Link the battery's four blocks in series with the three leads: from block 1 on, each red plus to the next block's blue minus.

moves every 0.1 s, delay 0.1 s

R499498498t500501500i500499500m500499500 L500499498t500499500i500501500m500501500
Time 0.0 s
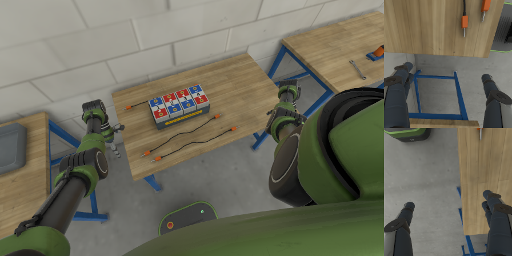C561 R626714378500600500465500594126t500425646i512574647m488574647e581627323 L401714347500600500535500406126t500575645i512426647m488426647e422628288 E479561

R487502498502500500500t500509500i500491500m500491500 L491507496503500502500t500491500i500509500m500509500
R469507498505501500500t500512500i500488500m500488500 L478519492507500505500t500488500i500512500m500512500
R449512496509502499500t500511500i500489500m500489500 L466525485509499507500t500489500i500511500m500511500
R436512493512502499500t500510499i500490499m500490499 L458524478509499508500t500489500i500511500m500511500
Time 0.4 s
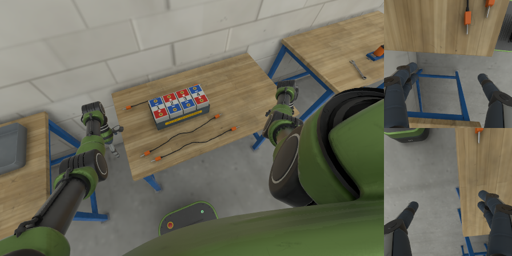C561 R621716378500600503466498594112t500435646i512564647m488564647e579629321 L397717347497600503535504406112t500566646i512436647m488436647e422628286 E479561

R428511488514502499500t500511500i500489500m500489500 L456515472507499508500t500489500i500511500m500511500
R426508485515501500500t500511500i500489500m500489500 L458506467505499508500t500489500i500511500m500511500
R425506482516501500500t500512500i500488500m500488500 L461498464504499508500t500489500i500511500m500511500
R426503480516501500500t500511500i500489500m500489500 L462495462504498508500t500489500i500511500m500511500
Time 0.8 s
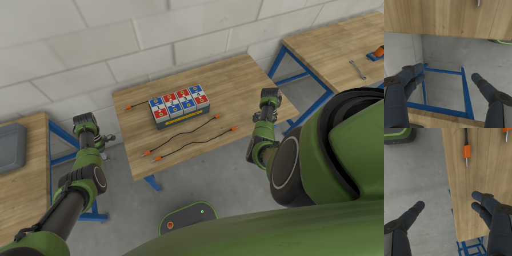C561 R600719376502599517467485593087t500447646i512551647m488551647e566644305 L384722339489599511535514407087t500553646i512448647m488448647e421635278 E479561

R426501478516501500500t500511500i500489500m500489500 L463493461505498508500t500489500i500511500m500511500
R427499476516500501500t500504500i500497500m500497500 L464492460505498508500t500499500i500500499m500500499
R427497474516500501500t500519497i500486498m500486498 L465491459505498508500t500488498i500509499m500509499
R428495473516500501500t500501500i500499500m500499500 L466490458505499508500t500496500i500504500m500504500
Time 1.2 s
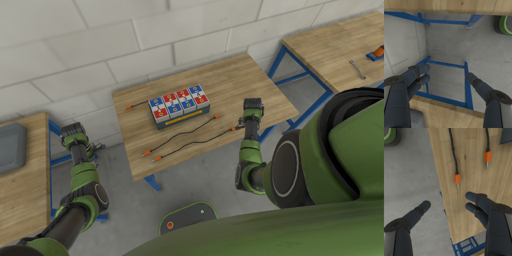C561 R577720370502594533468469590066t500458646i512541647m488541647e554652286 L372720328481597515535521409069t500544646i512457647m488457647e422643265 E479561

R429493471516500502500t500517497i500486498m500486498 L467490457505499508500t500495500i500505500m500505500
R430492470517499502500t500496501i500502501m500502501 L467490456506499509500t500488498i500510499m500510499
R444493474514499503500 L473492464505499508500t500501500i500501500m500501500
R465495483t500492501i500505501m500505501 L483495476t500502500
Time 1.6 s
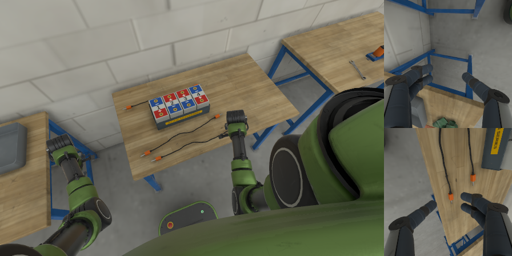C561 R555718363502587549468454583048t500468645i512533646m488533646e550655266 L362717316473594521534530411050t500533645i512466646m488466646e424648254 E479561

R484497492
hold
hold
hold
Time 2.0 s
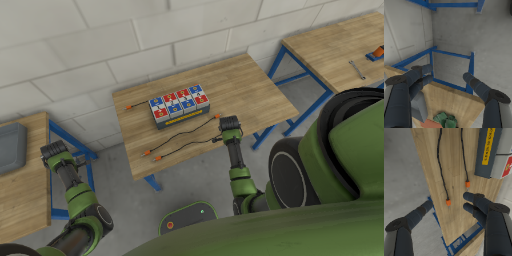C561 R548717360500584554469449580057t500462645i512537647m488537647e550655259 L358716312470593523534533412057t500537645i512463646m488463646e426650250 E479561

hold
hold
R501499498
R501499498 L501498498
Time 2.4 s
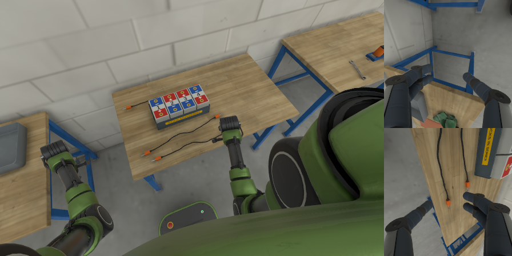C561 R548717360500584554469449580057t500462645i512537647m488537647e550655258 L358716312470593523534533412057t500538645i512463646m488463646e426650250 E479561

R501499498
hold
hold
hold
B503497500
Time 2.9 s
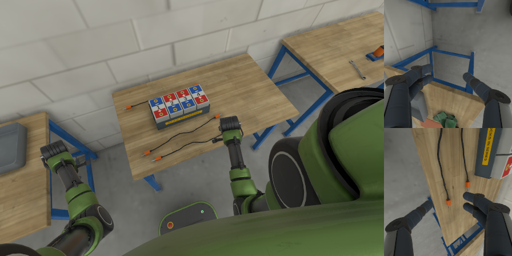C561 R548717360500584554469449580057t500462645i512537647m488537647e550655258 L358716311470593523534533412057t500538645i512463646m488463646e426650249 E479561

B509492501
B516487502
B522482502
B527476502
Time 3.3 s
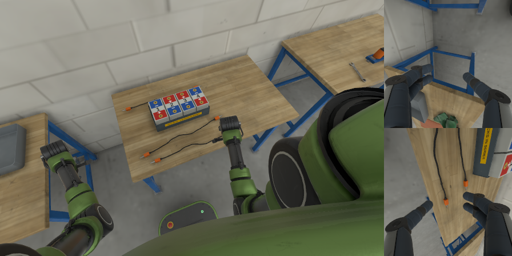C560 R549716361500584554468449580057t500462645i512537647m488537647e550655259 L359716313470593523534533412057t500538645i512463646m488463646e426650250 E479561

B533471503
B538468504
B542464504
B545461504
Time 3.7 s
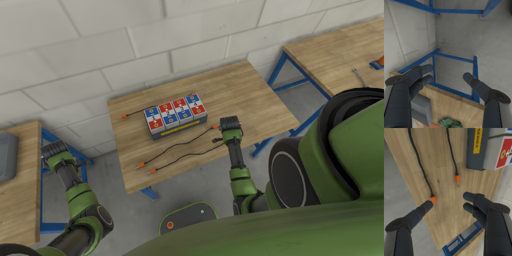C561 R548717360500584554469449580057t500462645i512537647m488537647e550655259 L358716312470593523534533412057t500538645i512463646m488463646e426650250 E479561

B549458505
B552456505
B554453505
B555452505
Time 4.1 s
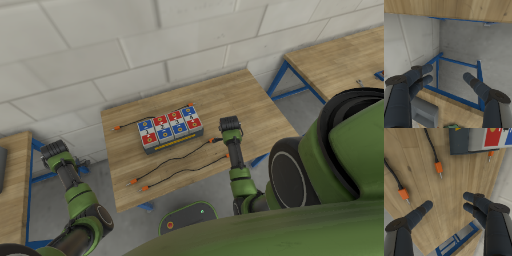C561 R549717360500584554468449580057t500462645i512537647m488537647e550655259 L359716312470593523534533412057t500538645i512463646m488463646e426650250 E479561

B556452505
B557452505
B556452506
B554453506
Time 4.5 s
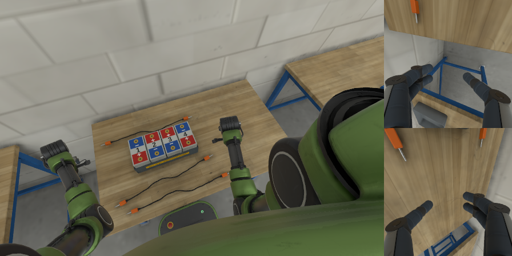C561 R548717360500584554469449580057t500462645i512537647m488537647e549655254 L358716312470593523534533412057t500538645i512463646m488463646e424650246 E479561

B552455505
B550458504
B546461504
B542464504
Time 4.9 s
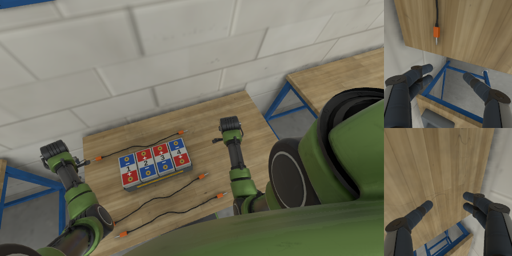C561 R548717359500584554469449580057t500462645i512537647m488537647e549655254 L358716311470593522534533412057t500538645i512463646m488463646e424650246 E479561

B537467504
B533472503
B527476503
B522481502
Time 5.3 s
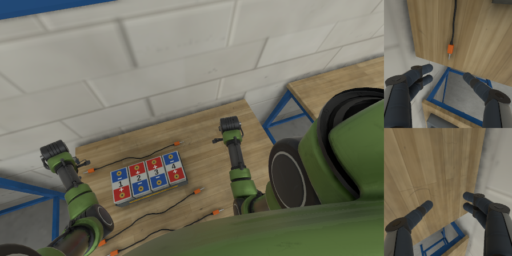C561 R548717359500584554469449580057t500462645i512537647m488537647e550655257 L358716311469593522534532412057t500538645i512463646m488463646e426650248 E479561

B516486502
B510492501
hold
hold
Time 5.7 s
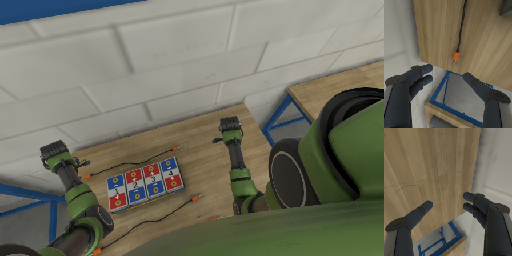C561 R548717359500585553469449580057t500462645i512537647m488537647e550655256 L358716311469593522534532412057t500538645i512463646m488463646e426650248 E479561

hold
E510500
E533500
E560500
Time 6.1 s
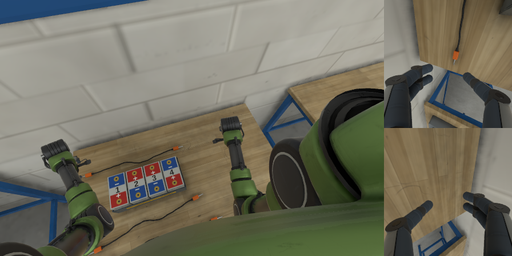C560 R551717359501584554470449581057t500462645i512537647m488537647e551655258 L360716314470593523532533411057t500538645i512463646m488463646e427650251 E480561

E573500
E562500
hold
hold
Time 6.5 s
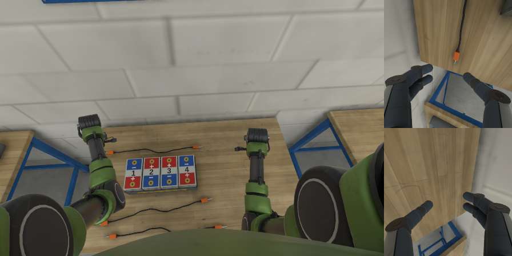C561 R582717342515584551492449586057t500462645i512537647m488537647e555655243 L386716348477593530507533406057t500538645i512463646m488463646e433650270 E495561

hold
hold
hold
hold
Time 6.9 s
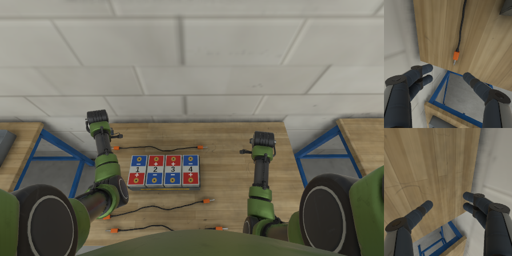C561 R586717339517584551495449586057t500462645i512537647m488537647e555655242 L390716353478593531504533406057t500538645i512463646m488463646e434650273 E498561

hold
R482504509498500501500 L501499500
R463508520495500501500 L502500501
R446511528493500502500 L503500503500501500500
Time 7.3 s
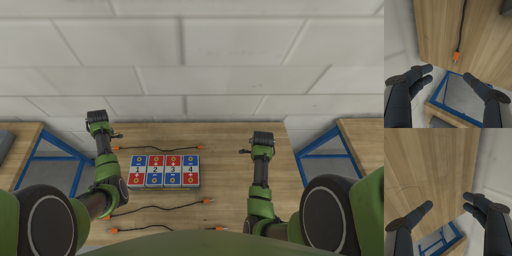C561 R582718341517585550496450587057t500462645i512537647m488537647e556655244 L390716353478593531504533406057t500538645i512463646m488463646e434650273 E498561

R439511531492500501500 L504501504
R435510529492501501500 L504501505
R434507527493501501500 L504501504
R432505524493501501500 L504500503
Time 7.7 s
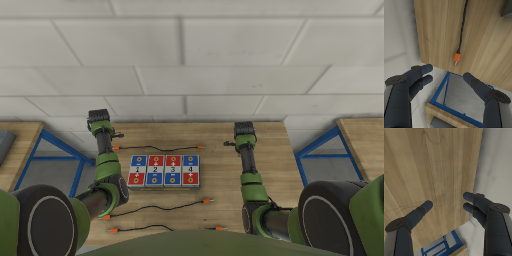C561 R565721349516589543497457590057t500462645i512537647m488537647e557655253 L391717354479593531503532405057t500538645i512463646m488463646e434649273 E498561

R432503521494500500500 L504500503500501500500
R430501519494500500500 L504500503
R430499516494501499500 L504500503
R429497514494501499500 L504501503500501500500
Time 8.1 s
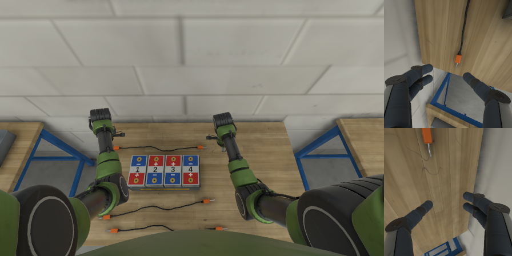C561 R544722356517591537497463593057t500462645i512537647m488537647e553653267 L392717355479593531503532405057t500538645i512463646m488463646e435649274 E498561

R429495512494501499500 L504501503
R428493509495501499500 L504501503
R428491507495501499500 L504500503
R429489504496502499500 L504500503501501501500
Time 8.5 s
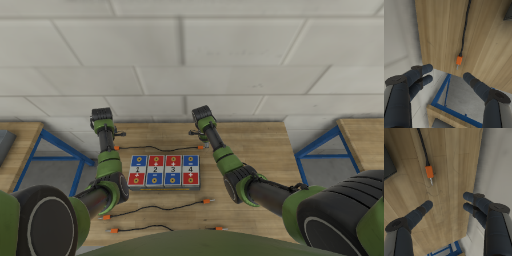C561 R522721360519593531498469595057t500462645i512537647m488537647e545649279 L393718356479593531502532405057t500538645i512463646m488463646e435649275 E498561

R433487502496502499500 L504500503
R451489500
R471493499 L502499501
hold
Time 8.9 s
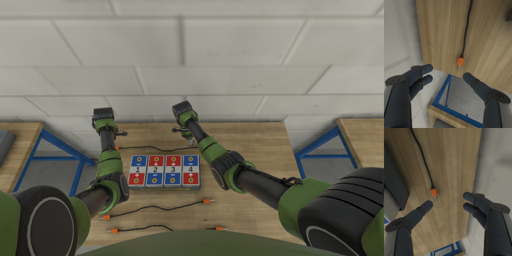C561 R503718361521594527499473596057t500462645i512537647m488537647e534642289 L395718357479592532501533406057t500538645i512463646m488463646e436649275 E498561

hold
hold
hold
L501499499
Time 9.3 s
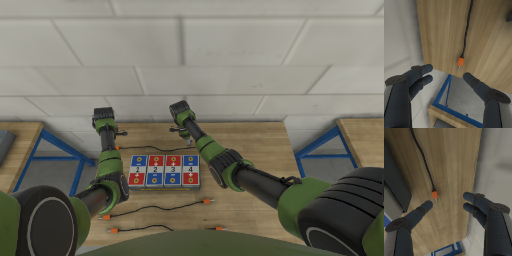C561 R501718361521594527500473596057t500462645i512537647m488537647e532641291 L394718358478592532501533406057t500538645i512463646m488463646e435649276 E498561

hold
R502499500 L502499499
R502499501 L502499500
hold
L502499500
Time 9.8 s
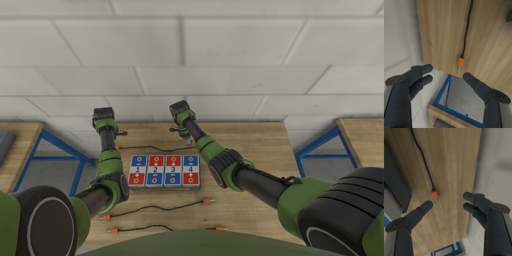C561 R501718362521594527499473596057t500462645i512537647m488537647e532641291 L395718358479592532501533406057t500538645i512463646m488463646e436649275 E498561

hold
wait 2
R502502499 L501501499
R502507499e500507502 L501507499e499507503
R502516499e500516502 L501516499e499516503
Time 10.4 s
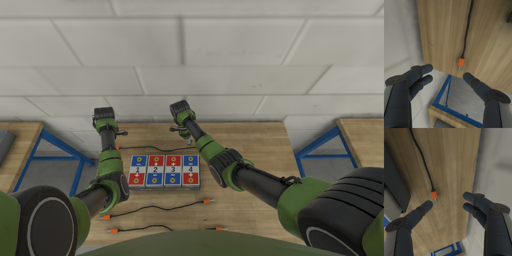C561 R501718362521594527499473596057t500462645i512537647m488537647e532641291 L395718358478592532501533406057t500538645i512463646m488463646e435649276 E498561

R501526499e499524502 L501525499e499524503
R501533499e499527503 L501532499e499527503
R501534499e499527503 L501533499e499528503
R501531499e499527502 L501530499500500500500e499528503
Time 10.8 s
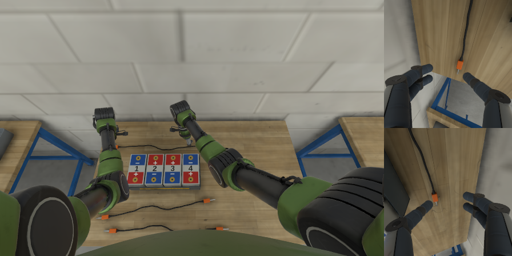C561 R502719362521594526499473596057t500462645i512537647m488537647e532641291 L395719358479592532501533406057t500538645i512463646m488463646e435650276 E498561

R501528499e499528502 L501527499e499528502
R501527499e500528502 L501527499e499528502
R501526499e500528501 L501526499e499528502
R501522499e500529500 L501522499e500528501
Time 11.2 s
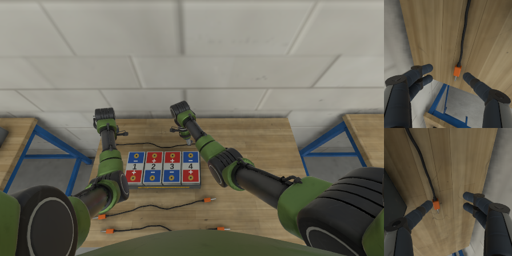C561 R502719362521594527499473596057t500462645i512537647m488537647e532640291 L395719358479592532501533405057t500538645i512463646m488463646e435648276 E498561

Re500521500 Le500520501
hold
hold
hold
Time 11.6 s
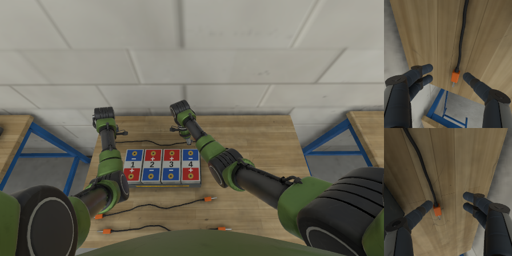C561 R502718362521594527500473596057t500462645i512537647m488537647e532641291 L395718358479592532501533406057t500538645i512463646m488463646e435649276 E498561

hold
hold
hold
R513504494497500500500t500505500i500495500m500495500 L493506498494500500500t500495500i500505500m500505500
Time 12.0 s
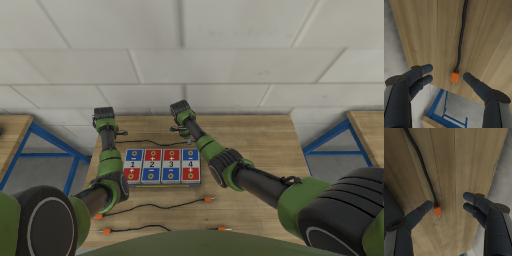C561 R502718362521594527499473596057t500462645i512537647m488537647e532641291 L395718358479592532501533405057t500538645i512463646m488463646e435649276 E498561

R526508489494500500500 L485512497488501500500
R537512484491500500500t500505500i500495500m500495500 L478517496483501499500t500495500i500505500m500505500
R539514483490500501500t500505500i500495500m500495500 L477518495482501499500t500495500i500505500m500505500
R531519486490500501500i500497499m500497499 L481518495t500499500i500501500m500501500
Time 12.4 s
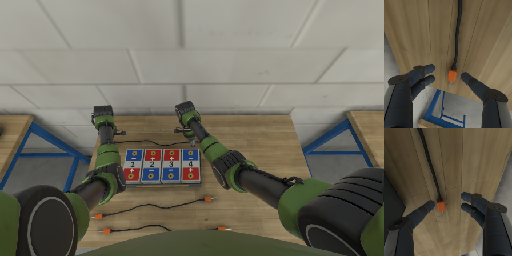C561 R509720359521596521499479598048t500467645i512532647m488532647e535642290 L390722357479596521500521402048t500533645i512468646m488468646e433646282 E498561

R521523491492500500500t500515496i500488497m500488497 L487517496492500500500t500491498i500507499m500507499
R512521495494500500500t500504499i500496499m500496499 L493514497t500498500i500503500m500503500
R506514498t500512497i500490498m500490498 L496510498t500492498i500506499m500506499
R503507499t500494502i500504501m500504501 Lt500502501i500500501m500500501
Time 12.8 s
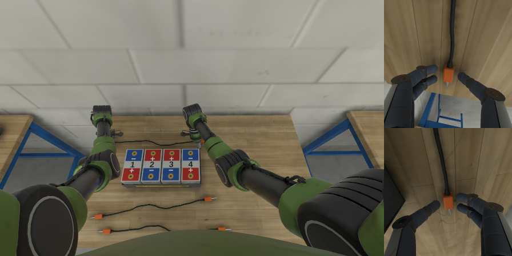C561 R515727356520597512500487599031t500476644i512524645m488524645e537642291 L386727356480597512500512401038t500527645i512473646m488473646e428640291 E498561

hold
Ri500506502m500506502
Lt500504501i500499500m500499500
Lt500504501
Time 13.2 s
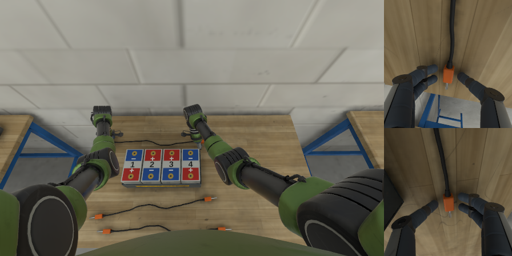C561 R515728356520597512500488599038t500473645i512528647m488528647e537641293 L385728356479597512500512401037t500527645i512472647m488472647e427639293 E498561

Rt500497501
Rt500503501i500495500m500495500 Lt500498501i500505500m500505500
R501502499501501500500t500511501i500487500m500487500 L502503498500501500500t500490501i500512500m500512500
R501504500501502499500t500512500 L502504498t500489501i500512500m500512500
Rt500505499i500496499m500496499 L502505499501502500500t500496499i500504499m500504499
R501503501t500517493i500487495m500486495 L501504500t500483493i500513495m500513495
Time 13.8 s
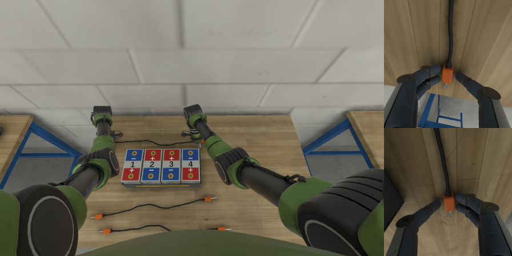C561 R515728356521597512500488599022t500480646i512519647m488519647e537641293 L385728356479597511500511401023t500520646i512481647m488481647e427639293 E498561

R501496502t500524488i500480492m500480492 L501498501t500472485i500522490m500522490
R500489502501501501500t500529485i500476490m500476490 L501490501501499500500t500465479i500529486m500529486
R498483505505504504500t500527486 L502483501504497497500i500529486m500529486
R496482509510508508500t500521490i500482493m500482493 L503480500506494493500t500472485i500525489m500525489
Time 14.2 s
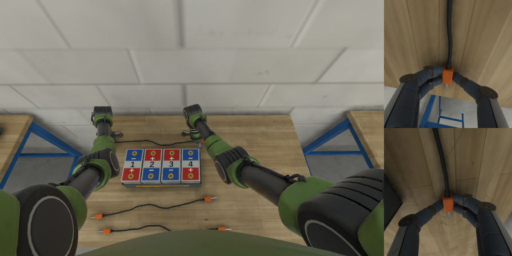C561 R516728356521597512501488599013t500485643i512515646m488515646e537641293 L386728356480597512499512401012t500514643i512485645m488485645e427639292 E498561

R495481512513512511500t500518492i500484494m500484494 L505480500509492490500t500477489i500521492m500521492
R493481514515514513500 L507481502510491488500t500479490i500519492m500519492
R491481514514514515500t500517493i500484494m500484494 L510482503511490486500i500519492m500519492
R489481513514513517500 L514483505512490485500t500480491i500518493m500518493
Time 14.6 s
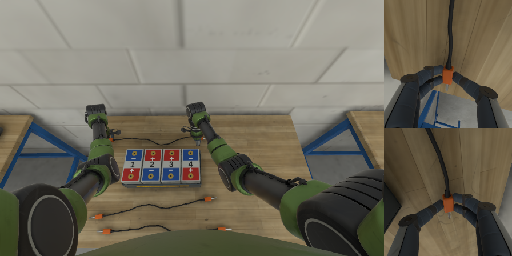C561 R514722360514597521513477597013t500485644i512516646m488516646e540645288 L387722357487597518507519402013t500515643i512485646m488485646e427642288 E498561

R486480510513511519500i500485494m500485494 L518484507513490484500i500517493m500517493
R484480507512509520500 L523486507514491483500t500481492
R482481503511507521500t500517493i500486495m500486495 L528486508514491482500m500516493
R480483501510506521500 L532486509514491482500
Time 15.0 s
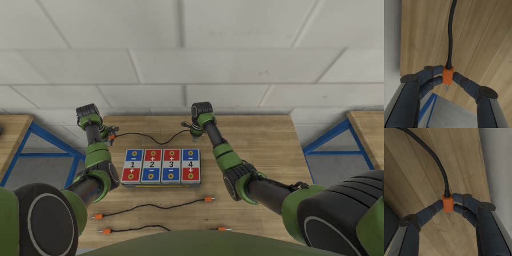C561 R509716364500594534530468590013t500485644i512515646m488515646e545648280 L392718359500595530522529407013t500515643i512485646m488485646e427644282 E498561

R478485498509505521500t500516493 L535485510514491481500t500482492i500516494m500516494
R478486497509504521500 L536485510514491480500m500515494
R478486495509504521500t500515494i500487495m500486495 L536483509513491480500t500483493i500515494
R478485494510505521500m500487495 L536481507512491480500
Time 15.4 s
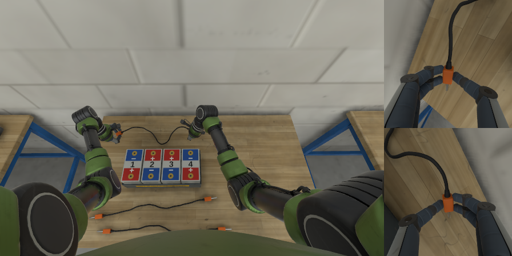C561 R502712365482588543543467584013t500485644i512515646m488516646e548651274 L402714363515589544537536414013t500515644i512485646m488485646e428647277 E498561

R478484493510506521500 L536477506512491479500
R479483492511507522500 L537476505512491479500
R479481492510507522500 L536473505511492478500t500481492i500517493m500516494
R480479492510508522500 L536473504511492478500t500482492i500516493m500515494
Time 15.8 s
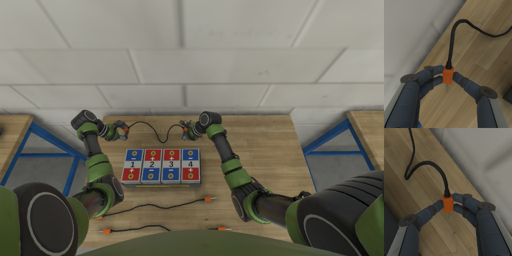C561 R494706363465575555556470577013t500485644i512515646m488516646e552654263 L415706366529576558555536425013t500515644i512485646m488485646e432650270 E498561

R480477492510508522500 L536472504511492478500t500484493i500514494m500514494
R480476492510508522500 L536473503511492478500t500483493i500515494m500515494
R479474492510507521500 L536472504511492479500t500480491i500517493m500517493
R479472493510506521500t500514494 L537472504511492479500t500478489i500519491m500519492
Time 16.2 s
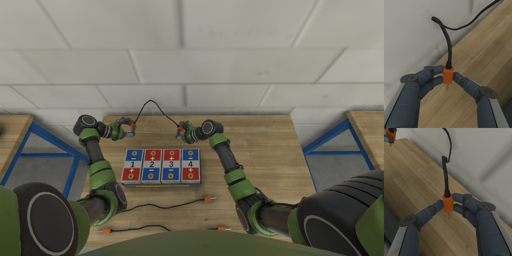C561 R487699362454560566569476569013t500485644i512515646m488515646e554655255 L426698367540561569569530434013t500515644i512485646m488485646e435652265 E498561

R479471494509506521500 L537471503510492478500t500483493i500515494m500515494
R480470495509507521500 L537471503510492478500t500484494i500514494m500514495
R479468496509507520500 L536469503510492478500t500482492i500516493m500516494
R480466496509507520500 L536469502510492478500t500483493i500515494m500514495
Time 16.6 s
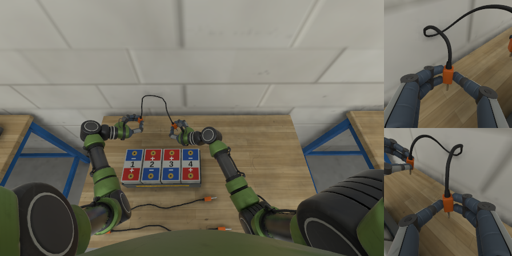C561 R481691361448544573576485563013t500485644i512515646m488515646e556655251 L436690369544546577579521442013t500515644i512485646m488485646e438653260 E498561

R480464496508508519500 L535466502510492477500t500484493i500514494
R483464496507508518500 L532467500508492478500t500483493i500515494
R488474496505506513500 L523475500506495484500t500484494i500514495m500513495
R494484497503503508500 L513485499t500482492i500515494m500515494
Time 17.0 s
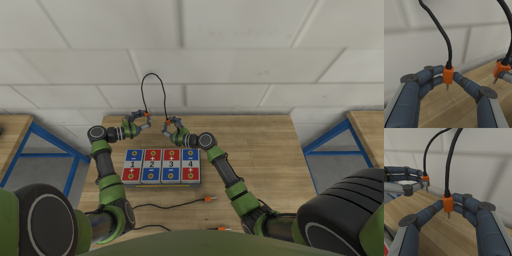C561 R474680360448527581583496555013t500485644i512515646m488515646e557655248 L447680370546527585587506451013t500516644i512485646m488485646e442654254 E498561

L506493499502499496500t500483493i500514494m500514494
R499497499 L502497499t500485494i500513495m500513495
hold
Lm500512495
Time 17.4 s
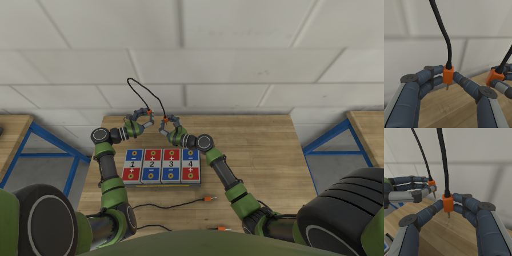C561 R472676360448521583585500553013t500485644i512515646m488515646e557655247 L450676370546521586588500453013t500516644i512485646m488485646e443655251 E498561

hold
hold
hold
R500499499
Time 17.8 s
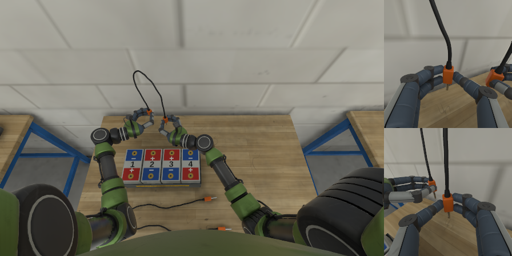C561 R472676359448521583585500553013t500485644i512515646m488515646e557655247 L450676370546521586588500453013t500516644i512485646m488485646e443655251 E498561

hold
hold
B500499501
B496496508
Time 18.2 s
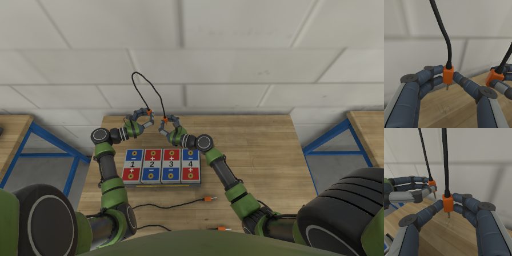C561 R472676359448521583585500553013t500485644i512515646m488515646e557655247 L450676370546521586588500453013t500516644i512485646m488485646e443655251 E498561

B489489521
B480481536
B473474550
B467468561
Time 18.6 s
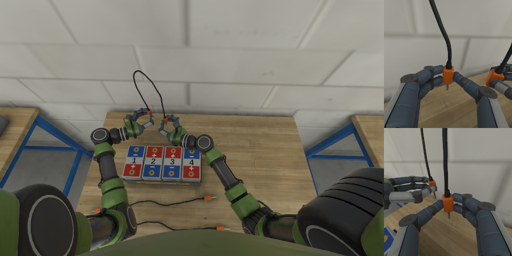C561 R473676358448522583585500553013t500485644i512515646m488515646e559655245 L451676369546521586588500453013t500516644i512485646m488485646e445654249 E498561

B463463569
B461461573
B461460575
B462462572
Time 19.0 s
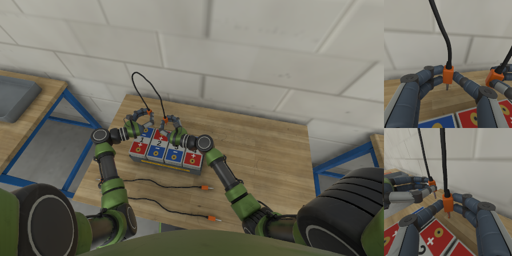C561 R473676359448521583585500553013t500485644i512515646m488515646e558655247 L450676370546521586588500453013t500516644i512485646m488485646e444655252 E498561

B465465566
B470471557
B477477546
B484484531
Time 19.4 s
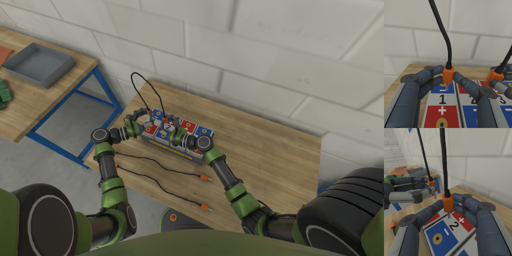C560 R472676360448521583585500553013t500485644i512515646m488515646e557655248 L450676371546521586588500453013t500516644i512485646m488485646e443655253 E498561

B492492516
hold
hold
hold
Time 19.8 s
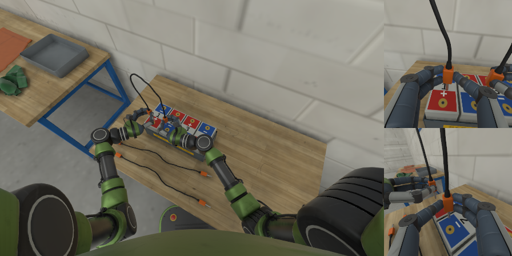C561 R472676360448521583585500553013t500485644i512515646m488515646e557655248 L450676371546521586588500453013t500516644i512485646m488485646e442655252 E498561

hold
hold
hold
hold
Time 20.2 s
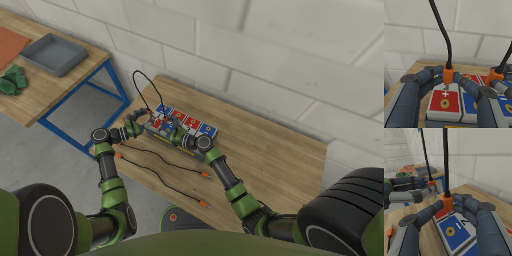C561 R472676359448521583585500553013t500485644i512515646m488515646e558655247 L450676370546521586588500453013t500516644i512485646m488485646e444655251 E498561

hold
hold
hold
hold
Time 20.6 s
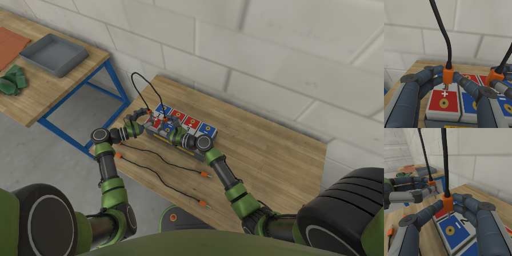C561 R472676359448521583585500553013t500485644i512515646m488515646e557655247 L450676370546521586588500453013t500516644i512485646m488485646e443655251 E498561

hold
hold
hold
hold
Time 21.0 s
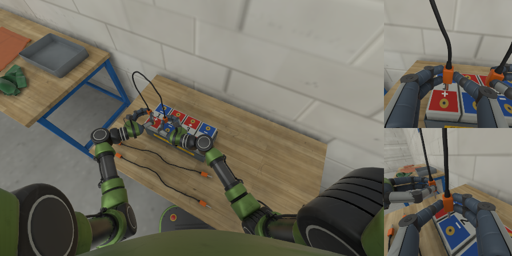C561 R472676359448521583585500553013t500485644i512515646m488515646e557655247 L450676370546521586588500453013t500516644i512485646m488485646e443655251 E498561

hold
R502500499 L499499500
R509503498500497500500 L492500502
R516506497501494500500 L486501504500501500500
R516508499501491500500 L486503504500502500500
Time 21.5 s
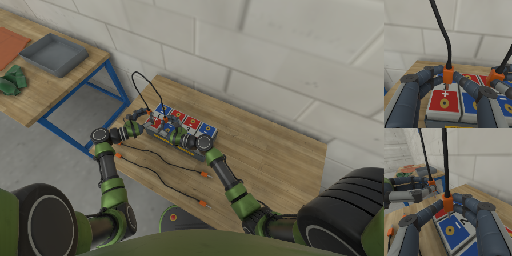C561 R473676359448521583585500553013t500485644i512515646m488515646e557655247 L449676370546521586588500453013t500516644i512485646m488485646e443655252 E498561

R510509502501490500500 L493507502500503500500
R498513504501490500500 L504515500500501500500
R489517505500490500500 L514521499
R488515503 L515519498500499500500
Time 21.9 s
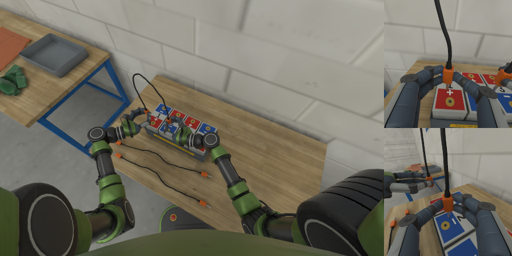C561 R475680360439520577578500562013t500485644i512515646m488515646e556655250 L447679372548521585587500451013t500516644i512485646m488485646e441654255 E498561

hold
hold
R499500499500499500500
hold
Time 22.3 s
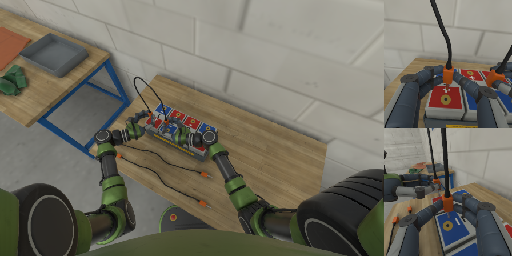C561 R473683360435521574575500566013t500485644i512515646m488515646e555655253 L450683371547521586588500452013t500516644i512485646m488485646e442654254 E498561

hold
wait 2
L500499499
Rt500513495i500486494
hold
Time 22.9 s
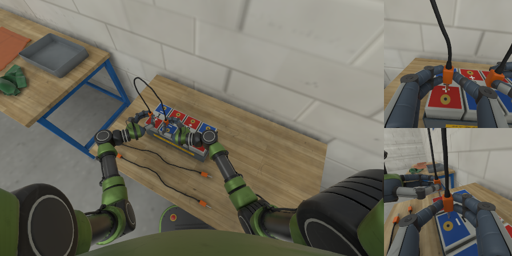C561 R473683361435521573575500566013t500485644i512515646m488515646e555655253 L450683371547521586588500452013t500516644i512485646m488485646e442654254 E498561

L500499499t500486495
hold
hold
R500505495501500499500t500517493i500485494m500485494 L499505496501500501500t500483493i500515494m500515494
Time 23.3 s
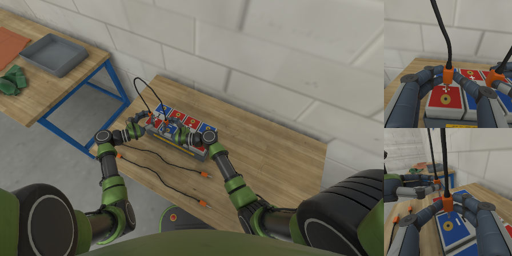C561 R473683361435521573575500566013t500484644i512515646m488515646e555655253 L450683371547521586588500452014t500516644i512485646m488485646e442654254 E498561

R499511492502500499500t500523489i500480491m500480491 L498511494502500502500t500477488i500520491m500519491
R499515492t500524488i500479490m500479490 L498515493t500476488i500521491m500520491
R500515494 L499516495t500476487i500521490
R500513497 L500514497t500476488m500521491
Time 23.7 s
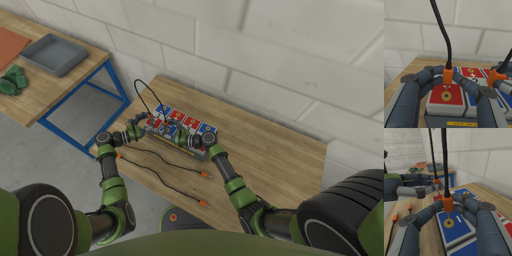C561 R472686359435520573575498566013t500485644i512515646m488515646e555655252 L449686370547520586588501452013t500515644i512485646m488485646e442654254 E498561

R500512499 L500513499
R500511499 L500511499
R501510499 L500510499
R501507499 L500507499
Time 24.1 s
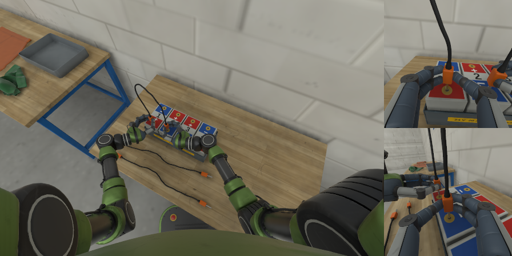C561 R472690359435520574575498566013t500485644i512515645m488515646e555655253 L449690370547520586588502452013t500515644i512485646m488485646e442654254 E498561

Lt500473485i500524488m500524488
Lt500470482i500527486m500526486
Lt500467479i500530484m500529484
Lm500529485
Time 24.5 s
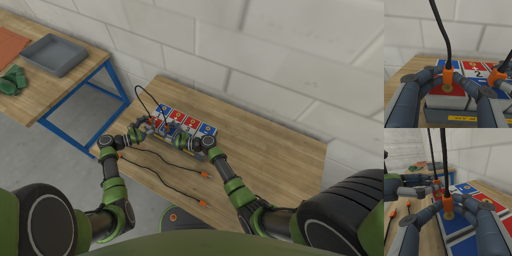C561 R472692359435520574575498566013t500485644i512515645m488515646e554655254 L449692370547520586588502452012t500515644i512485646m488486646e441654255 E498561

Lt500467480
R500500499
R500503499 L500503499
R500507499 L500506499
R500510499 L500510499
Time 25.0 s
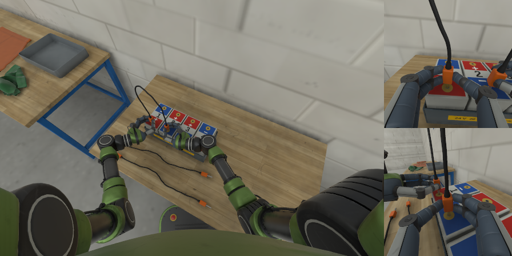C561 R472692359435520574575498566013t500485644i512515645m488515646e554655254 L449692370547520586588502452012t500514644i512485646m488486646e441654255 E498561

R500512499t500526487i500478490m500478490 L500512499
R500513499t500529484i500475488m500475488 L500515500
R500514499500500499500t500532481i500472486m500473486 L500514500
R501515499t500533480i500471485m500471485 L500516499
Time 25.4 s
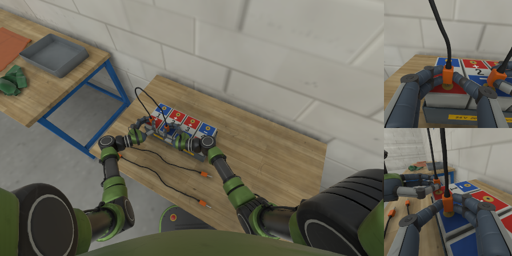C560 R472694360435519574575498566012t500485644i512515645m488515646e553655256 L449695371547519586588502452012t500515644i512485646m488486645e441654257 E498561

R501517499 L500518499t500466479i500529486m500528486
R501516499 L500518500
R501512499 L500513500
R501503499 L500503500
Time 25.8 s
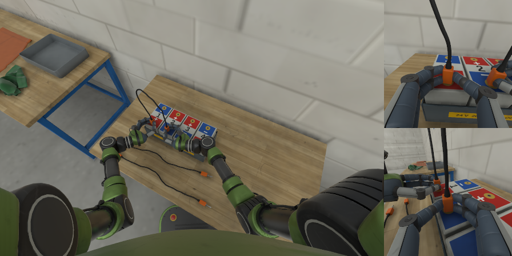C560 R472697360435519574575497566012t500485644i512515645m488514646e553655257 L449697371547519586588503452012t500515644i512485646m488486646e440654259 E498561

R501498498 L499498499
L499498499
R500499498 L499499499
hold
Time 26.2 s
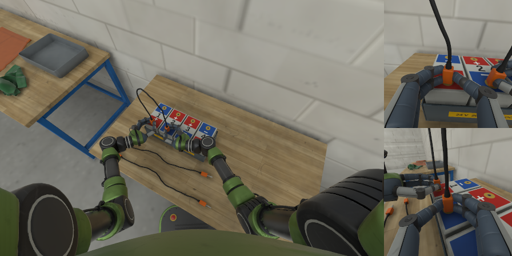C561 R472697359436520574575497566012t500485644i512515645m488515646e553655255 L449697370547520586588502452012t500515644i512485646m488486646e441654257 E498561

hold
Rt500518492i500485494m500485494 Lt500481491i500515494m500515494
Rt500499500i500499500m500499500 Lt500501500i500501500m500501500
Rt500498500i500501500m500501500 Lt500502500i500499500m500499500
Rt500497500i500502500m500502500 L499500499t500502500i500497500m500497500
Rt500497500i500503500m500503500 Lt500502500i500496500m500496500
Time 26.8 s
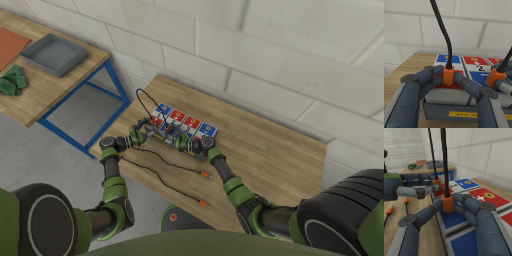C561 R472697359436520574575497566017t500483644i512517646m488517646e554655255 L449697370547520586588502452017t500518644i512484646m488484646e441654257 E498561

Rt500493501i500506500m500507500 Lt500506500i500492500m500491500
Ri500507500m500508500 Lt500508500m500490500
Rt500494501m500508500 Lt500507501m500489501
Rm500506500 Lt500503501i500497500m500491501
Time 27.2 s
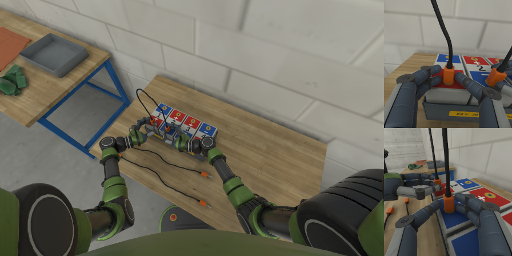C561 R472697359435520574575497566029t500477645i512523646m488523646e554655255 L449697370547520586588502452030t500524644i512477646m488478646e441654257 E498561

Rm500504500
R503499497m500503500 L499499496
R506497493t500499500m500499500 L496497491
R513493486m500498500 L492493483
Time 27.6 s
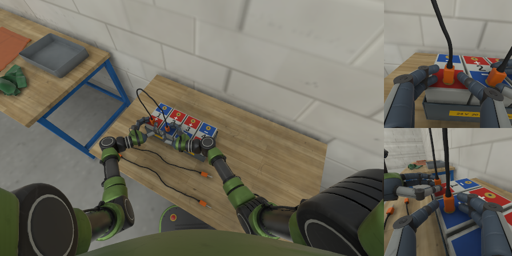C561 R472697359435520574575497566035t500475645i512525646m488528646e554655255 L449697370547520586588502452035t500526645i512475646m488473646e441654257 E498561

R520488477m500497500 L487488473
R523481470499498500500 L485484466501502503500m500503500
R520473465496495498500 L487483462501504510500m500504500
R509474462493492495500 L493493462501507515500
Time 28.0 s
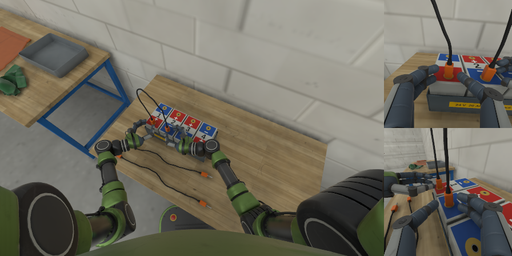C561 R477694353435521573575498567034t500474645i512525646m488526646e557655247 L445694363547520586588502452036t500526645i512475646m488471647e443655251 E498561

R496483461489489493500 L500509463499509519500
R485494460487488491500 L505524465498510520500
R479501460486488490500 L508532466497511521500m500501500
R477504459486488489500 L509536465497511521500
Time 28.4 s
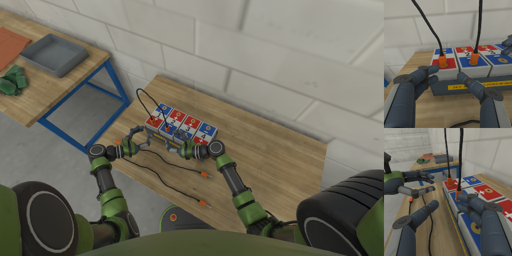C561 R477688342430531564568500574034t500474645i512525646m488525646e560655240 L444695352549529582582517445034t500526645i512475646m488474647e446655245 E498561

R476504459486488489500 L509537464497511522500
R480503465488489491500 L508532469497509518500
R487502477492493494500 L505521480498506512500
R494501488
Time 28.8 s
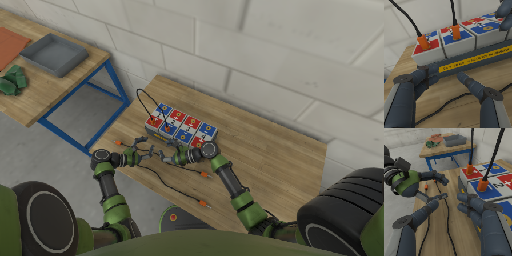C561 R470690329427548549558505581034t500474645i512525646m488525646e561654240 L447707342550542576569533436034t500526645i512475646m488475647e449655239 E498561

hold
hold
hold
hold
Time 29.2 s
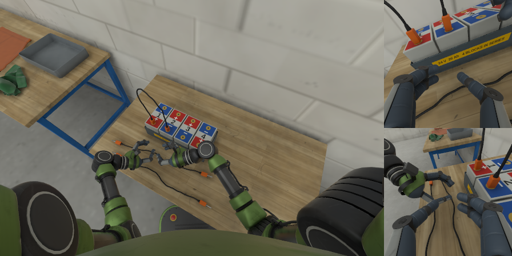C561 R468690326427552545556506583034t500474645i512525646m488525646e561655241 L447710339550545574566535434034t500526645i512475646m488475647e450655238 E498561

R501497499 L500497498
R501491499e500492501 L500491498e500492499
R501484499e500484501 L500484499e500484500
R500480499e500479501 L501479499e500479500
R500483499e500482501 L501482499e500482500
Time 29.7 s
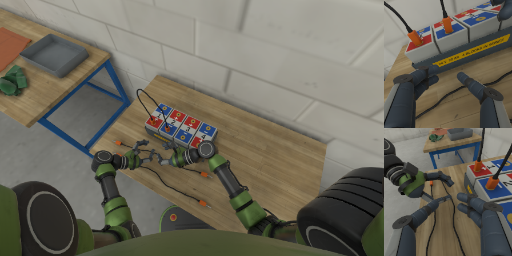C561 R468690326427552545556506583034t500474645i512525646m488525646e561654241 L447709339550545574566535434034t500526645i512475646m488475647e450655238 E498561

L501489499
hold
hold
hold
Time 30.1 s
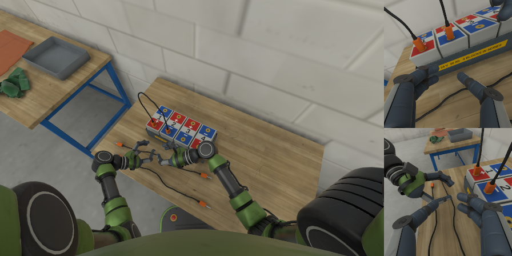C561 R468690326427552545556506583034t500474645i512525646m488525646e561655241 L447710339550545574566535434034t500526645i512475646m488475647e450655238 E498561

R507505490497499494500t500497500i500503500m500503500 L494504498499504507500t500503500i500497500m500497500
R513512481495499488500 L487510497498507513500
R519517474493499483500 L481513496496510518500
R522518471492499481500 L478514495496511520500
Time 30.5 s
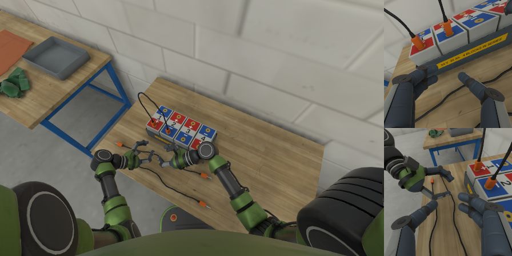C561 R471693322432560542556504583039t500471645i512528646m488528646e562654239 L444712339549551570558540429039t500529645i512472646m488473647e449655240 E498561

R523518470492500481500 L476514495495512521500
R523518469492500480500 L475514495495512522500
R524518469492500480500 L475513495495512522500
R524518468492499480500 L476513495494512522500
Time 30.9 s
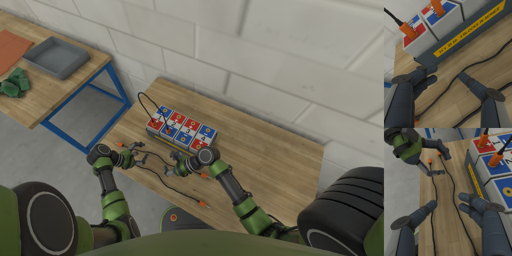C561 R477699314444574537556501583040t500471645i512528646m488528646e565654236 L437716337545564562541547422040t500529645i512472646m488472647e447655243 E498561

R524518469492499480500 L476512495494512521500
R524517469492499480500 L477512495494512521500
R524517469492500480500 L477513494494512521500
R524517469492500479500 L477513494494512521500
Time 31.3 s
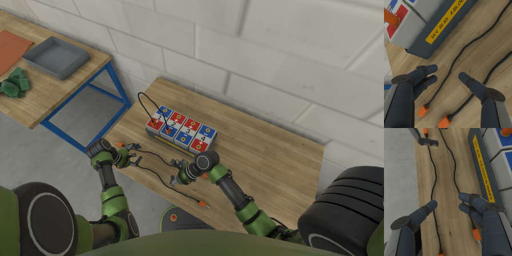C561 R485705304461587529555496584040t500471645i512528646m488528646e567653234 L430721336537576553520549415040t500529645i512472646m488472647e446655246 E498561

R525516468493500479500 L476511494494512521500
R525516468493500479500 L475508494494512521500
R526516467493500480500 L474504494494512522500
R525516468492500480500 L475501495494512522500
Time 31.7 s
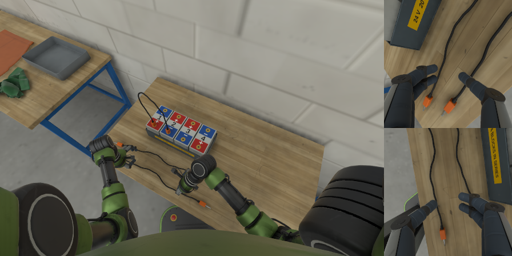C561 R494711293484596521553490584040t500471645i512528646m488528646e571653233 L421725334524587543495545411040t500529645i512472646m488472647e445655248 E498561

R525516469492500480500 L475497496494512521500
R523516471493500479500 L478495496494513521500
R521516475494500479500 L481494497494513521500
R518516479494500479500 L484494497494513521500
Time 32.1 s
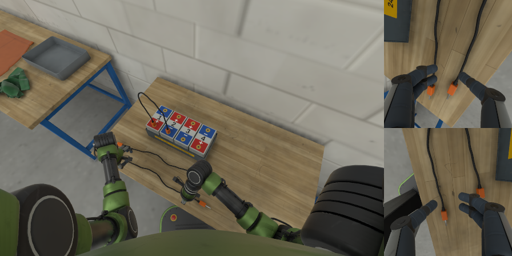C561 R501716285502599514551487585040t500471645i512528646m488528646e572652234 L414724333510593536476537410040t500529645i512472646m488472647e444655249 E498561

R514516483495500480500 L489494498494513520500
R511515487495501481500 L492495498494513519500
R507511491497501486500 L496496499495510514500
hold
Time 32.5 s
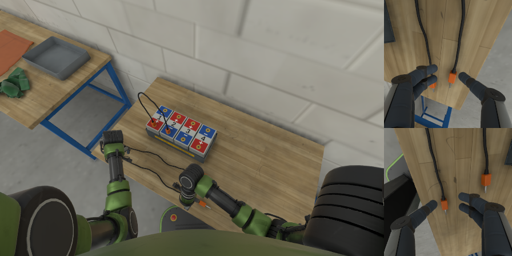C561 R506721280525597508548480586040t500471645i512528646m488528646e569654239 L410723332494596529455523413040t500529645i512472646m488472647e445655249 E498561

hold
hold
hold
hold
hold
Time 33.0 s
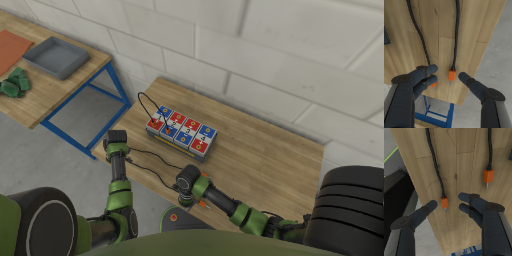C561 R506722279528596508547480586040t500471645i512528646m488528646e568654240 L409723332491596528453520414040t500529645i512472646m488472647e445655249 E498561

hold
R500501499
L500499499
hold
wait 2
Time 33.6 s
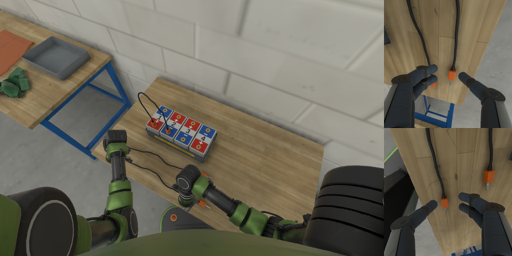C561 R506722279528596507547480586040t500471645i512528646m488528646e568654240 L409723332491596528453521414040t500529645i512472646m488472647e445655249 E498561

R507508496495500502500 L493507502495500503500
R514515492490500505500 L486514506490500505500
R521522489486500507500 L480520509486500508500
R522524488485500508500 L479522510485500508500
R518523490488500507500 L483522508488500506500
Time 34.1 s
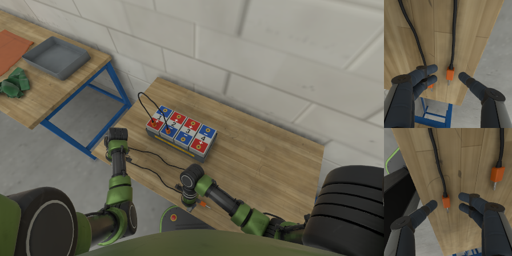C561 R510727277523597498548490587040t500471645i512528646m488528646e569653237 L405727334486597518452510413040t500529645i512472646m488472647e443654259 E498561

R512521492 L488519505493500504500
R507516494 L493515502
R504511496 L496510501
hold
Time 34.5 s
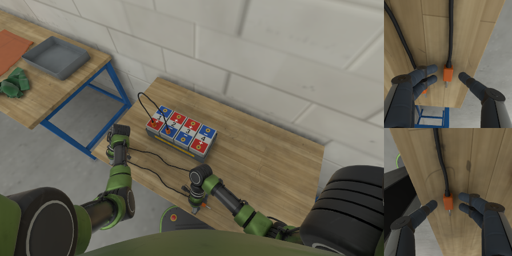C561 R513732274518598490548500588040t500471645i512528646m488528646e569653235 L401733335482598510452500412040t500529645i512472646m488472647e441652265 E498561

hold
hold
hold
R501502500t500504500i500496500m500496500 L501502499t500496500i500504500m500504500
R502504500500501500500t500512500i500489500m500489500 L501504499500499500500t500488500i500512500m500512500
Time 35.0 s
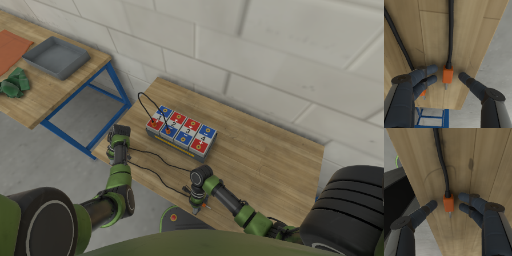C561 R514734274518598490548500588040t500471645i512528646m488528646e569653235 L401734336482598510452500412040t500529645i512472646m488472647e441652266 E498561

Ri500489500m500489500 Lm500512500
R501502499i500492500m500493500 L501502499t500490500i500511500m500510500
R501496498t500509497i500491498m500493498 L500497498t500491497i500508498m500507498
R500489498500500500500t500522490i500481494m500483494 L501490498500499499500t500479490i500518494m500517493
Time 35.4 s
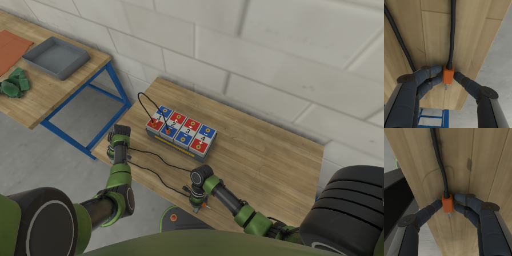C561 R514734275518598490549500587019t500482645i512520646m488518646e568653235 L401734336482598510453501412018t500517645i512481646m488483647e440652267 E498561

R498481501503501505500t500531481i500474488m500474488 L504483500503495496500t500472484i500522490m500523489
R495476506507503511500t500525486i500479491m500478490 L510478502507491491500t500479489i500517493m500519492
R492473512510505515500t500519491i500483494m500482493 L518478504509488487500t500485494i500513495m500516494
R488473519511506517500t500517492 L526480505510487484500
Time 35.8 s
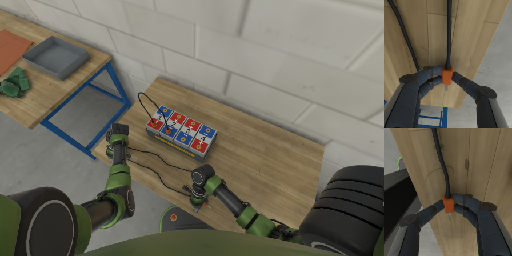C561 R514730275514599492550500587012t500487643i512516645m488516646e571653233 L402731336485598512456504410013t500514643i512484646m488484646e441652265 E498561

R482472528512506518500 L534483508511487482500i500514495
R478473536513507519500i500483493m500482493 L542486510511488481500
R475473542513507519500 L548488510511489480500
R474472546513507519500 L553489510510490479500t500483492i500515494m500517493
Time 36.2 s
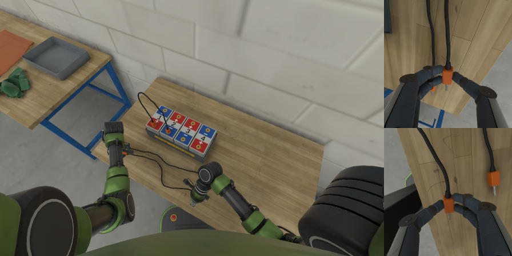C561 R508722283495600504555499583013t500486643i512516646m488516646e572651228 L411725339500598522471521407013t500514644i512484646m488484646e441653262 E498561

R475470548513507519500t500517493m500483493 L556488508509491478500t500481491i500516493m500518492
R476467548514507519500 L557488505508491477500t500479489i500518492m500520491
R478465546514507519500 L556486503508491477500t500479490i500518493
R480463543514506519500t500517493i500484494 L553483501507491477500
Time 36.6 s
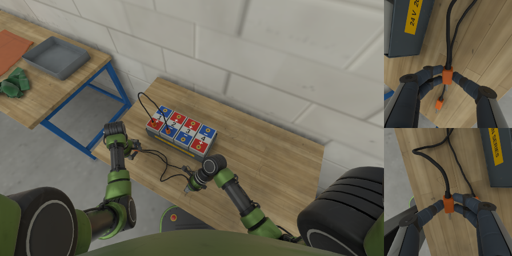C561 R500713298477595518562500579013t500486644i512516646m488516646e569652228 L429722342518593532487535407013t500514644i512484646m488485646e443654257 E498561

R482462541514506519500t500516493i500485494m500484494 L549481498506490477500t500479490m500521491
R484462540514506518500 L546478497505490477500
R486463541513505518500 L542476495505490477500
R487466544513505517500 L539473495504491477500
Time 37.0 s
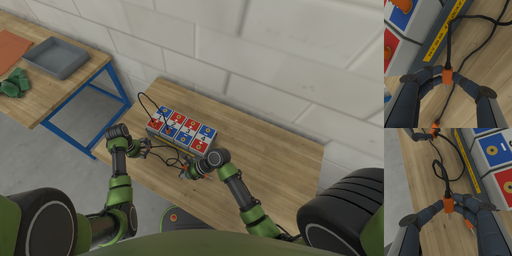C561 R493700313459584536567502574013t500486644i512516646m488516646e566653229 L447716342537583542509542410013t500514644i512484646m488485646e445655250 E498561

R489471549513505517500 L537472494503491476500t500482492i500517493m500518492
R491477554512506516500 L535470495503492476500t500479490i500519492m500520491
R493482560512507515500t500515494m500485494 L534470495502492476500
R495486565512507513500 L533470495502493476500t500485494i500514495m500516494
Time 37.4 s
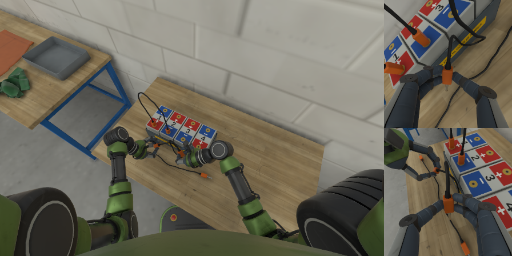C561 R490692327448572547570504571013t500486644i512516646m488516646e563653233 L457708341550572548526541412013t500514644i512484646m488485646e446655246 E498561

R497489568512507512500 L532471495501493476500t500487495i500513495m500515494
R498492570512507511500 L531473495501494476500t500484493i500515494m500516493
R500494569512507511500 L530474496501494476500t500486494i500512495m500514494
R500496569513508511500 L529475497501493476500
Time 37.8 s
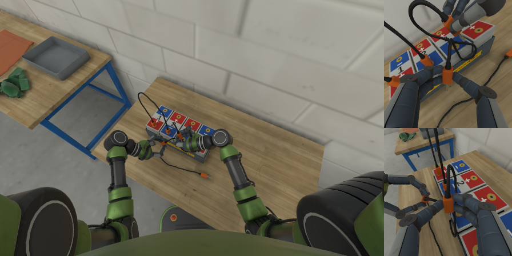C561 R488688351443556560575505566013t500485644i512516646m488516646e557655247 L469698340563555554543532416013t500515644i512484646m488485646e447655241 E498561

R500497565514508510500 L528477498501492476500t500487495
R498498560515508509500t500518492 L526479499500492476500
R496500551515508508500t500520490i500483493m500483493 L523482500500491477500
R494503543515509508500t500522488i500481492m500481492 L520484501499489478500
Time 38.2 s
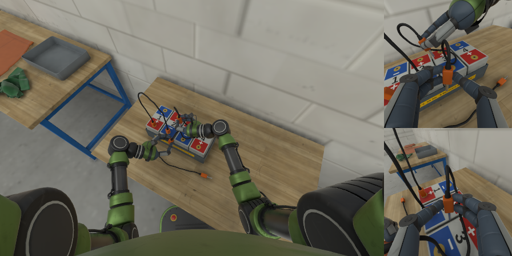C561 R488687369443542570579505561013t500486644i512516646m488516646e554654257 L476692339570541559555521420013t500515644i512484646m488485646e448655237 E498561

R493506533515509507500t500523488i500480492m500480492 L516488501498487478500
R492508524514509505500t500523488 L512491502498487480500
R494507514510507503500t500524487i500479491m500479491 L507494501499490485500
R497504507t500522489i500481492m500480492 L504497500
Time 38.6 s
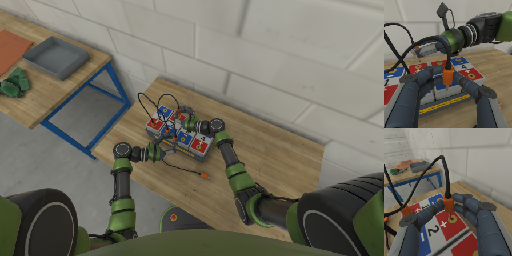C561 R486688381447526581584502555012t500486643i512516646m488516646e552653264 L482687340570525567568505427013t500515644i512484646m488485646e449654233 E498561

Rt500516493i500485494m500485494 L502498500500497496500
hold
R500500499501500500500
hold
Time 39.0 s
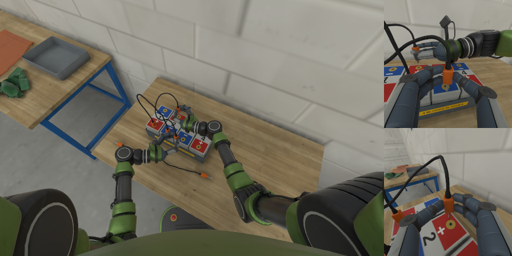C561 R486689384450521584586500551013t500486643i512516646m488516646e552653266 L483686341568521571572500431013t500515644i512484646m488485646e449654231 E498561

hold
hold
R500504499501500499500t500519491i500483493m500483493
R500509498501499498500t500523488i500480491m500480491
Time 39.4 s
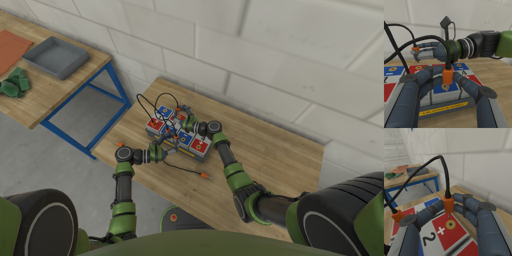C561 R485689384450521584586500551013t500486643i512516646m488516646e552653266 L483686341568521571572499431013t500515644i512484646m488485646e449654231 E498561

R499513498m500479491
R500514499501499499500 L500500499
R500513499t500523488
R500512499
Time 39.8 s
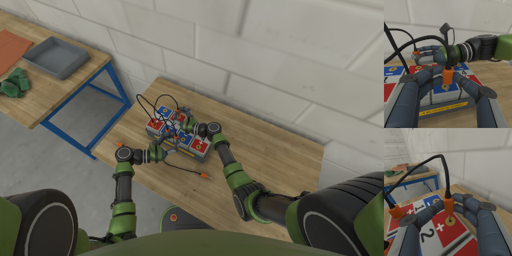C561 R485693383449521584585498552012t500486643i512516646m488516646e551653267 L483686341568521571572499431013t500515644i512484646m488485646e449654231 E498561

R500511499
R500510499
R500507499
hold
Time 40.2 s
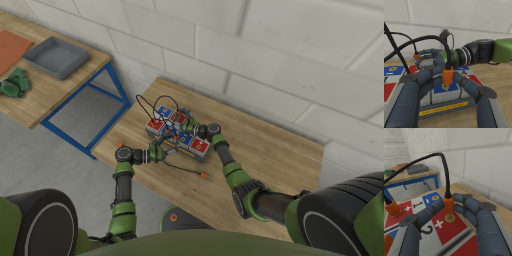C561 R485696383449520584585498552012t500486643i512516646m488516646e551652269 L483686341568521571572499431013t500515644i512484646m488485646e449654231 E498561

hold
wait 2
R501503499
R501506499
R501510499
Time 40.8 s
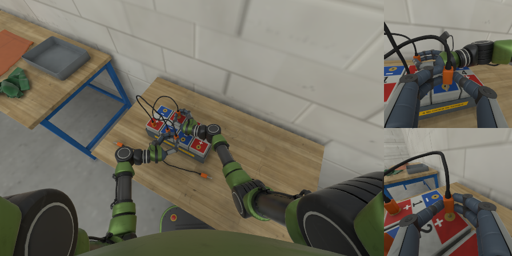C561 R485697383449520584585498552012t500486643i512516646m488516646e551652269 L483686341568521571572499431013t500515644i512484646m488485646e449654231 E498561

R500512498t500525486i500478490m500478490
R500513498t500528483i500475488m500475488
R500513499t500531481i500473487m500472487
R501515498t500532479i500471485m500471485
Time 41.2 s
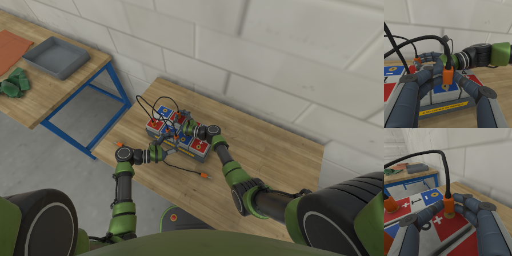C561 R485700384449520584585498552012t500487643i512516646m488516646e550652271 L483686341568521571572499431013t500515644i512484646m488485646e449654232 E498561

R501517498t500531480
hold
hold
R501502498
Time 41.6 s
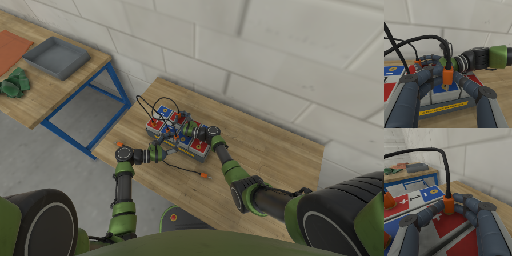C561 R485703384449519584585498552012t500487642i512516646m488516646e550651273 L483686341568521571572499431013t500515644i512484646m488485646e449654232 E498561

R501497498
hold
R501499498
hold
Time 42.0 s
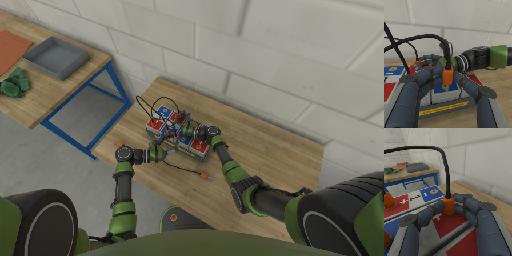C561 R485702384449520584585498552012t500487642i512516646m488516646e550652272 L483686341568521571572499431013t500515644i512484646m488485646e449654232 E498561

Rt500527485i500475488m500474488
Rt500522489i500479491m500478491
Rt500525487i500476490m500476489
Rt500528483i500474487m500473486
Rt500526486i500476489m500475488
Rt500521489i500481492m500480491
Rt500507497i500493498m500493498
Rt500499500i500501500m500501500
Rt500498500i500502500m500502500
Rt500497500i500503500m500503500
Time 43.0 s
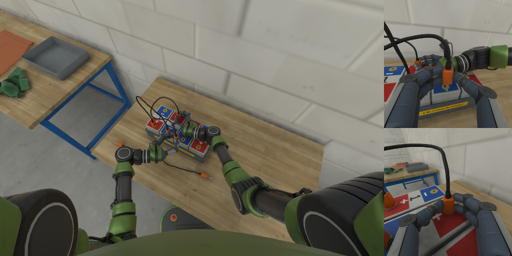C561 R485702383449520584585498552016t500485643i512518646m488518647e550652272 L483686341568521571572499431013t500515644i512484646m488485646e449654231 E498561

Rt500496500i500504500m500504500
Rt500492501i500506500m500506500
Rt500492502
hold
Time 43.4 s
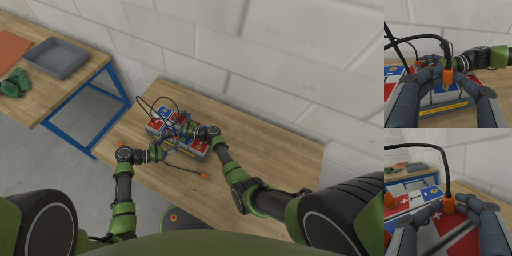C561 R485703383449521584585498552026t500479644i512523646m488523647e550652271 L483686341568521571572499431013t500515644i512484646m488485646e449654231 E498561

hold
Rt500498501
R503497495
R507495489
R513490478
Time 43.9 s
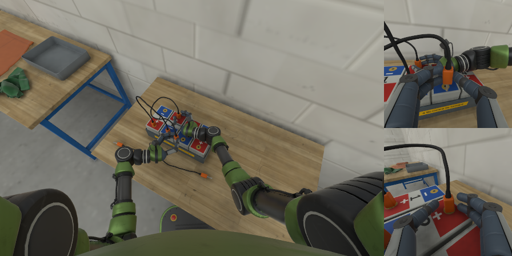C561 R486702382449521584585498552033t500474646i512525646m488525647e550652270 L483686341568521571572499431013t500515644i512484646m488485646e449654231 E498561

R519484471 L499499498
R528474471501498501500 L494498493
R537466477501497502500 L490498491501499501500
R546463489501498501500 L500501499502500501500
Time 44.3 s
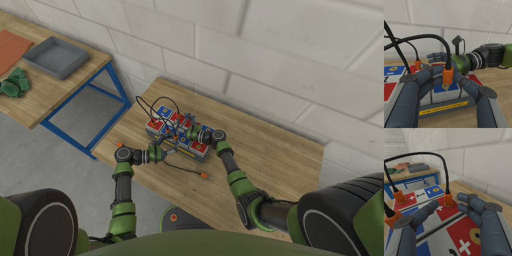C561 R493696374448520583585498553034t500474646i512525646m488525647e554654258 L481686340568521571572500431013t500515644i512484646m488485646e449654231 E498561

R552465498 L514505512502501502500
R556468506500502499500 L526507523502502502500
R555471509 L529508527502502502500
R541479507500503499500 L522506521t500485494i500513495
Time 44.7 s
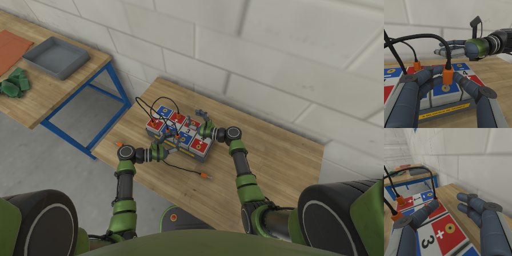C561 R507687375448520583584498554034t500474646i512525646m488525647e556655254 L485688344568520571572502430013t500515644i512484646m488485646e448654233 E498561

Lt500483493i500515494m500516494
R510494500500501500500 L506501503t500484493i500514494m500515494
Lt500486494i500512495m500513495
hold
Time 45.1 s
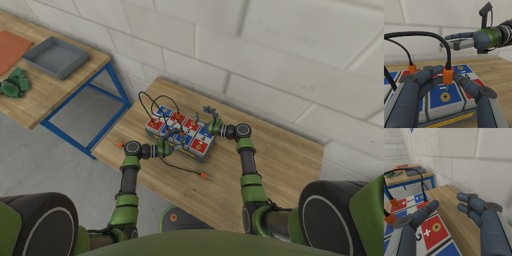C561 R515683376449521584585498552034t500474646i512525646m488525647e556655253 L490689348568520570571503430013t500515644i512484645m488485646e447655238 E498561

hold
hold
hold
R499499499
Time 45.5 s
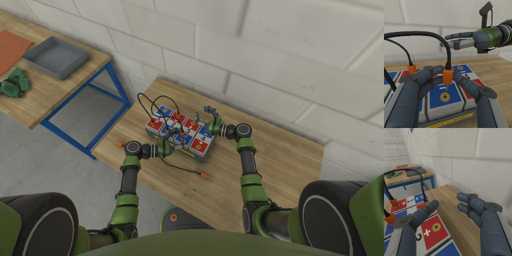C561 R515682376449521584585498552034t500474646i512525646m488525647e557655253 L490689348568520570571503430013t500515644i512484645m488485646e447655238 E498561

hold
hold
L498506500t500479490i500518492m500519492
L497512501499499499500t500477488i500520491m500521491
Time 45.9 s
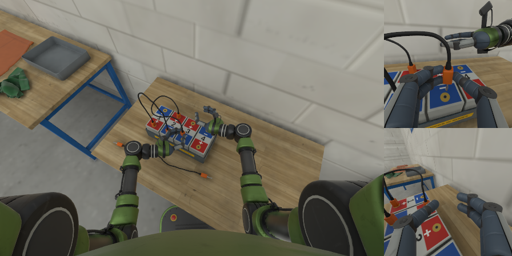C561 R515682376449520584585498552034t500474646i512525646m488525647e557655253 L490689348568520570571503430013t500515644i512484645m488485646e447655238 E498561

L497516502t500476488
L499516501
L500514500i500520491
L500512499
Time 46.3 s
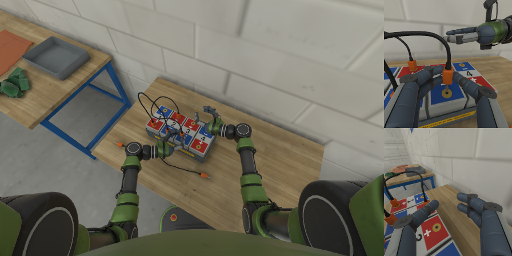C561 R515682376449521584585498552034t500474646i512525646m488525647e557655253 L489694348568520571572502430013t500515644i512484645m488485646e447655239 E498561

L500511499
R500499499 L500510499
L500507499
Lt500473486i500523490m500524489
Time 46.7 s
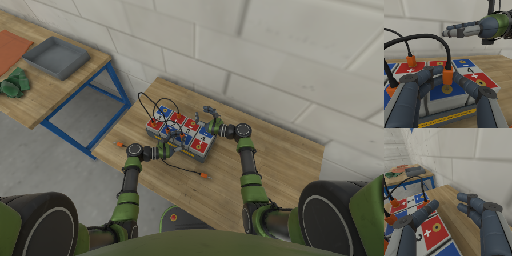C561 R515682376449520584585498552034t500474646i512525646m488525647e557655253 L489697348568520571572502430013t500515644i512484645m488485646e446655241 E498561

Lt500470483i500526488m500527487
Lt500467480i500528486m500529485
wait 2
L500504499
L500507499
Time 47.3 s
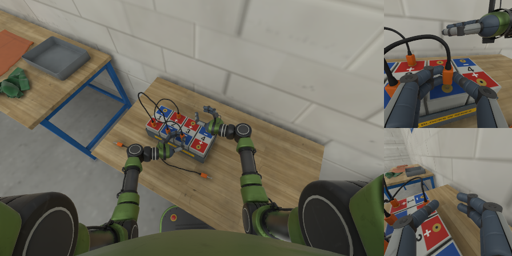C561 R515682376449520584585498552034t500474646i512525646m488525647e557655253 L489698348568520571572502430012t500514644i512485645m488486646e446655241 E498561

L500511499
L500513499
L500514499
L500514499
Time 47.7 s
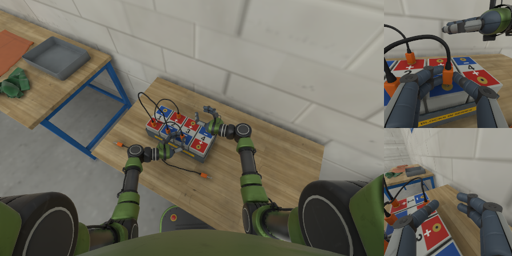C561 R515682376449520584585498552034t500474646i512525646m488525647e557655254 L489700349568519571572502430012t500514644i512485645m488486646e446655243 E498561

L500516499
L500518499t500466478
R500500501 L500516500
hold
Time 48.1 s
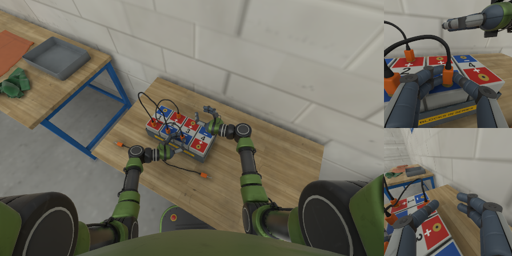C560 R515682376449520584585498552034t500474646i512525646m488525647e556655254 L489703349568519571572502430012t500514644i512485645m488486646e446655245 E498561

L499503499
L499499499
hold
L499500499
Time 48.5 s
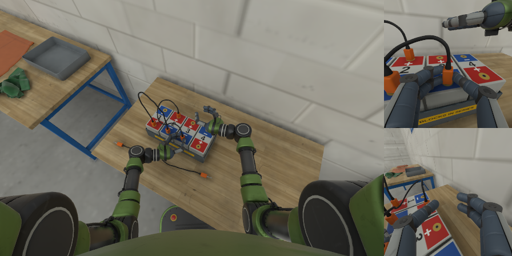C561 R515682376449520584585498552034t500474646i512525646m488525647e556655254 L489703349568520571572502430012t500514644i512485645m488485646e446655244 E498561

hold
hold
Rm500499500 Lt500474485i500521491m500522490
Lt500490496i500508497m500508497
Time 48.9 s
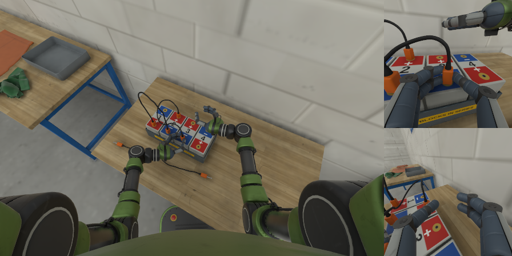C561 R515682376449520584585498552034t500474646i512525646m488525647e556655254 L489703349568520571572502430012t500514644i512485645m488485646e446655244 E498561

Lt500501500i500499500m500499500
Lt500502500i500498500m500498500
Lt500503500i500497500m500497500
Lt500503500i500496500m500496500
L500500499t500511500i500490500m500488500
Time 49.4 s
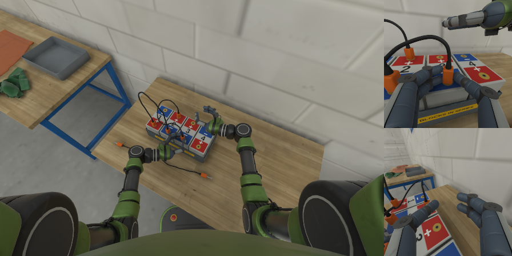C561 R515682376449520584585498552033t500474646i512525646m488524647e557655253 L489703349568520571572502430019t500518644i512482646m488483646e446655243 E498561

Lt500510501i500492501m500486500
Li500494501m500487500
Li500497501m500490501
L500500498
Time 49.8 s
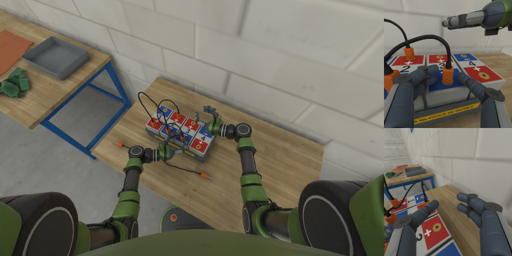C561 R515682376449520584585498552033t500474646i512525646m488524647e557655253 L489703348568520571572502430039t500528645i512474646m488470646e446655243 E498561

L496498495
L491495490t500501500m500499500
L483490482
R499499497500500499500 L478486476501501501500m500504500
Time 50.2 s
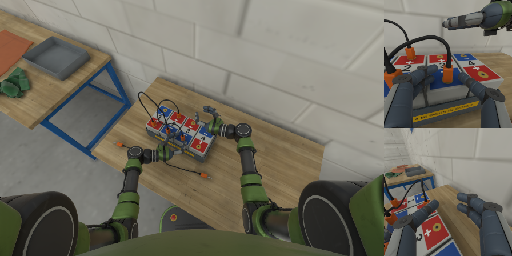C561 R515682376449521584585498552033t500474646i512525646m488524647e557655253 L487702346568520571572502430042t500529645i512473647m488467647e447655241 E498561

R497500486497498495500 L476484478502505506500m500505500
R495502474493496491500 L478485484503509512500
R493503464490494487500 L477489491502512517500m500503500
R492503459488494485500 L474495495502512520500
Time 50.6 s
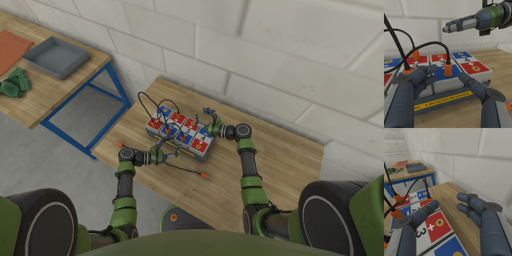C561 R514683372449526582584496554033t500474646i512525646m488524647e557655251 L481698341570524567567508427040t500529645i512473647m488471647e448655237 E498561

R491501458488494484500 L468501499501511523500
R490500457488494483500 L463506503500510524500
R489500457488494483500 L459511506499508525500
R487500457488494483500 L457516508499507525500
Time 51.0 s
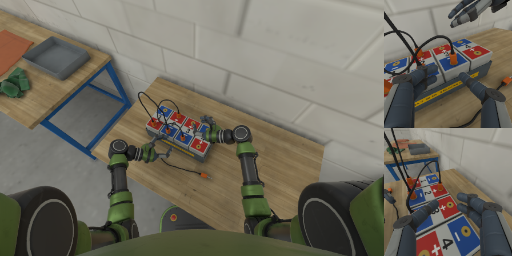C561 R511684357450547573578488561033t500474646i512525646m488524647e557655241 L470700341570542558553526419040t500529645i512473647m488472647e447655242 E498561

R486501457488494483500 L455519510499506525500
R485504456488494482500 L454521511499506525500
R485507456488494482500 L454522510499506526500
R486512456487494481500 L454522510499506526500
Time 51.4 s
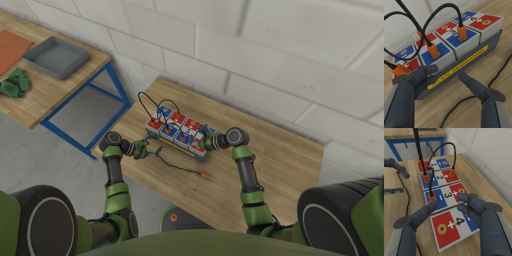C561 R507685346455563564572483567033t500474646i512525646m488524647e558654237 L457705344562557554541536416040t500529645i512473647m488472647e445655247 E498561

R488516456487495480500 L455521509498507526500
R490520457488495480500 L456518509498507525500
R493524459488496479500 L455515509497507525500
R496527460489496479500 L454513508497507525500
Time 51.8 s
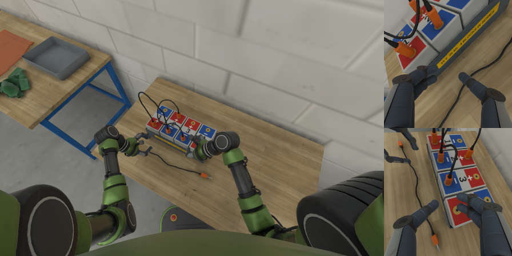C561 R503691332467579552564479573033t500474646i512525646m488524647e561654235 L443712347548573549523544413040t500529645i512473647m488472647e443654254 E498561

R499529463489496479500 L453510508496508525500
R501531465490496479500 L452508507495508525500
R503532469490496479500 L452506507495508525500
R505532472490496478500 L453505506494508525500
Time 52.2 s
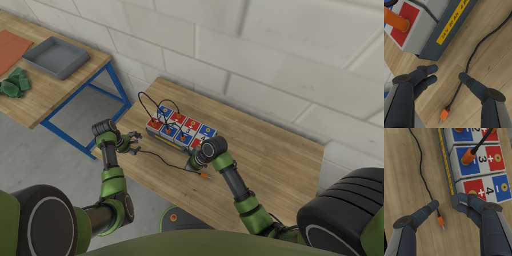C561 R503700321484590541556474579033t500474646i512525646m488524647e563654236 L428716350531585543504544410040t500529645i512473647m488472647e440653260 E498561

R506533477491496478500 L456506505493508524500
R507533480491496478500 L460506505493508524500
R508533484492497478500 L466508503493508524500
R508532488492497478500 L472508503493509523500
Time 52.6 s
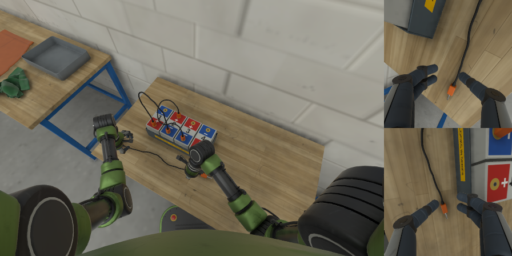C561 R505712313507595530545470584033t500474646i512525646m488524647e562655242 L412719352509594534484535408040t500529645i512473647m488472647e438652268 E498561

R508531491492497478500 L479510502493510523500
R508528494493498479500 L485510502493511521500
R506520496495498484500 L490507501495509516500
R504511498497499491500
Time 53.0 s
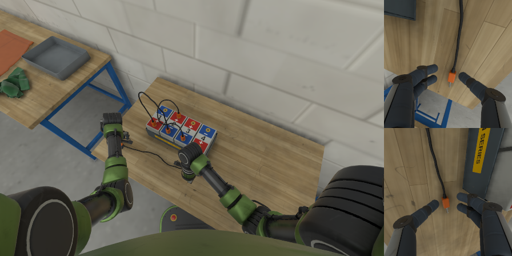C561 R508720310526594524536468587033t500474646i512525646m488524647e558655247 L407722352493596528469524408040t500529645i512473647m488472647e439651270 E498561

hold
hold
hold
R500499499
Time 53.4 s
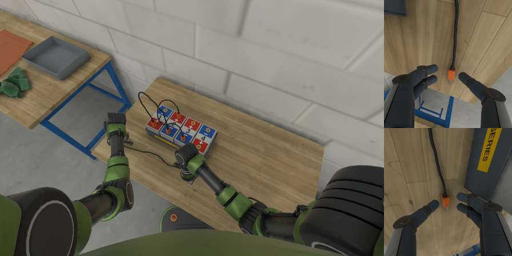C561 R508722310531592523534467588033t500474646i512525646m488524647e555655250 L405722352488596527464521409040t500529645i512473647m488472647e440651271 E498561

R501500499499500500500 L500501500499500501500
R508507499494500502500 L494507502495500502500
R517514499489501504500 L487514505490500504500
R524521499485501506500 L481520508485500506500
R526523499484501506500 L478522509484500507500
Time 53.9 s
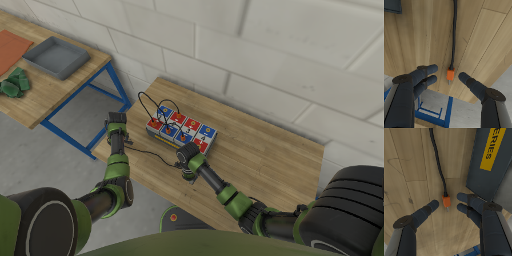C561 R511725310529594516535474590033t500474646i512525646m488524647e555655251 L403725353486597521464515408040t500529645i512473647m488472647e438648278 E498561

R522523498488501505500 L482521507487500505500
R515520498 L488518504
R509516497497500501500 L493514500
R505511497 L497509499
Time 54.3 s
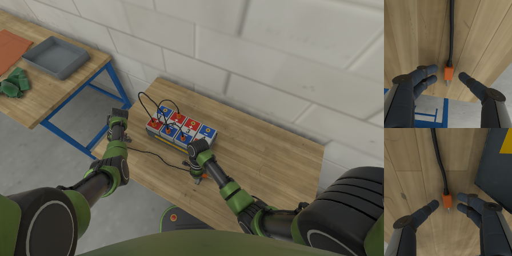C561 R517732309524597504537487592033t500474646i512525646m488524647e555655251 L397732355481598508464500407040t500529645i512473647m488472647e434642290 E498561

L498505499
hold
hold
hold
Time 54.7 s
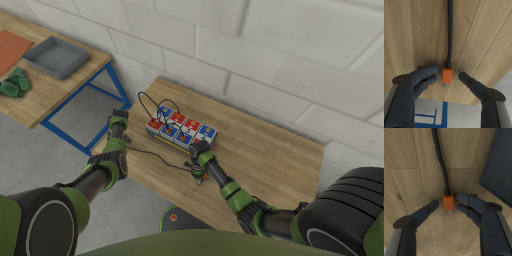C561 R518734309524597503536488592033t500474646i512525646m488524647e554655252 L397734355481598508464500407040t500529645i512473647m488472647e434641293 E498561

Li500499500
L501499499
R500500499t500505500i500496500m500496500 Lt500497500i500504500m500504500
R500502499t500511500i500489500m500490500 L501501499500500501500t500489500i500512500m500512500
R500503500500500501500t500510497i500493498m500493498 L502502499m500512500
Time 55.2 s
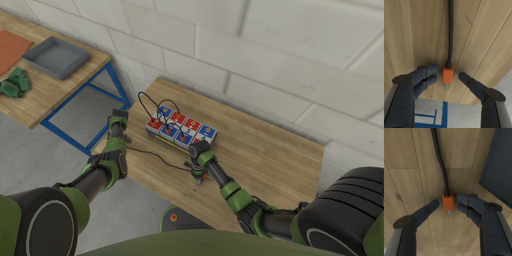C561 R518734309524597503536488592029t500476646i512523646m488522647e554655252 L397734355481598508464500407037t500528645i512474647m488474647e434640293 E498561

R500503500t500523490i500482494m500482494 Lt500489500i500507500m500510500
R500501500t500533480i500473487m500472487 L501501498t500491497i500508497m500508497
R500494500t500527486i500478491m500477490 L501496498t500479490i500519493m500517493
R499487499501500501500t500527485i500476490m500475489 L501489498500499499500t500476487i500522491m500521491
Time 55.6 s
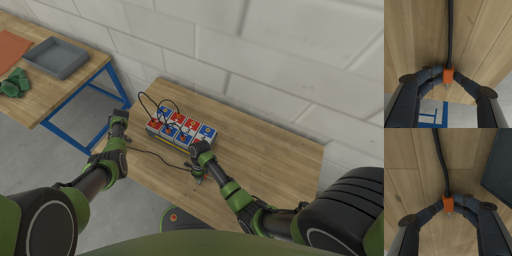C561 R518735309523597503536488592013t500486643i512516645m488516645e554655252 L397734356480598508464500407016t500517645i512483646m488484647e434640293 E498561

R498480495503501504500t500528485 L504482498503495496500t500480490i500519493m500518492
R497477491505502509500t500528484i500476489 L508479496507490491500t500484493i500516494m500515494
R495474489506503513500m500475488 L514480494510486487500
R494472491507503515500 L520480493512485485500
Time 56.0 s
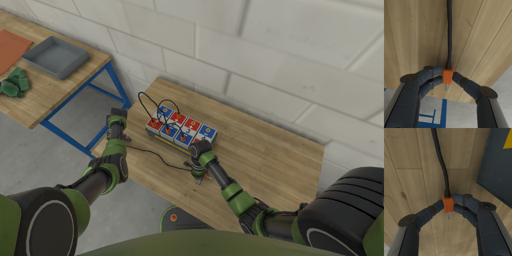C561 R517730308520598505537487592012t500486643i512515645m488515645e556655248 L398731355483598509468503405013t500515643i512484646m488485646e434643289 E498561

R492470494508504516500 L528482492512486483500
R491469499508505517500i500475488m500474488 L536484491512487482500
R490468504508506518500 L544487489512489480500
R490468509508506518500 L551489486512489480500t500483492m500516493
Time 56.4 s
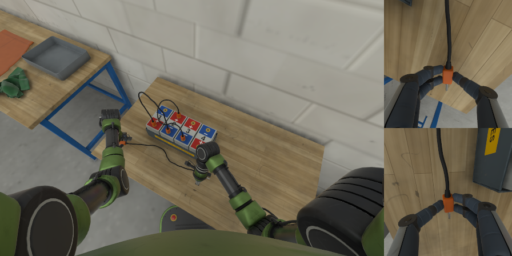C561 R514720307502599514544487589012t500486643i512515645m488515645e562654238 L407725353500598521487521403013t500515643i512484646m488485646e436649276 E498561

R490467513509506519500 L558490484512490479500t500480490i500519492m500518492
R491467515509506519500 L564491482511491478500t500478489i500521491m500520491
R493466517509507519500 L567491480510491478500t500477488i500522490m500522490
R494466518509507519500 L569490479509491478500
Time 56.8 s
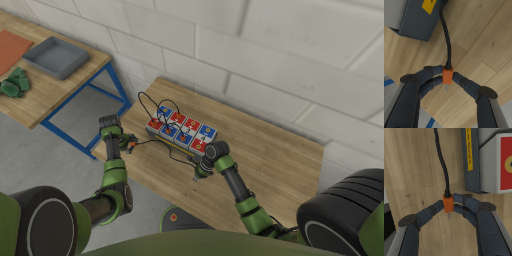C561 R511711310486597522551488585012t500486643i512515645m488515645e563654234 L422722349515593533501533406013t500515643i512484646m488485646e440652266 E498561

R496465520510507519500 L569489478509491478500
R497465520510507519500 L569487478509490478500
R499466522511507519500 L568485477509490478500
R500467525512507518500t500527485m500475488 L567483478508489478500
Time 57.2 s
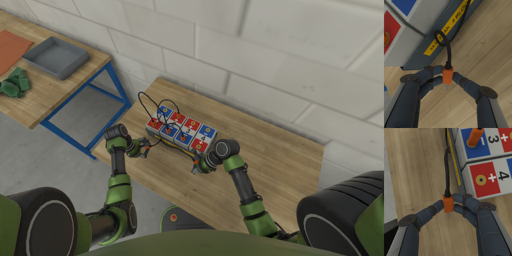C561 R508701317469589533560491580012t500486643i512515645m488515645e562653230 L444719343532584544519540410013t500515643i512485646m488485646e444655252 E498561

R500471529512507518500 L565480479508489477500
R500474534513507517500 L564478480508489477500
R500479540513507516500 L562475481507490477500
R501483546513508515500 L560473481507490477500
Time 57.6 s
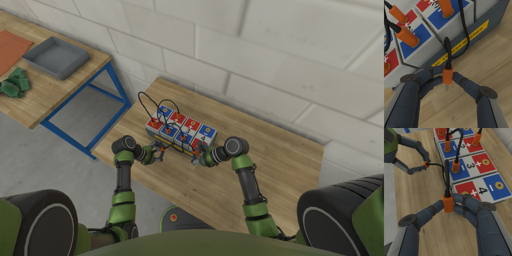C561 R508691326456577546567494574012t500486643i512515645m488515645e560653229 L465713338544571555539540417013t500515643i512485646m488485646e447655237 E498561

R501488552513508515500 L557471482507490477500
R501491556513508515500 L554470483507490476500
R500495558514507514500 L550469484507491476500
R500497559514507514500 L546469485506491476500
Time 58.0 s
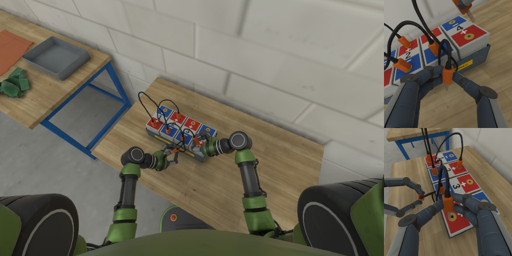C561 R508686342449562559573496568012t500486643i512515645m488515645e558654235 L483705332552555565556534425013t500515643i512485646m488485646e447653225 E498561

R499499556514507513500 L541469487505490476500
R498501552514508513500 L537470488504489477500
R496503545514508513500 L531472491504488477500
R494506538514508513500 L526475492503487478500
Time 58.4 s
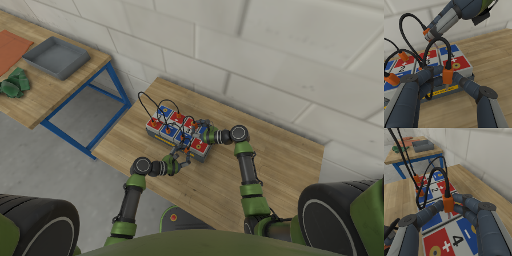C561 R507686362446543572579497561012t500486643i512515645m488515645e556655247 L498694328556536574573520435013t500515643i512485646m488485646e441650214 E498561

R494509530514509513500 L519479495502485479500
R494511523513509511500 L513485496500484482500t500478489
R497509514510507508500 L507491497499488487500
Lt500480491i500520492m500519492
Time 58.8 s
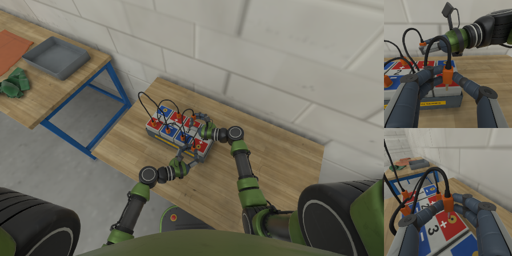C561 R506688372448525582584500554012t500486643i512515645m488515645e556655252 L504687327550523583585504448013t500515643i512485646m488485646e434648211 E498561

R500502502 Lt500486494i500516494m500515494
L500499499
Li500515494
Rt500527486 Lm500514494
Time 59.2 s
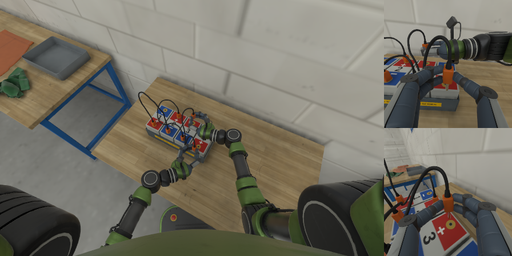C561 R506689373450520584586500551012t500486643i512515645m488515645e556655252 L504686327548522585587500451013t500516644i512485646m488485646e434648211 E498561

R500500499t500529484i500473486m500472486
R499506499t500530483i500472485m500471485
R499512500
R499515500500501499500t500531482i500472485
R500515500
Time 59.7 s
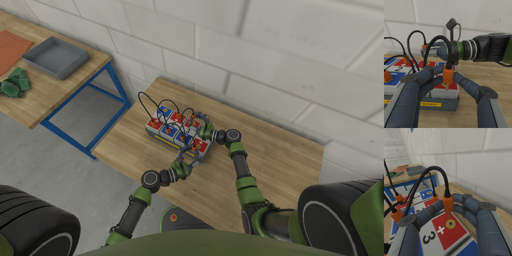C561 R505690373450520584586500552012t500486643i512515645m488515645e556655253 L504686327548522585587500451013t500515644i512485646m488485646e434648211 E498561

R500513499
R500512499
R500511499
R500510499
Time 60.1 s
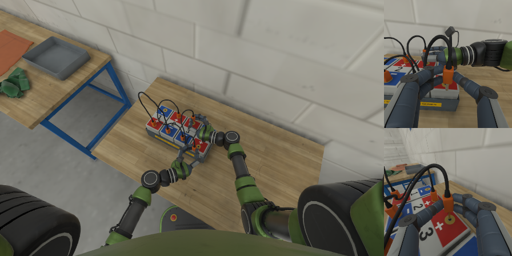C561 R505695373450521584586499551012t500486643i512515645m488515645e556655254 L504686327548522585587500451013t500515644i512485646m488485646e434648211 E498561

R500508499
hold
hold
hold
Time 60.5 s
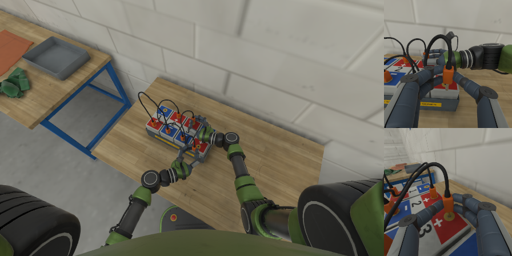C561 R505698373450521584586499551012t500486643i512515645m488515645e556655255 L504686327548522585587500451013t500515644i512485646m488485646e434648211 E498561

hold
R500503498
R500507499
R500510499
R500512499
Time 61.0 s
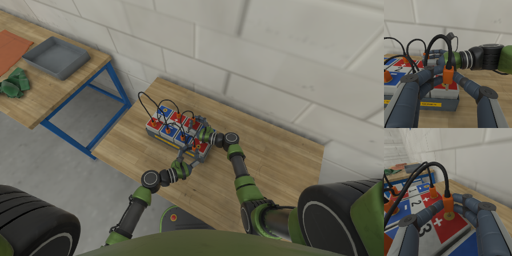C561 R505698373450520584586499551012t500486643i512515645m488515645e556655256 L504686327548522585587500451013t500515644i512485646m488485646e434648211 E498561

R500515498t500530483
R499513499
R500516498
R500518499t500533480i500473487m500472486
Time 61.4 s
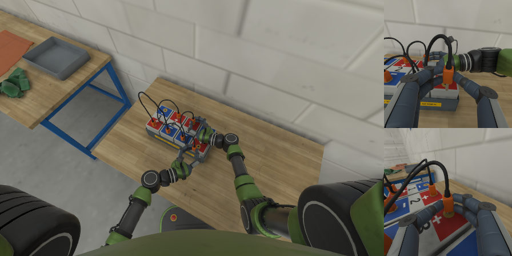C560 R505701374450519585586499551012t500486643i512515645m488515645e556655258 L504686327548521585587500451013t500515644i512485646m488485646e434648212 E498561

R500518499
R499512500
R500503499
R500498499
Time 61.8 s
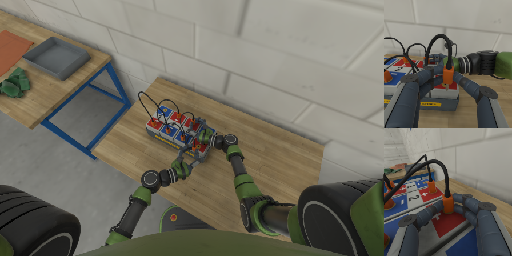C560 R505703374450519585586499551012t500486643i512515645m488515645e556654259 L504686327548521585587500451013t500515644i512485646m488485646e434648212 E498561

Lt500485494i500516493
R500500499
hold
L500499499
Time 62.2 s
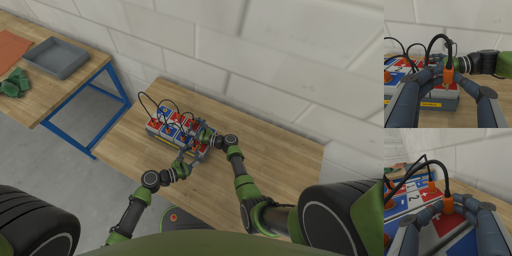C561 R505703373450521584586499551012t500486643i512515645m488515645e556654257 L504686327548522585587500451013t500516644i512485646m488485646e434648211 E498561

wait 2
Rt500525486i500479491m500478490
Rt500509496i500493497m500492497
Rt500499500i500501500m500501500
Rt500498500i500502500m500502500
Rt500497500i500503500m500503500
Rt500497500i500504500m500504500
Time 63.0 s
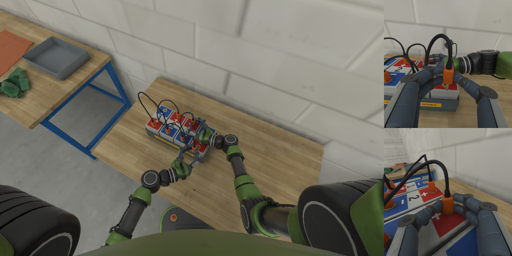C561 R505703373450521584586499551017t500483643i512517646m488517646e556655257 L504686327548522585587500451013t500516644i512485646m488485646e434648211 E498561

Rt500493501i500506500m500507500
Rt500493502i500505501m500509501
Ri500504501m500510502
Rt500497501m500508502
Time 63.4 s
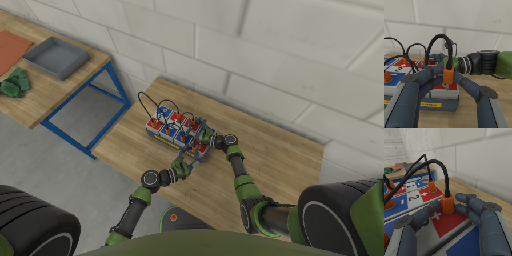C561 R505703373450521584586499551029t500477645i512523646m488522645e556654257 L504686327548522585587500451013t500516644i512485646m488485646e434648211 E498561

R501500499m500507501
R504498495t500499500i500501500m500505501
R507495489
R513490479
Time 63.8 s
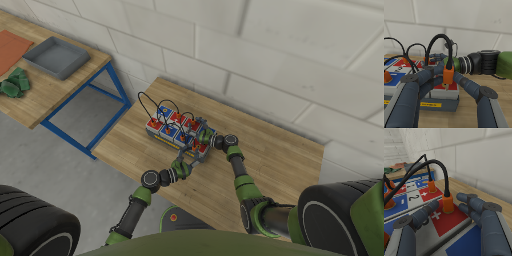C561 R506703372450521584586499551035t500475645i512524646m488529647e556655256 L504686327548522585587500451013t500516644i512485646m488485646e434648211 E498561

R519484472501499501500m500501500 L500499499
R531475471502496501500m500497499 L497496497501499500500
R541468476503494501500m500496499 L496494499
R552468486 L505496513502499500500
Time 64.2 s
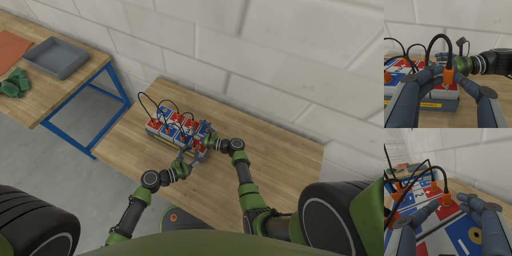C561 R514697364448519583585499553034t500474645i512525646m488528647e556655247 L504685327547521585587500451013t500516644i512485646m488485646e434648210 E498561

R559473494501499501500 L518501531502500500500
R564478499500501500500 L530505546502501500500
R565481502499502500500m500499500 L536506553
R561483501499503499500 L536504557501501500500t500483493i500514495m500514495
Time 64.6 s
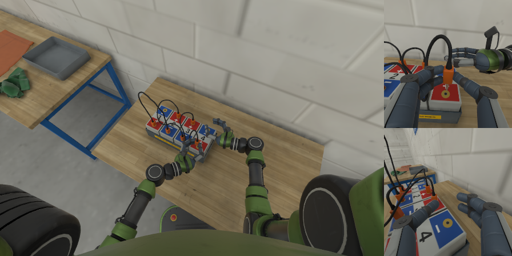C561 R530689363447519583584499554034t500474645i512525646m488526646e556655245 L509686336548519586587501451013t500516644i512485646m488486646e435650218 E498561

R555486498 L534501559t500482491i500515494m500515494
R551486493499503499500 L530503559501500501500t500479490i500518493m500517493
R548487489 L526508555500500502500t500477488i500520491m500519491
R535490490 L518508539t500476488i500521491m500520491
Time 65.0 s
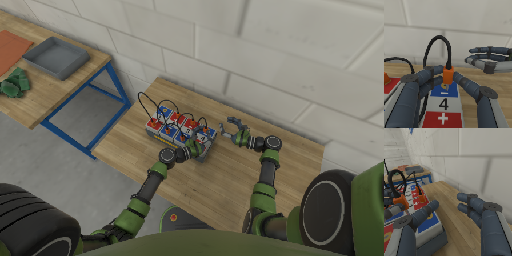C561 R547685361449520584585499552033t500474645i512525646m488525646e556655247 L519687354548519586587502451013t500515644i512485646m488485646e442654236 E498561

R521494493500501500500 L510505522499500501500
R508497496 L504502508
Lt500481491i500517493m500516493
Lt500484493i500515495m500514495
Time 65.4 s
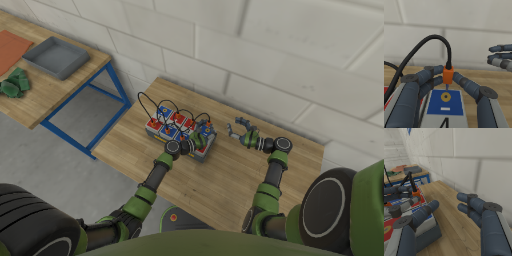C561 R554683359450520584586500551033t500474645i512525646m488525646e556655247 L523689361548520586587503451013t500515643i512485646m488485646e447655246 E498561

hold
hold
hold
L499505499t500481491i500518492m500517493
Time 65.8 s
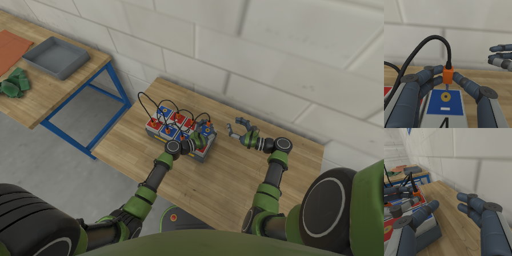C561 R554683359450520584586500551033t500474645i512525646m488525646e556655248 L523689362548520586587503451013t500515643i512485646m488485646e447655246 E498561

L498511499501500501500t500477489i500521491m500520491
L498515499t500477488i500521490
L499515499t500476488
L499513499m500520491
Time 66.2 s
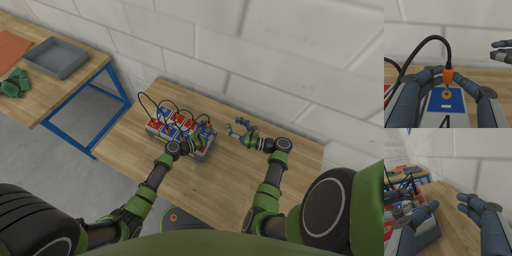C561 R554683359450520584586500551033t500474645i512525646m488525646e556655248 L523693362547520586587503451013t500515643i512485646m488485646e447655247 E498561

L499512499
L499511499
L500511498
hold
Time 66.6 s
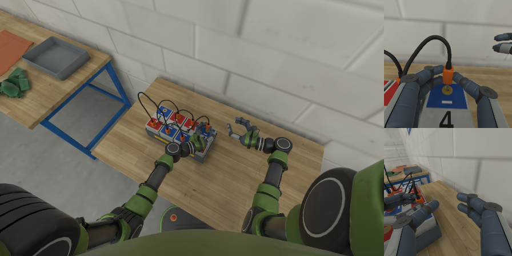C561 R554683359450520584586500551033t500474645i512525646m488525646e556655247 L523697362547520586587504451013t500515643i512485646m488486646e448655248 E498561

L500504499t500473485i500524489m500523489
hold
Lt500477488i500521491m500520491
L499500499
hold
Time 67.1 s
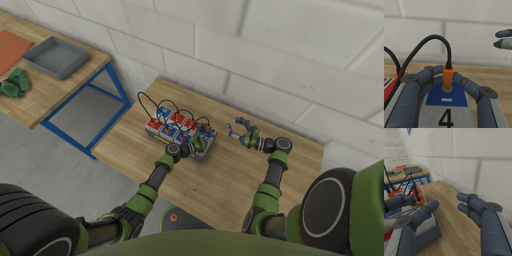C561 R554683359450520584586500551033t500474645i512525646m488525646e556655248 L523698362547520586587504451013t500515643i512485646m488485646e448655249 E498561

hold
L499503499
L499507499
L499510499t500473486i500524489m500523489
L499512499t500470483i500527487m500526487
L499513499t500467480i500529485m500528485
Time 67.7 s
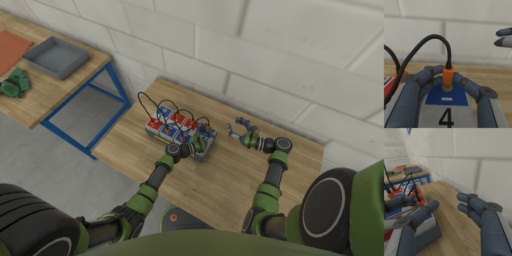C561 R554683359450520584586500551033t500474645i512525646m488525646e556655248 L523700362547519586587504451012t500515643i512485646m488486646e448655250 E498561

L500513499
L499515499
L499517498t500468480
L499516499
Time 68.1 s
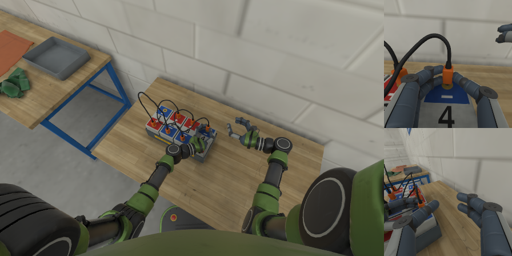C560 R554683360450520584586499551033t500474645i512525646m488525646e556655248 L523701362548519586587504451012t500514643i512485646m488486646e449655252 E498561

hold
L499503499
L499498499
hold
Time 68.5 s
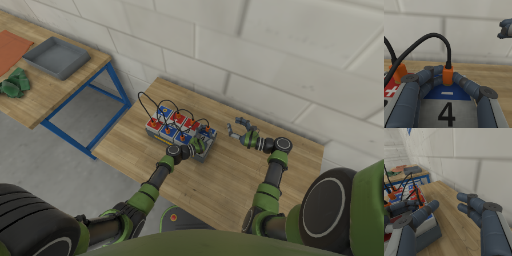C560 R554683360450520584586499551033t500474645i512525646m488525646e556655248 L523703362548519586587504451012t500514643i512485646m488486646e449655252 E498561

L499499499
hold
L500500499
hold
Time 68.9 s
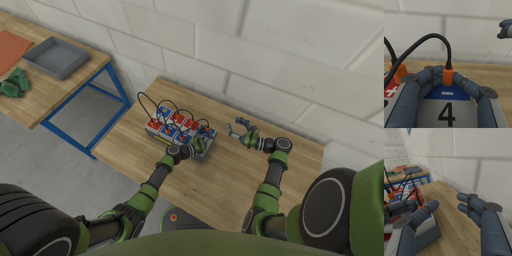C561 R554683359450520584586500551033t500474645i512525646m488525646e556655248 L523703362547520586587504451012t500514643i512485646m488486646e449655251 E498561

Lt500472484i500525488m500524488
Lt500477488i500521491m500520491
Lt500475487i500522490m500521490
Lt500480490i500518492m500518492
Lt500493497i500507498m500506498
Lt500501500i500499500m500499500
Lt500502500i500498500m500498500
Lt500503500i500497500m500497500
Lt500504500i500497500m500496500
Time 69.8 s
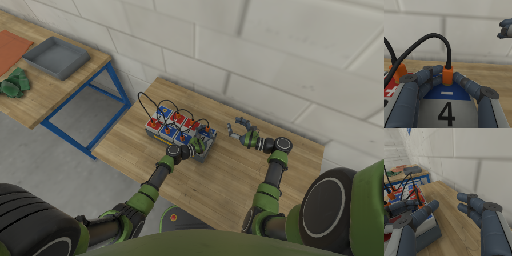C561 R554683359450520584586500551033t500474645i512525646m488525646e556655248 L523703362547520586587504451018t500517643i512482646m488483646e449655251 E498561

Lt500512501i500488500m500487500
Lt500510502i500490500m500485501
Lt500508502m500485501
Lt500504501m500489500
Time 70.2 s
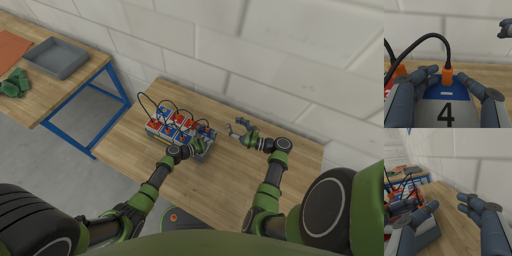C561 R554683359450520584586500551033t500474645i512525646m488525646e556655248 L523703362547520586587504451039t500528645i512472646m488471646e449655251 E498561

L498499498
L496497494
L493495488m500498500
L488490478m500501501
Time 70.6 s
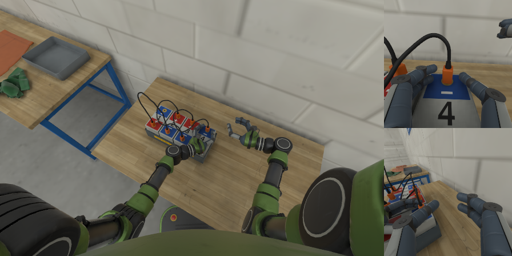C561 R554683359450520584586500551033t500474645i512525646m488525646e556655247 L522703361547520586587504451044t500530645i512471646m488465646e449655251 E498561

R501498498500501500500 L484485469m500505501
R510492496500505500500 L486478460501500499500m500506500
R521485494500510500500 L488474454502500498500m500505500
R530479492500513500500 L485481450
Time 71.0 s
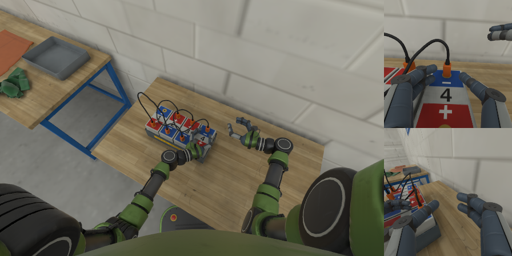C561 R557682359453520586588500548033t500474645i512525646m488525646e555655246 L518698350547519586587503451042t500530645i512471646m488470647e443655237 E498561

R534476490500515500500 L478490448501500499500
R536474490500516500500 L471497448
R537473489500517500500 L467498449500500500500
R537473489501518500500 L466497449
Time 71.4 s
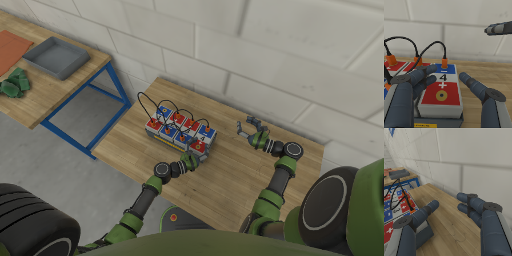C561 R568674356468521592594500533033t500474645i512525646m488525646e551655242 L510695335548519586587503451042t500530645i512471646m488471647e436652222 E498561

R537473488501518500500 L465496448
R537473488501518500500 L466495448500500501500
R536473488500516500500 L468494450499500501500
R527480491500512500500 L477495463
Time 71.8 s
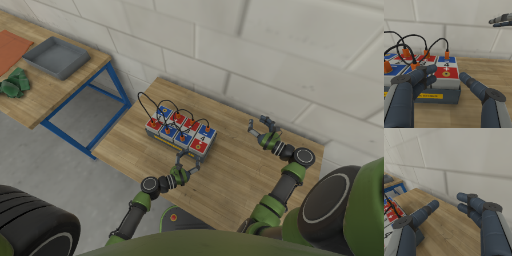C561 R579667353483520596599500517033t500474645i512525646m488525646e548654239 L501694321548519586587503451042t500530645i512471646m488471647e433647210 E498561

L487497478
hold
hold
hold
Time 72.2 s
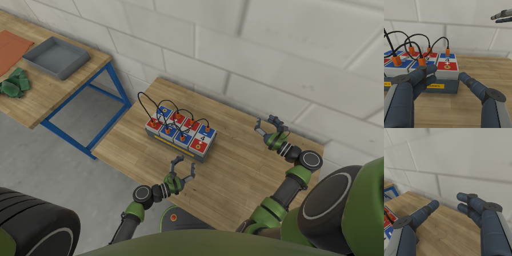C561 R584663352491521597600500509033t500474645i512525646m488525646e546654238 L496693314548520586587503451042t500530645i512471646m488471647e433643201 E498561

hold
hold
hold
L499500499
hold
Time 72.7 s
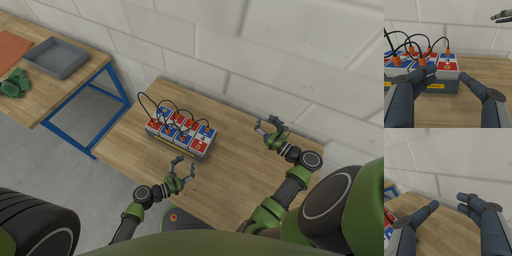C561 R584663352491521597600500509033t500474645i512525646m488525646e546654238 L496693314548520586587503451042t500530645i512471646m488471647e433643200 E498561

hold
R500499500
hold
hold
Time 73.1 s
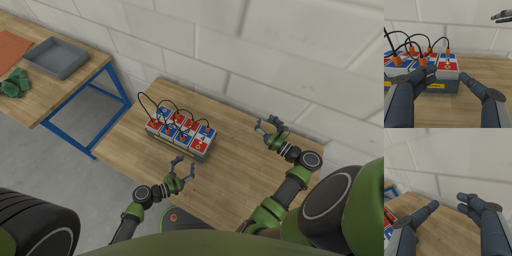C561 R584663352491521597600500509033t500474645i512525646m488525646e546654238 L496693314548520586587503451042t500530645i512471646m488471647e434643200 E498561

hold
L500500500
hold
hold
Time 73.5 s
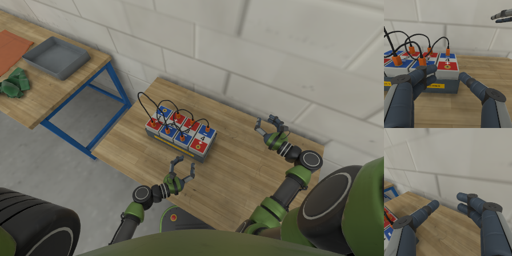C561 R584663352491521597600500509033t500474645i512525646m488525646e546654238 L496693314548520586587503451042t500530645i512471646m488471647e434643200 E498561

hold
hold
hold
hold
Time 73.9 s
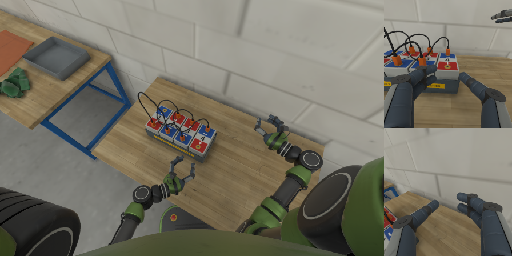C561 R584663352491520597600500509033t500474645i512525646m488525646e546654238 L496693314548520586587503451042t500530645i512471646m488471647e434643200 E498561

done
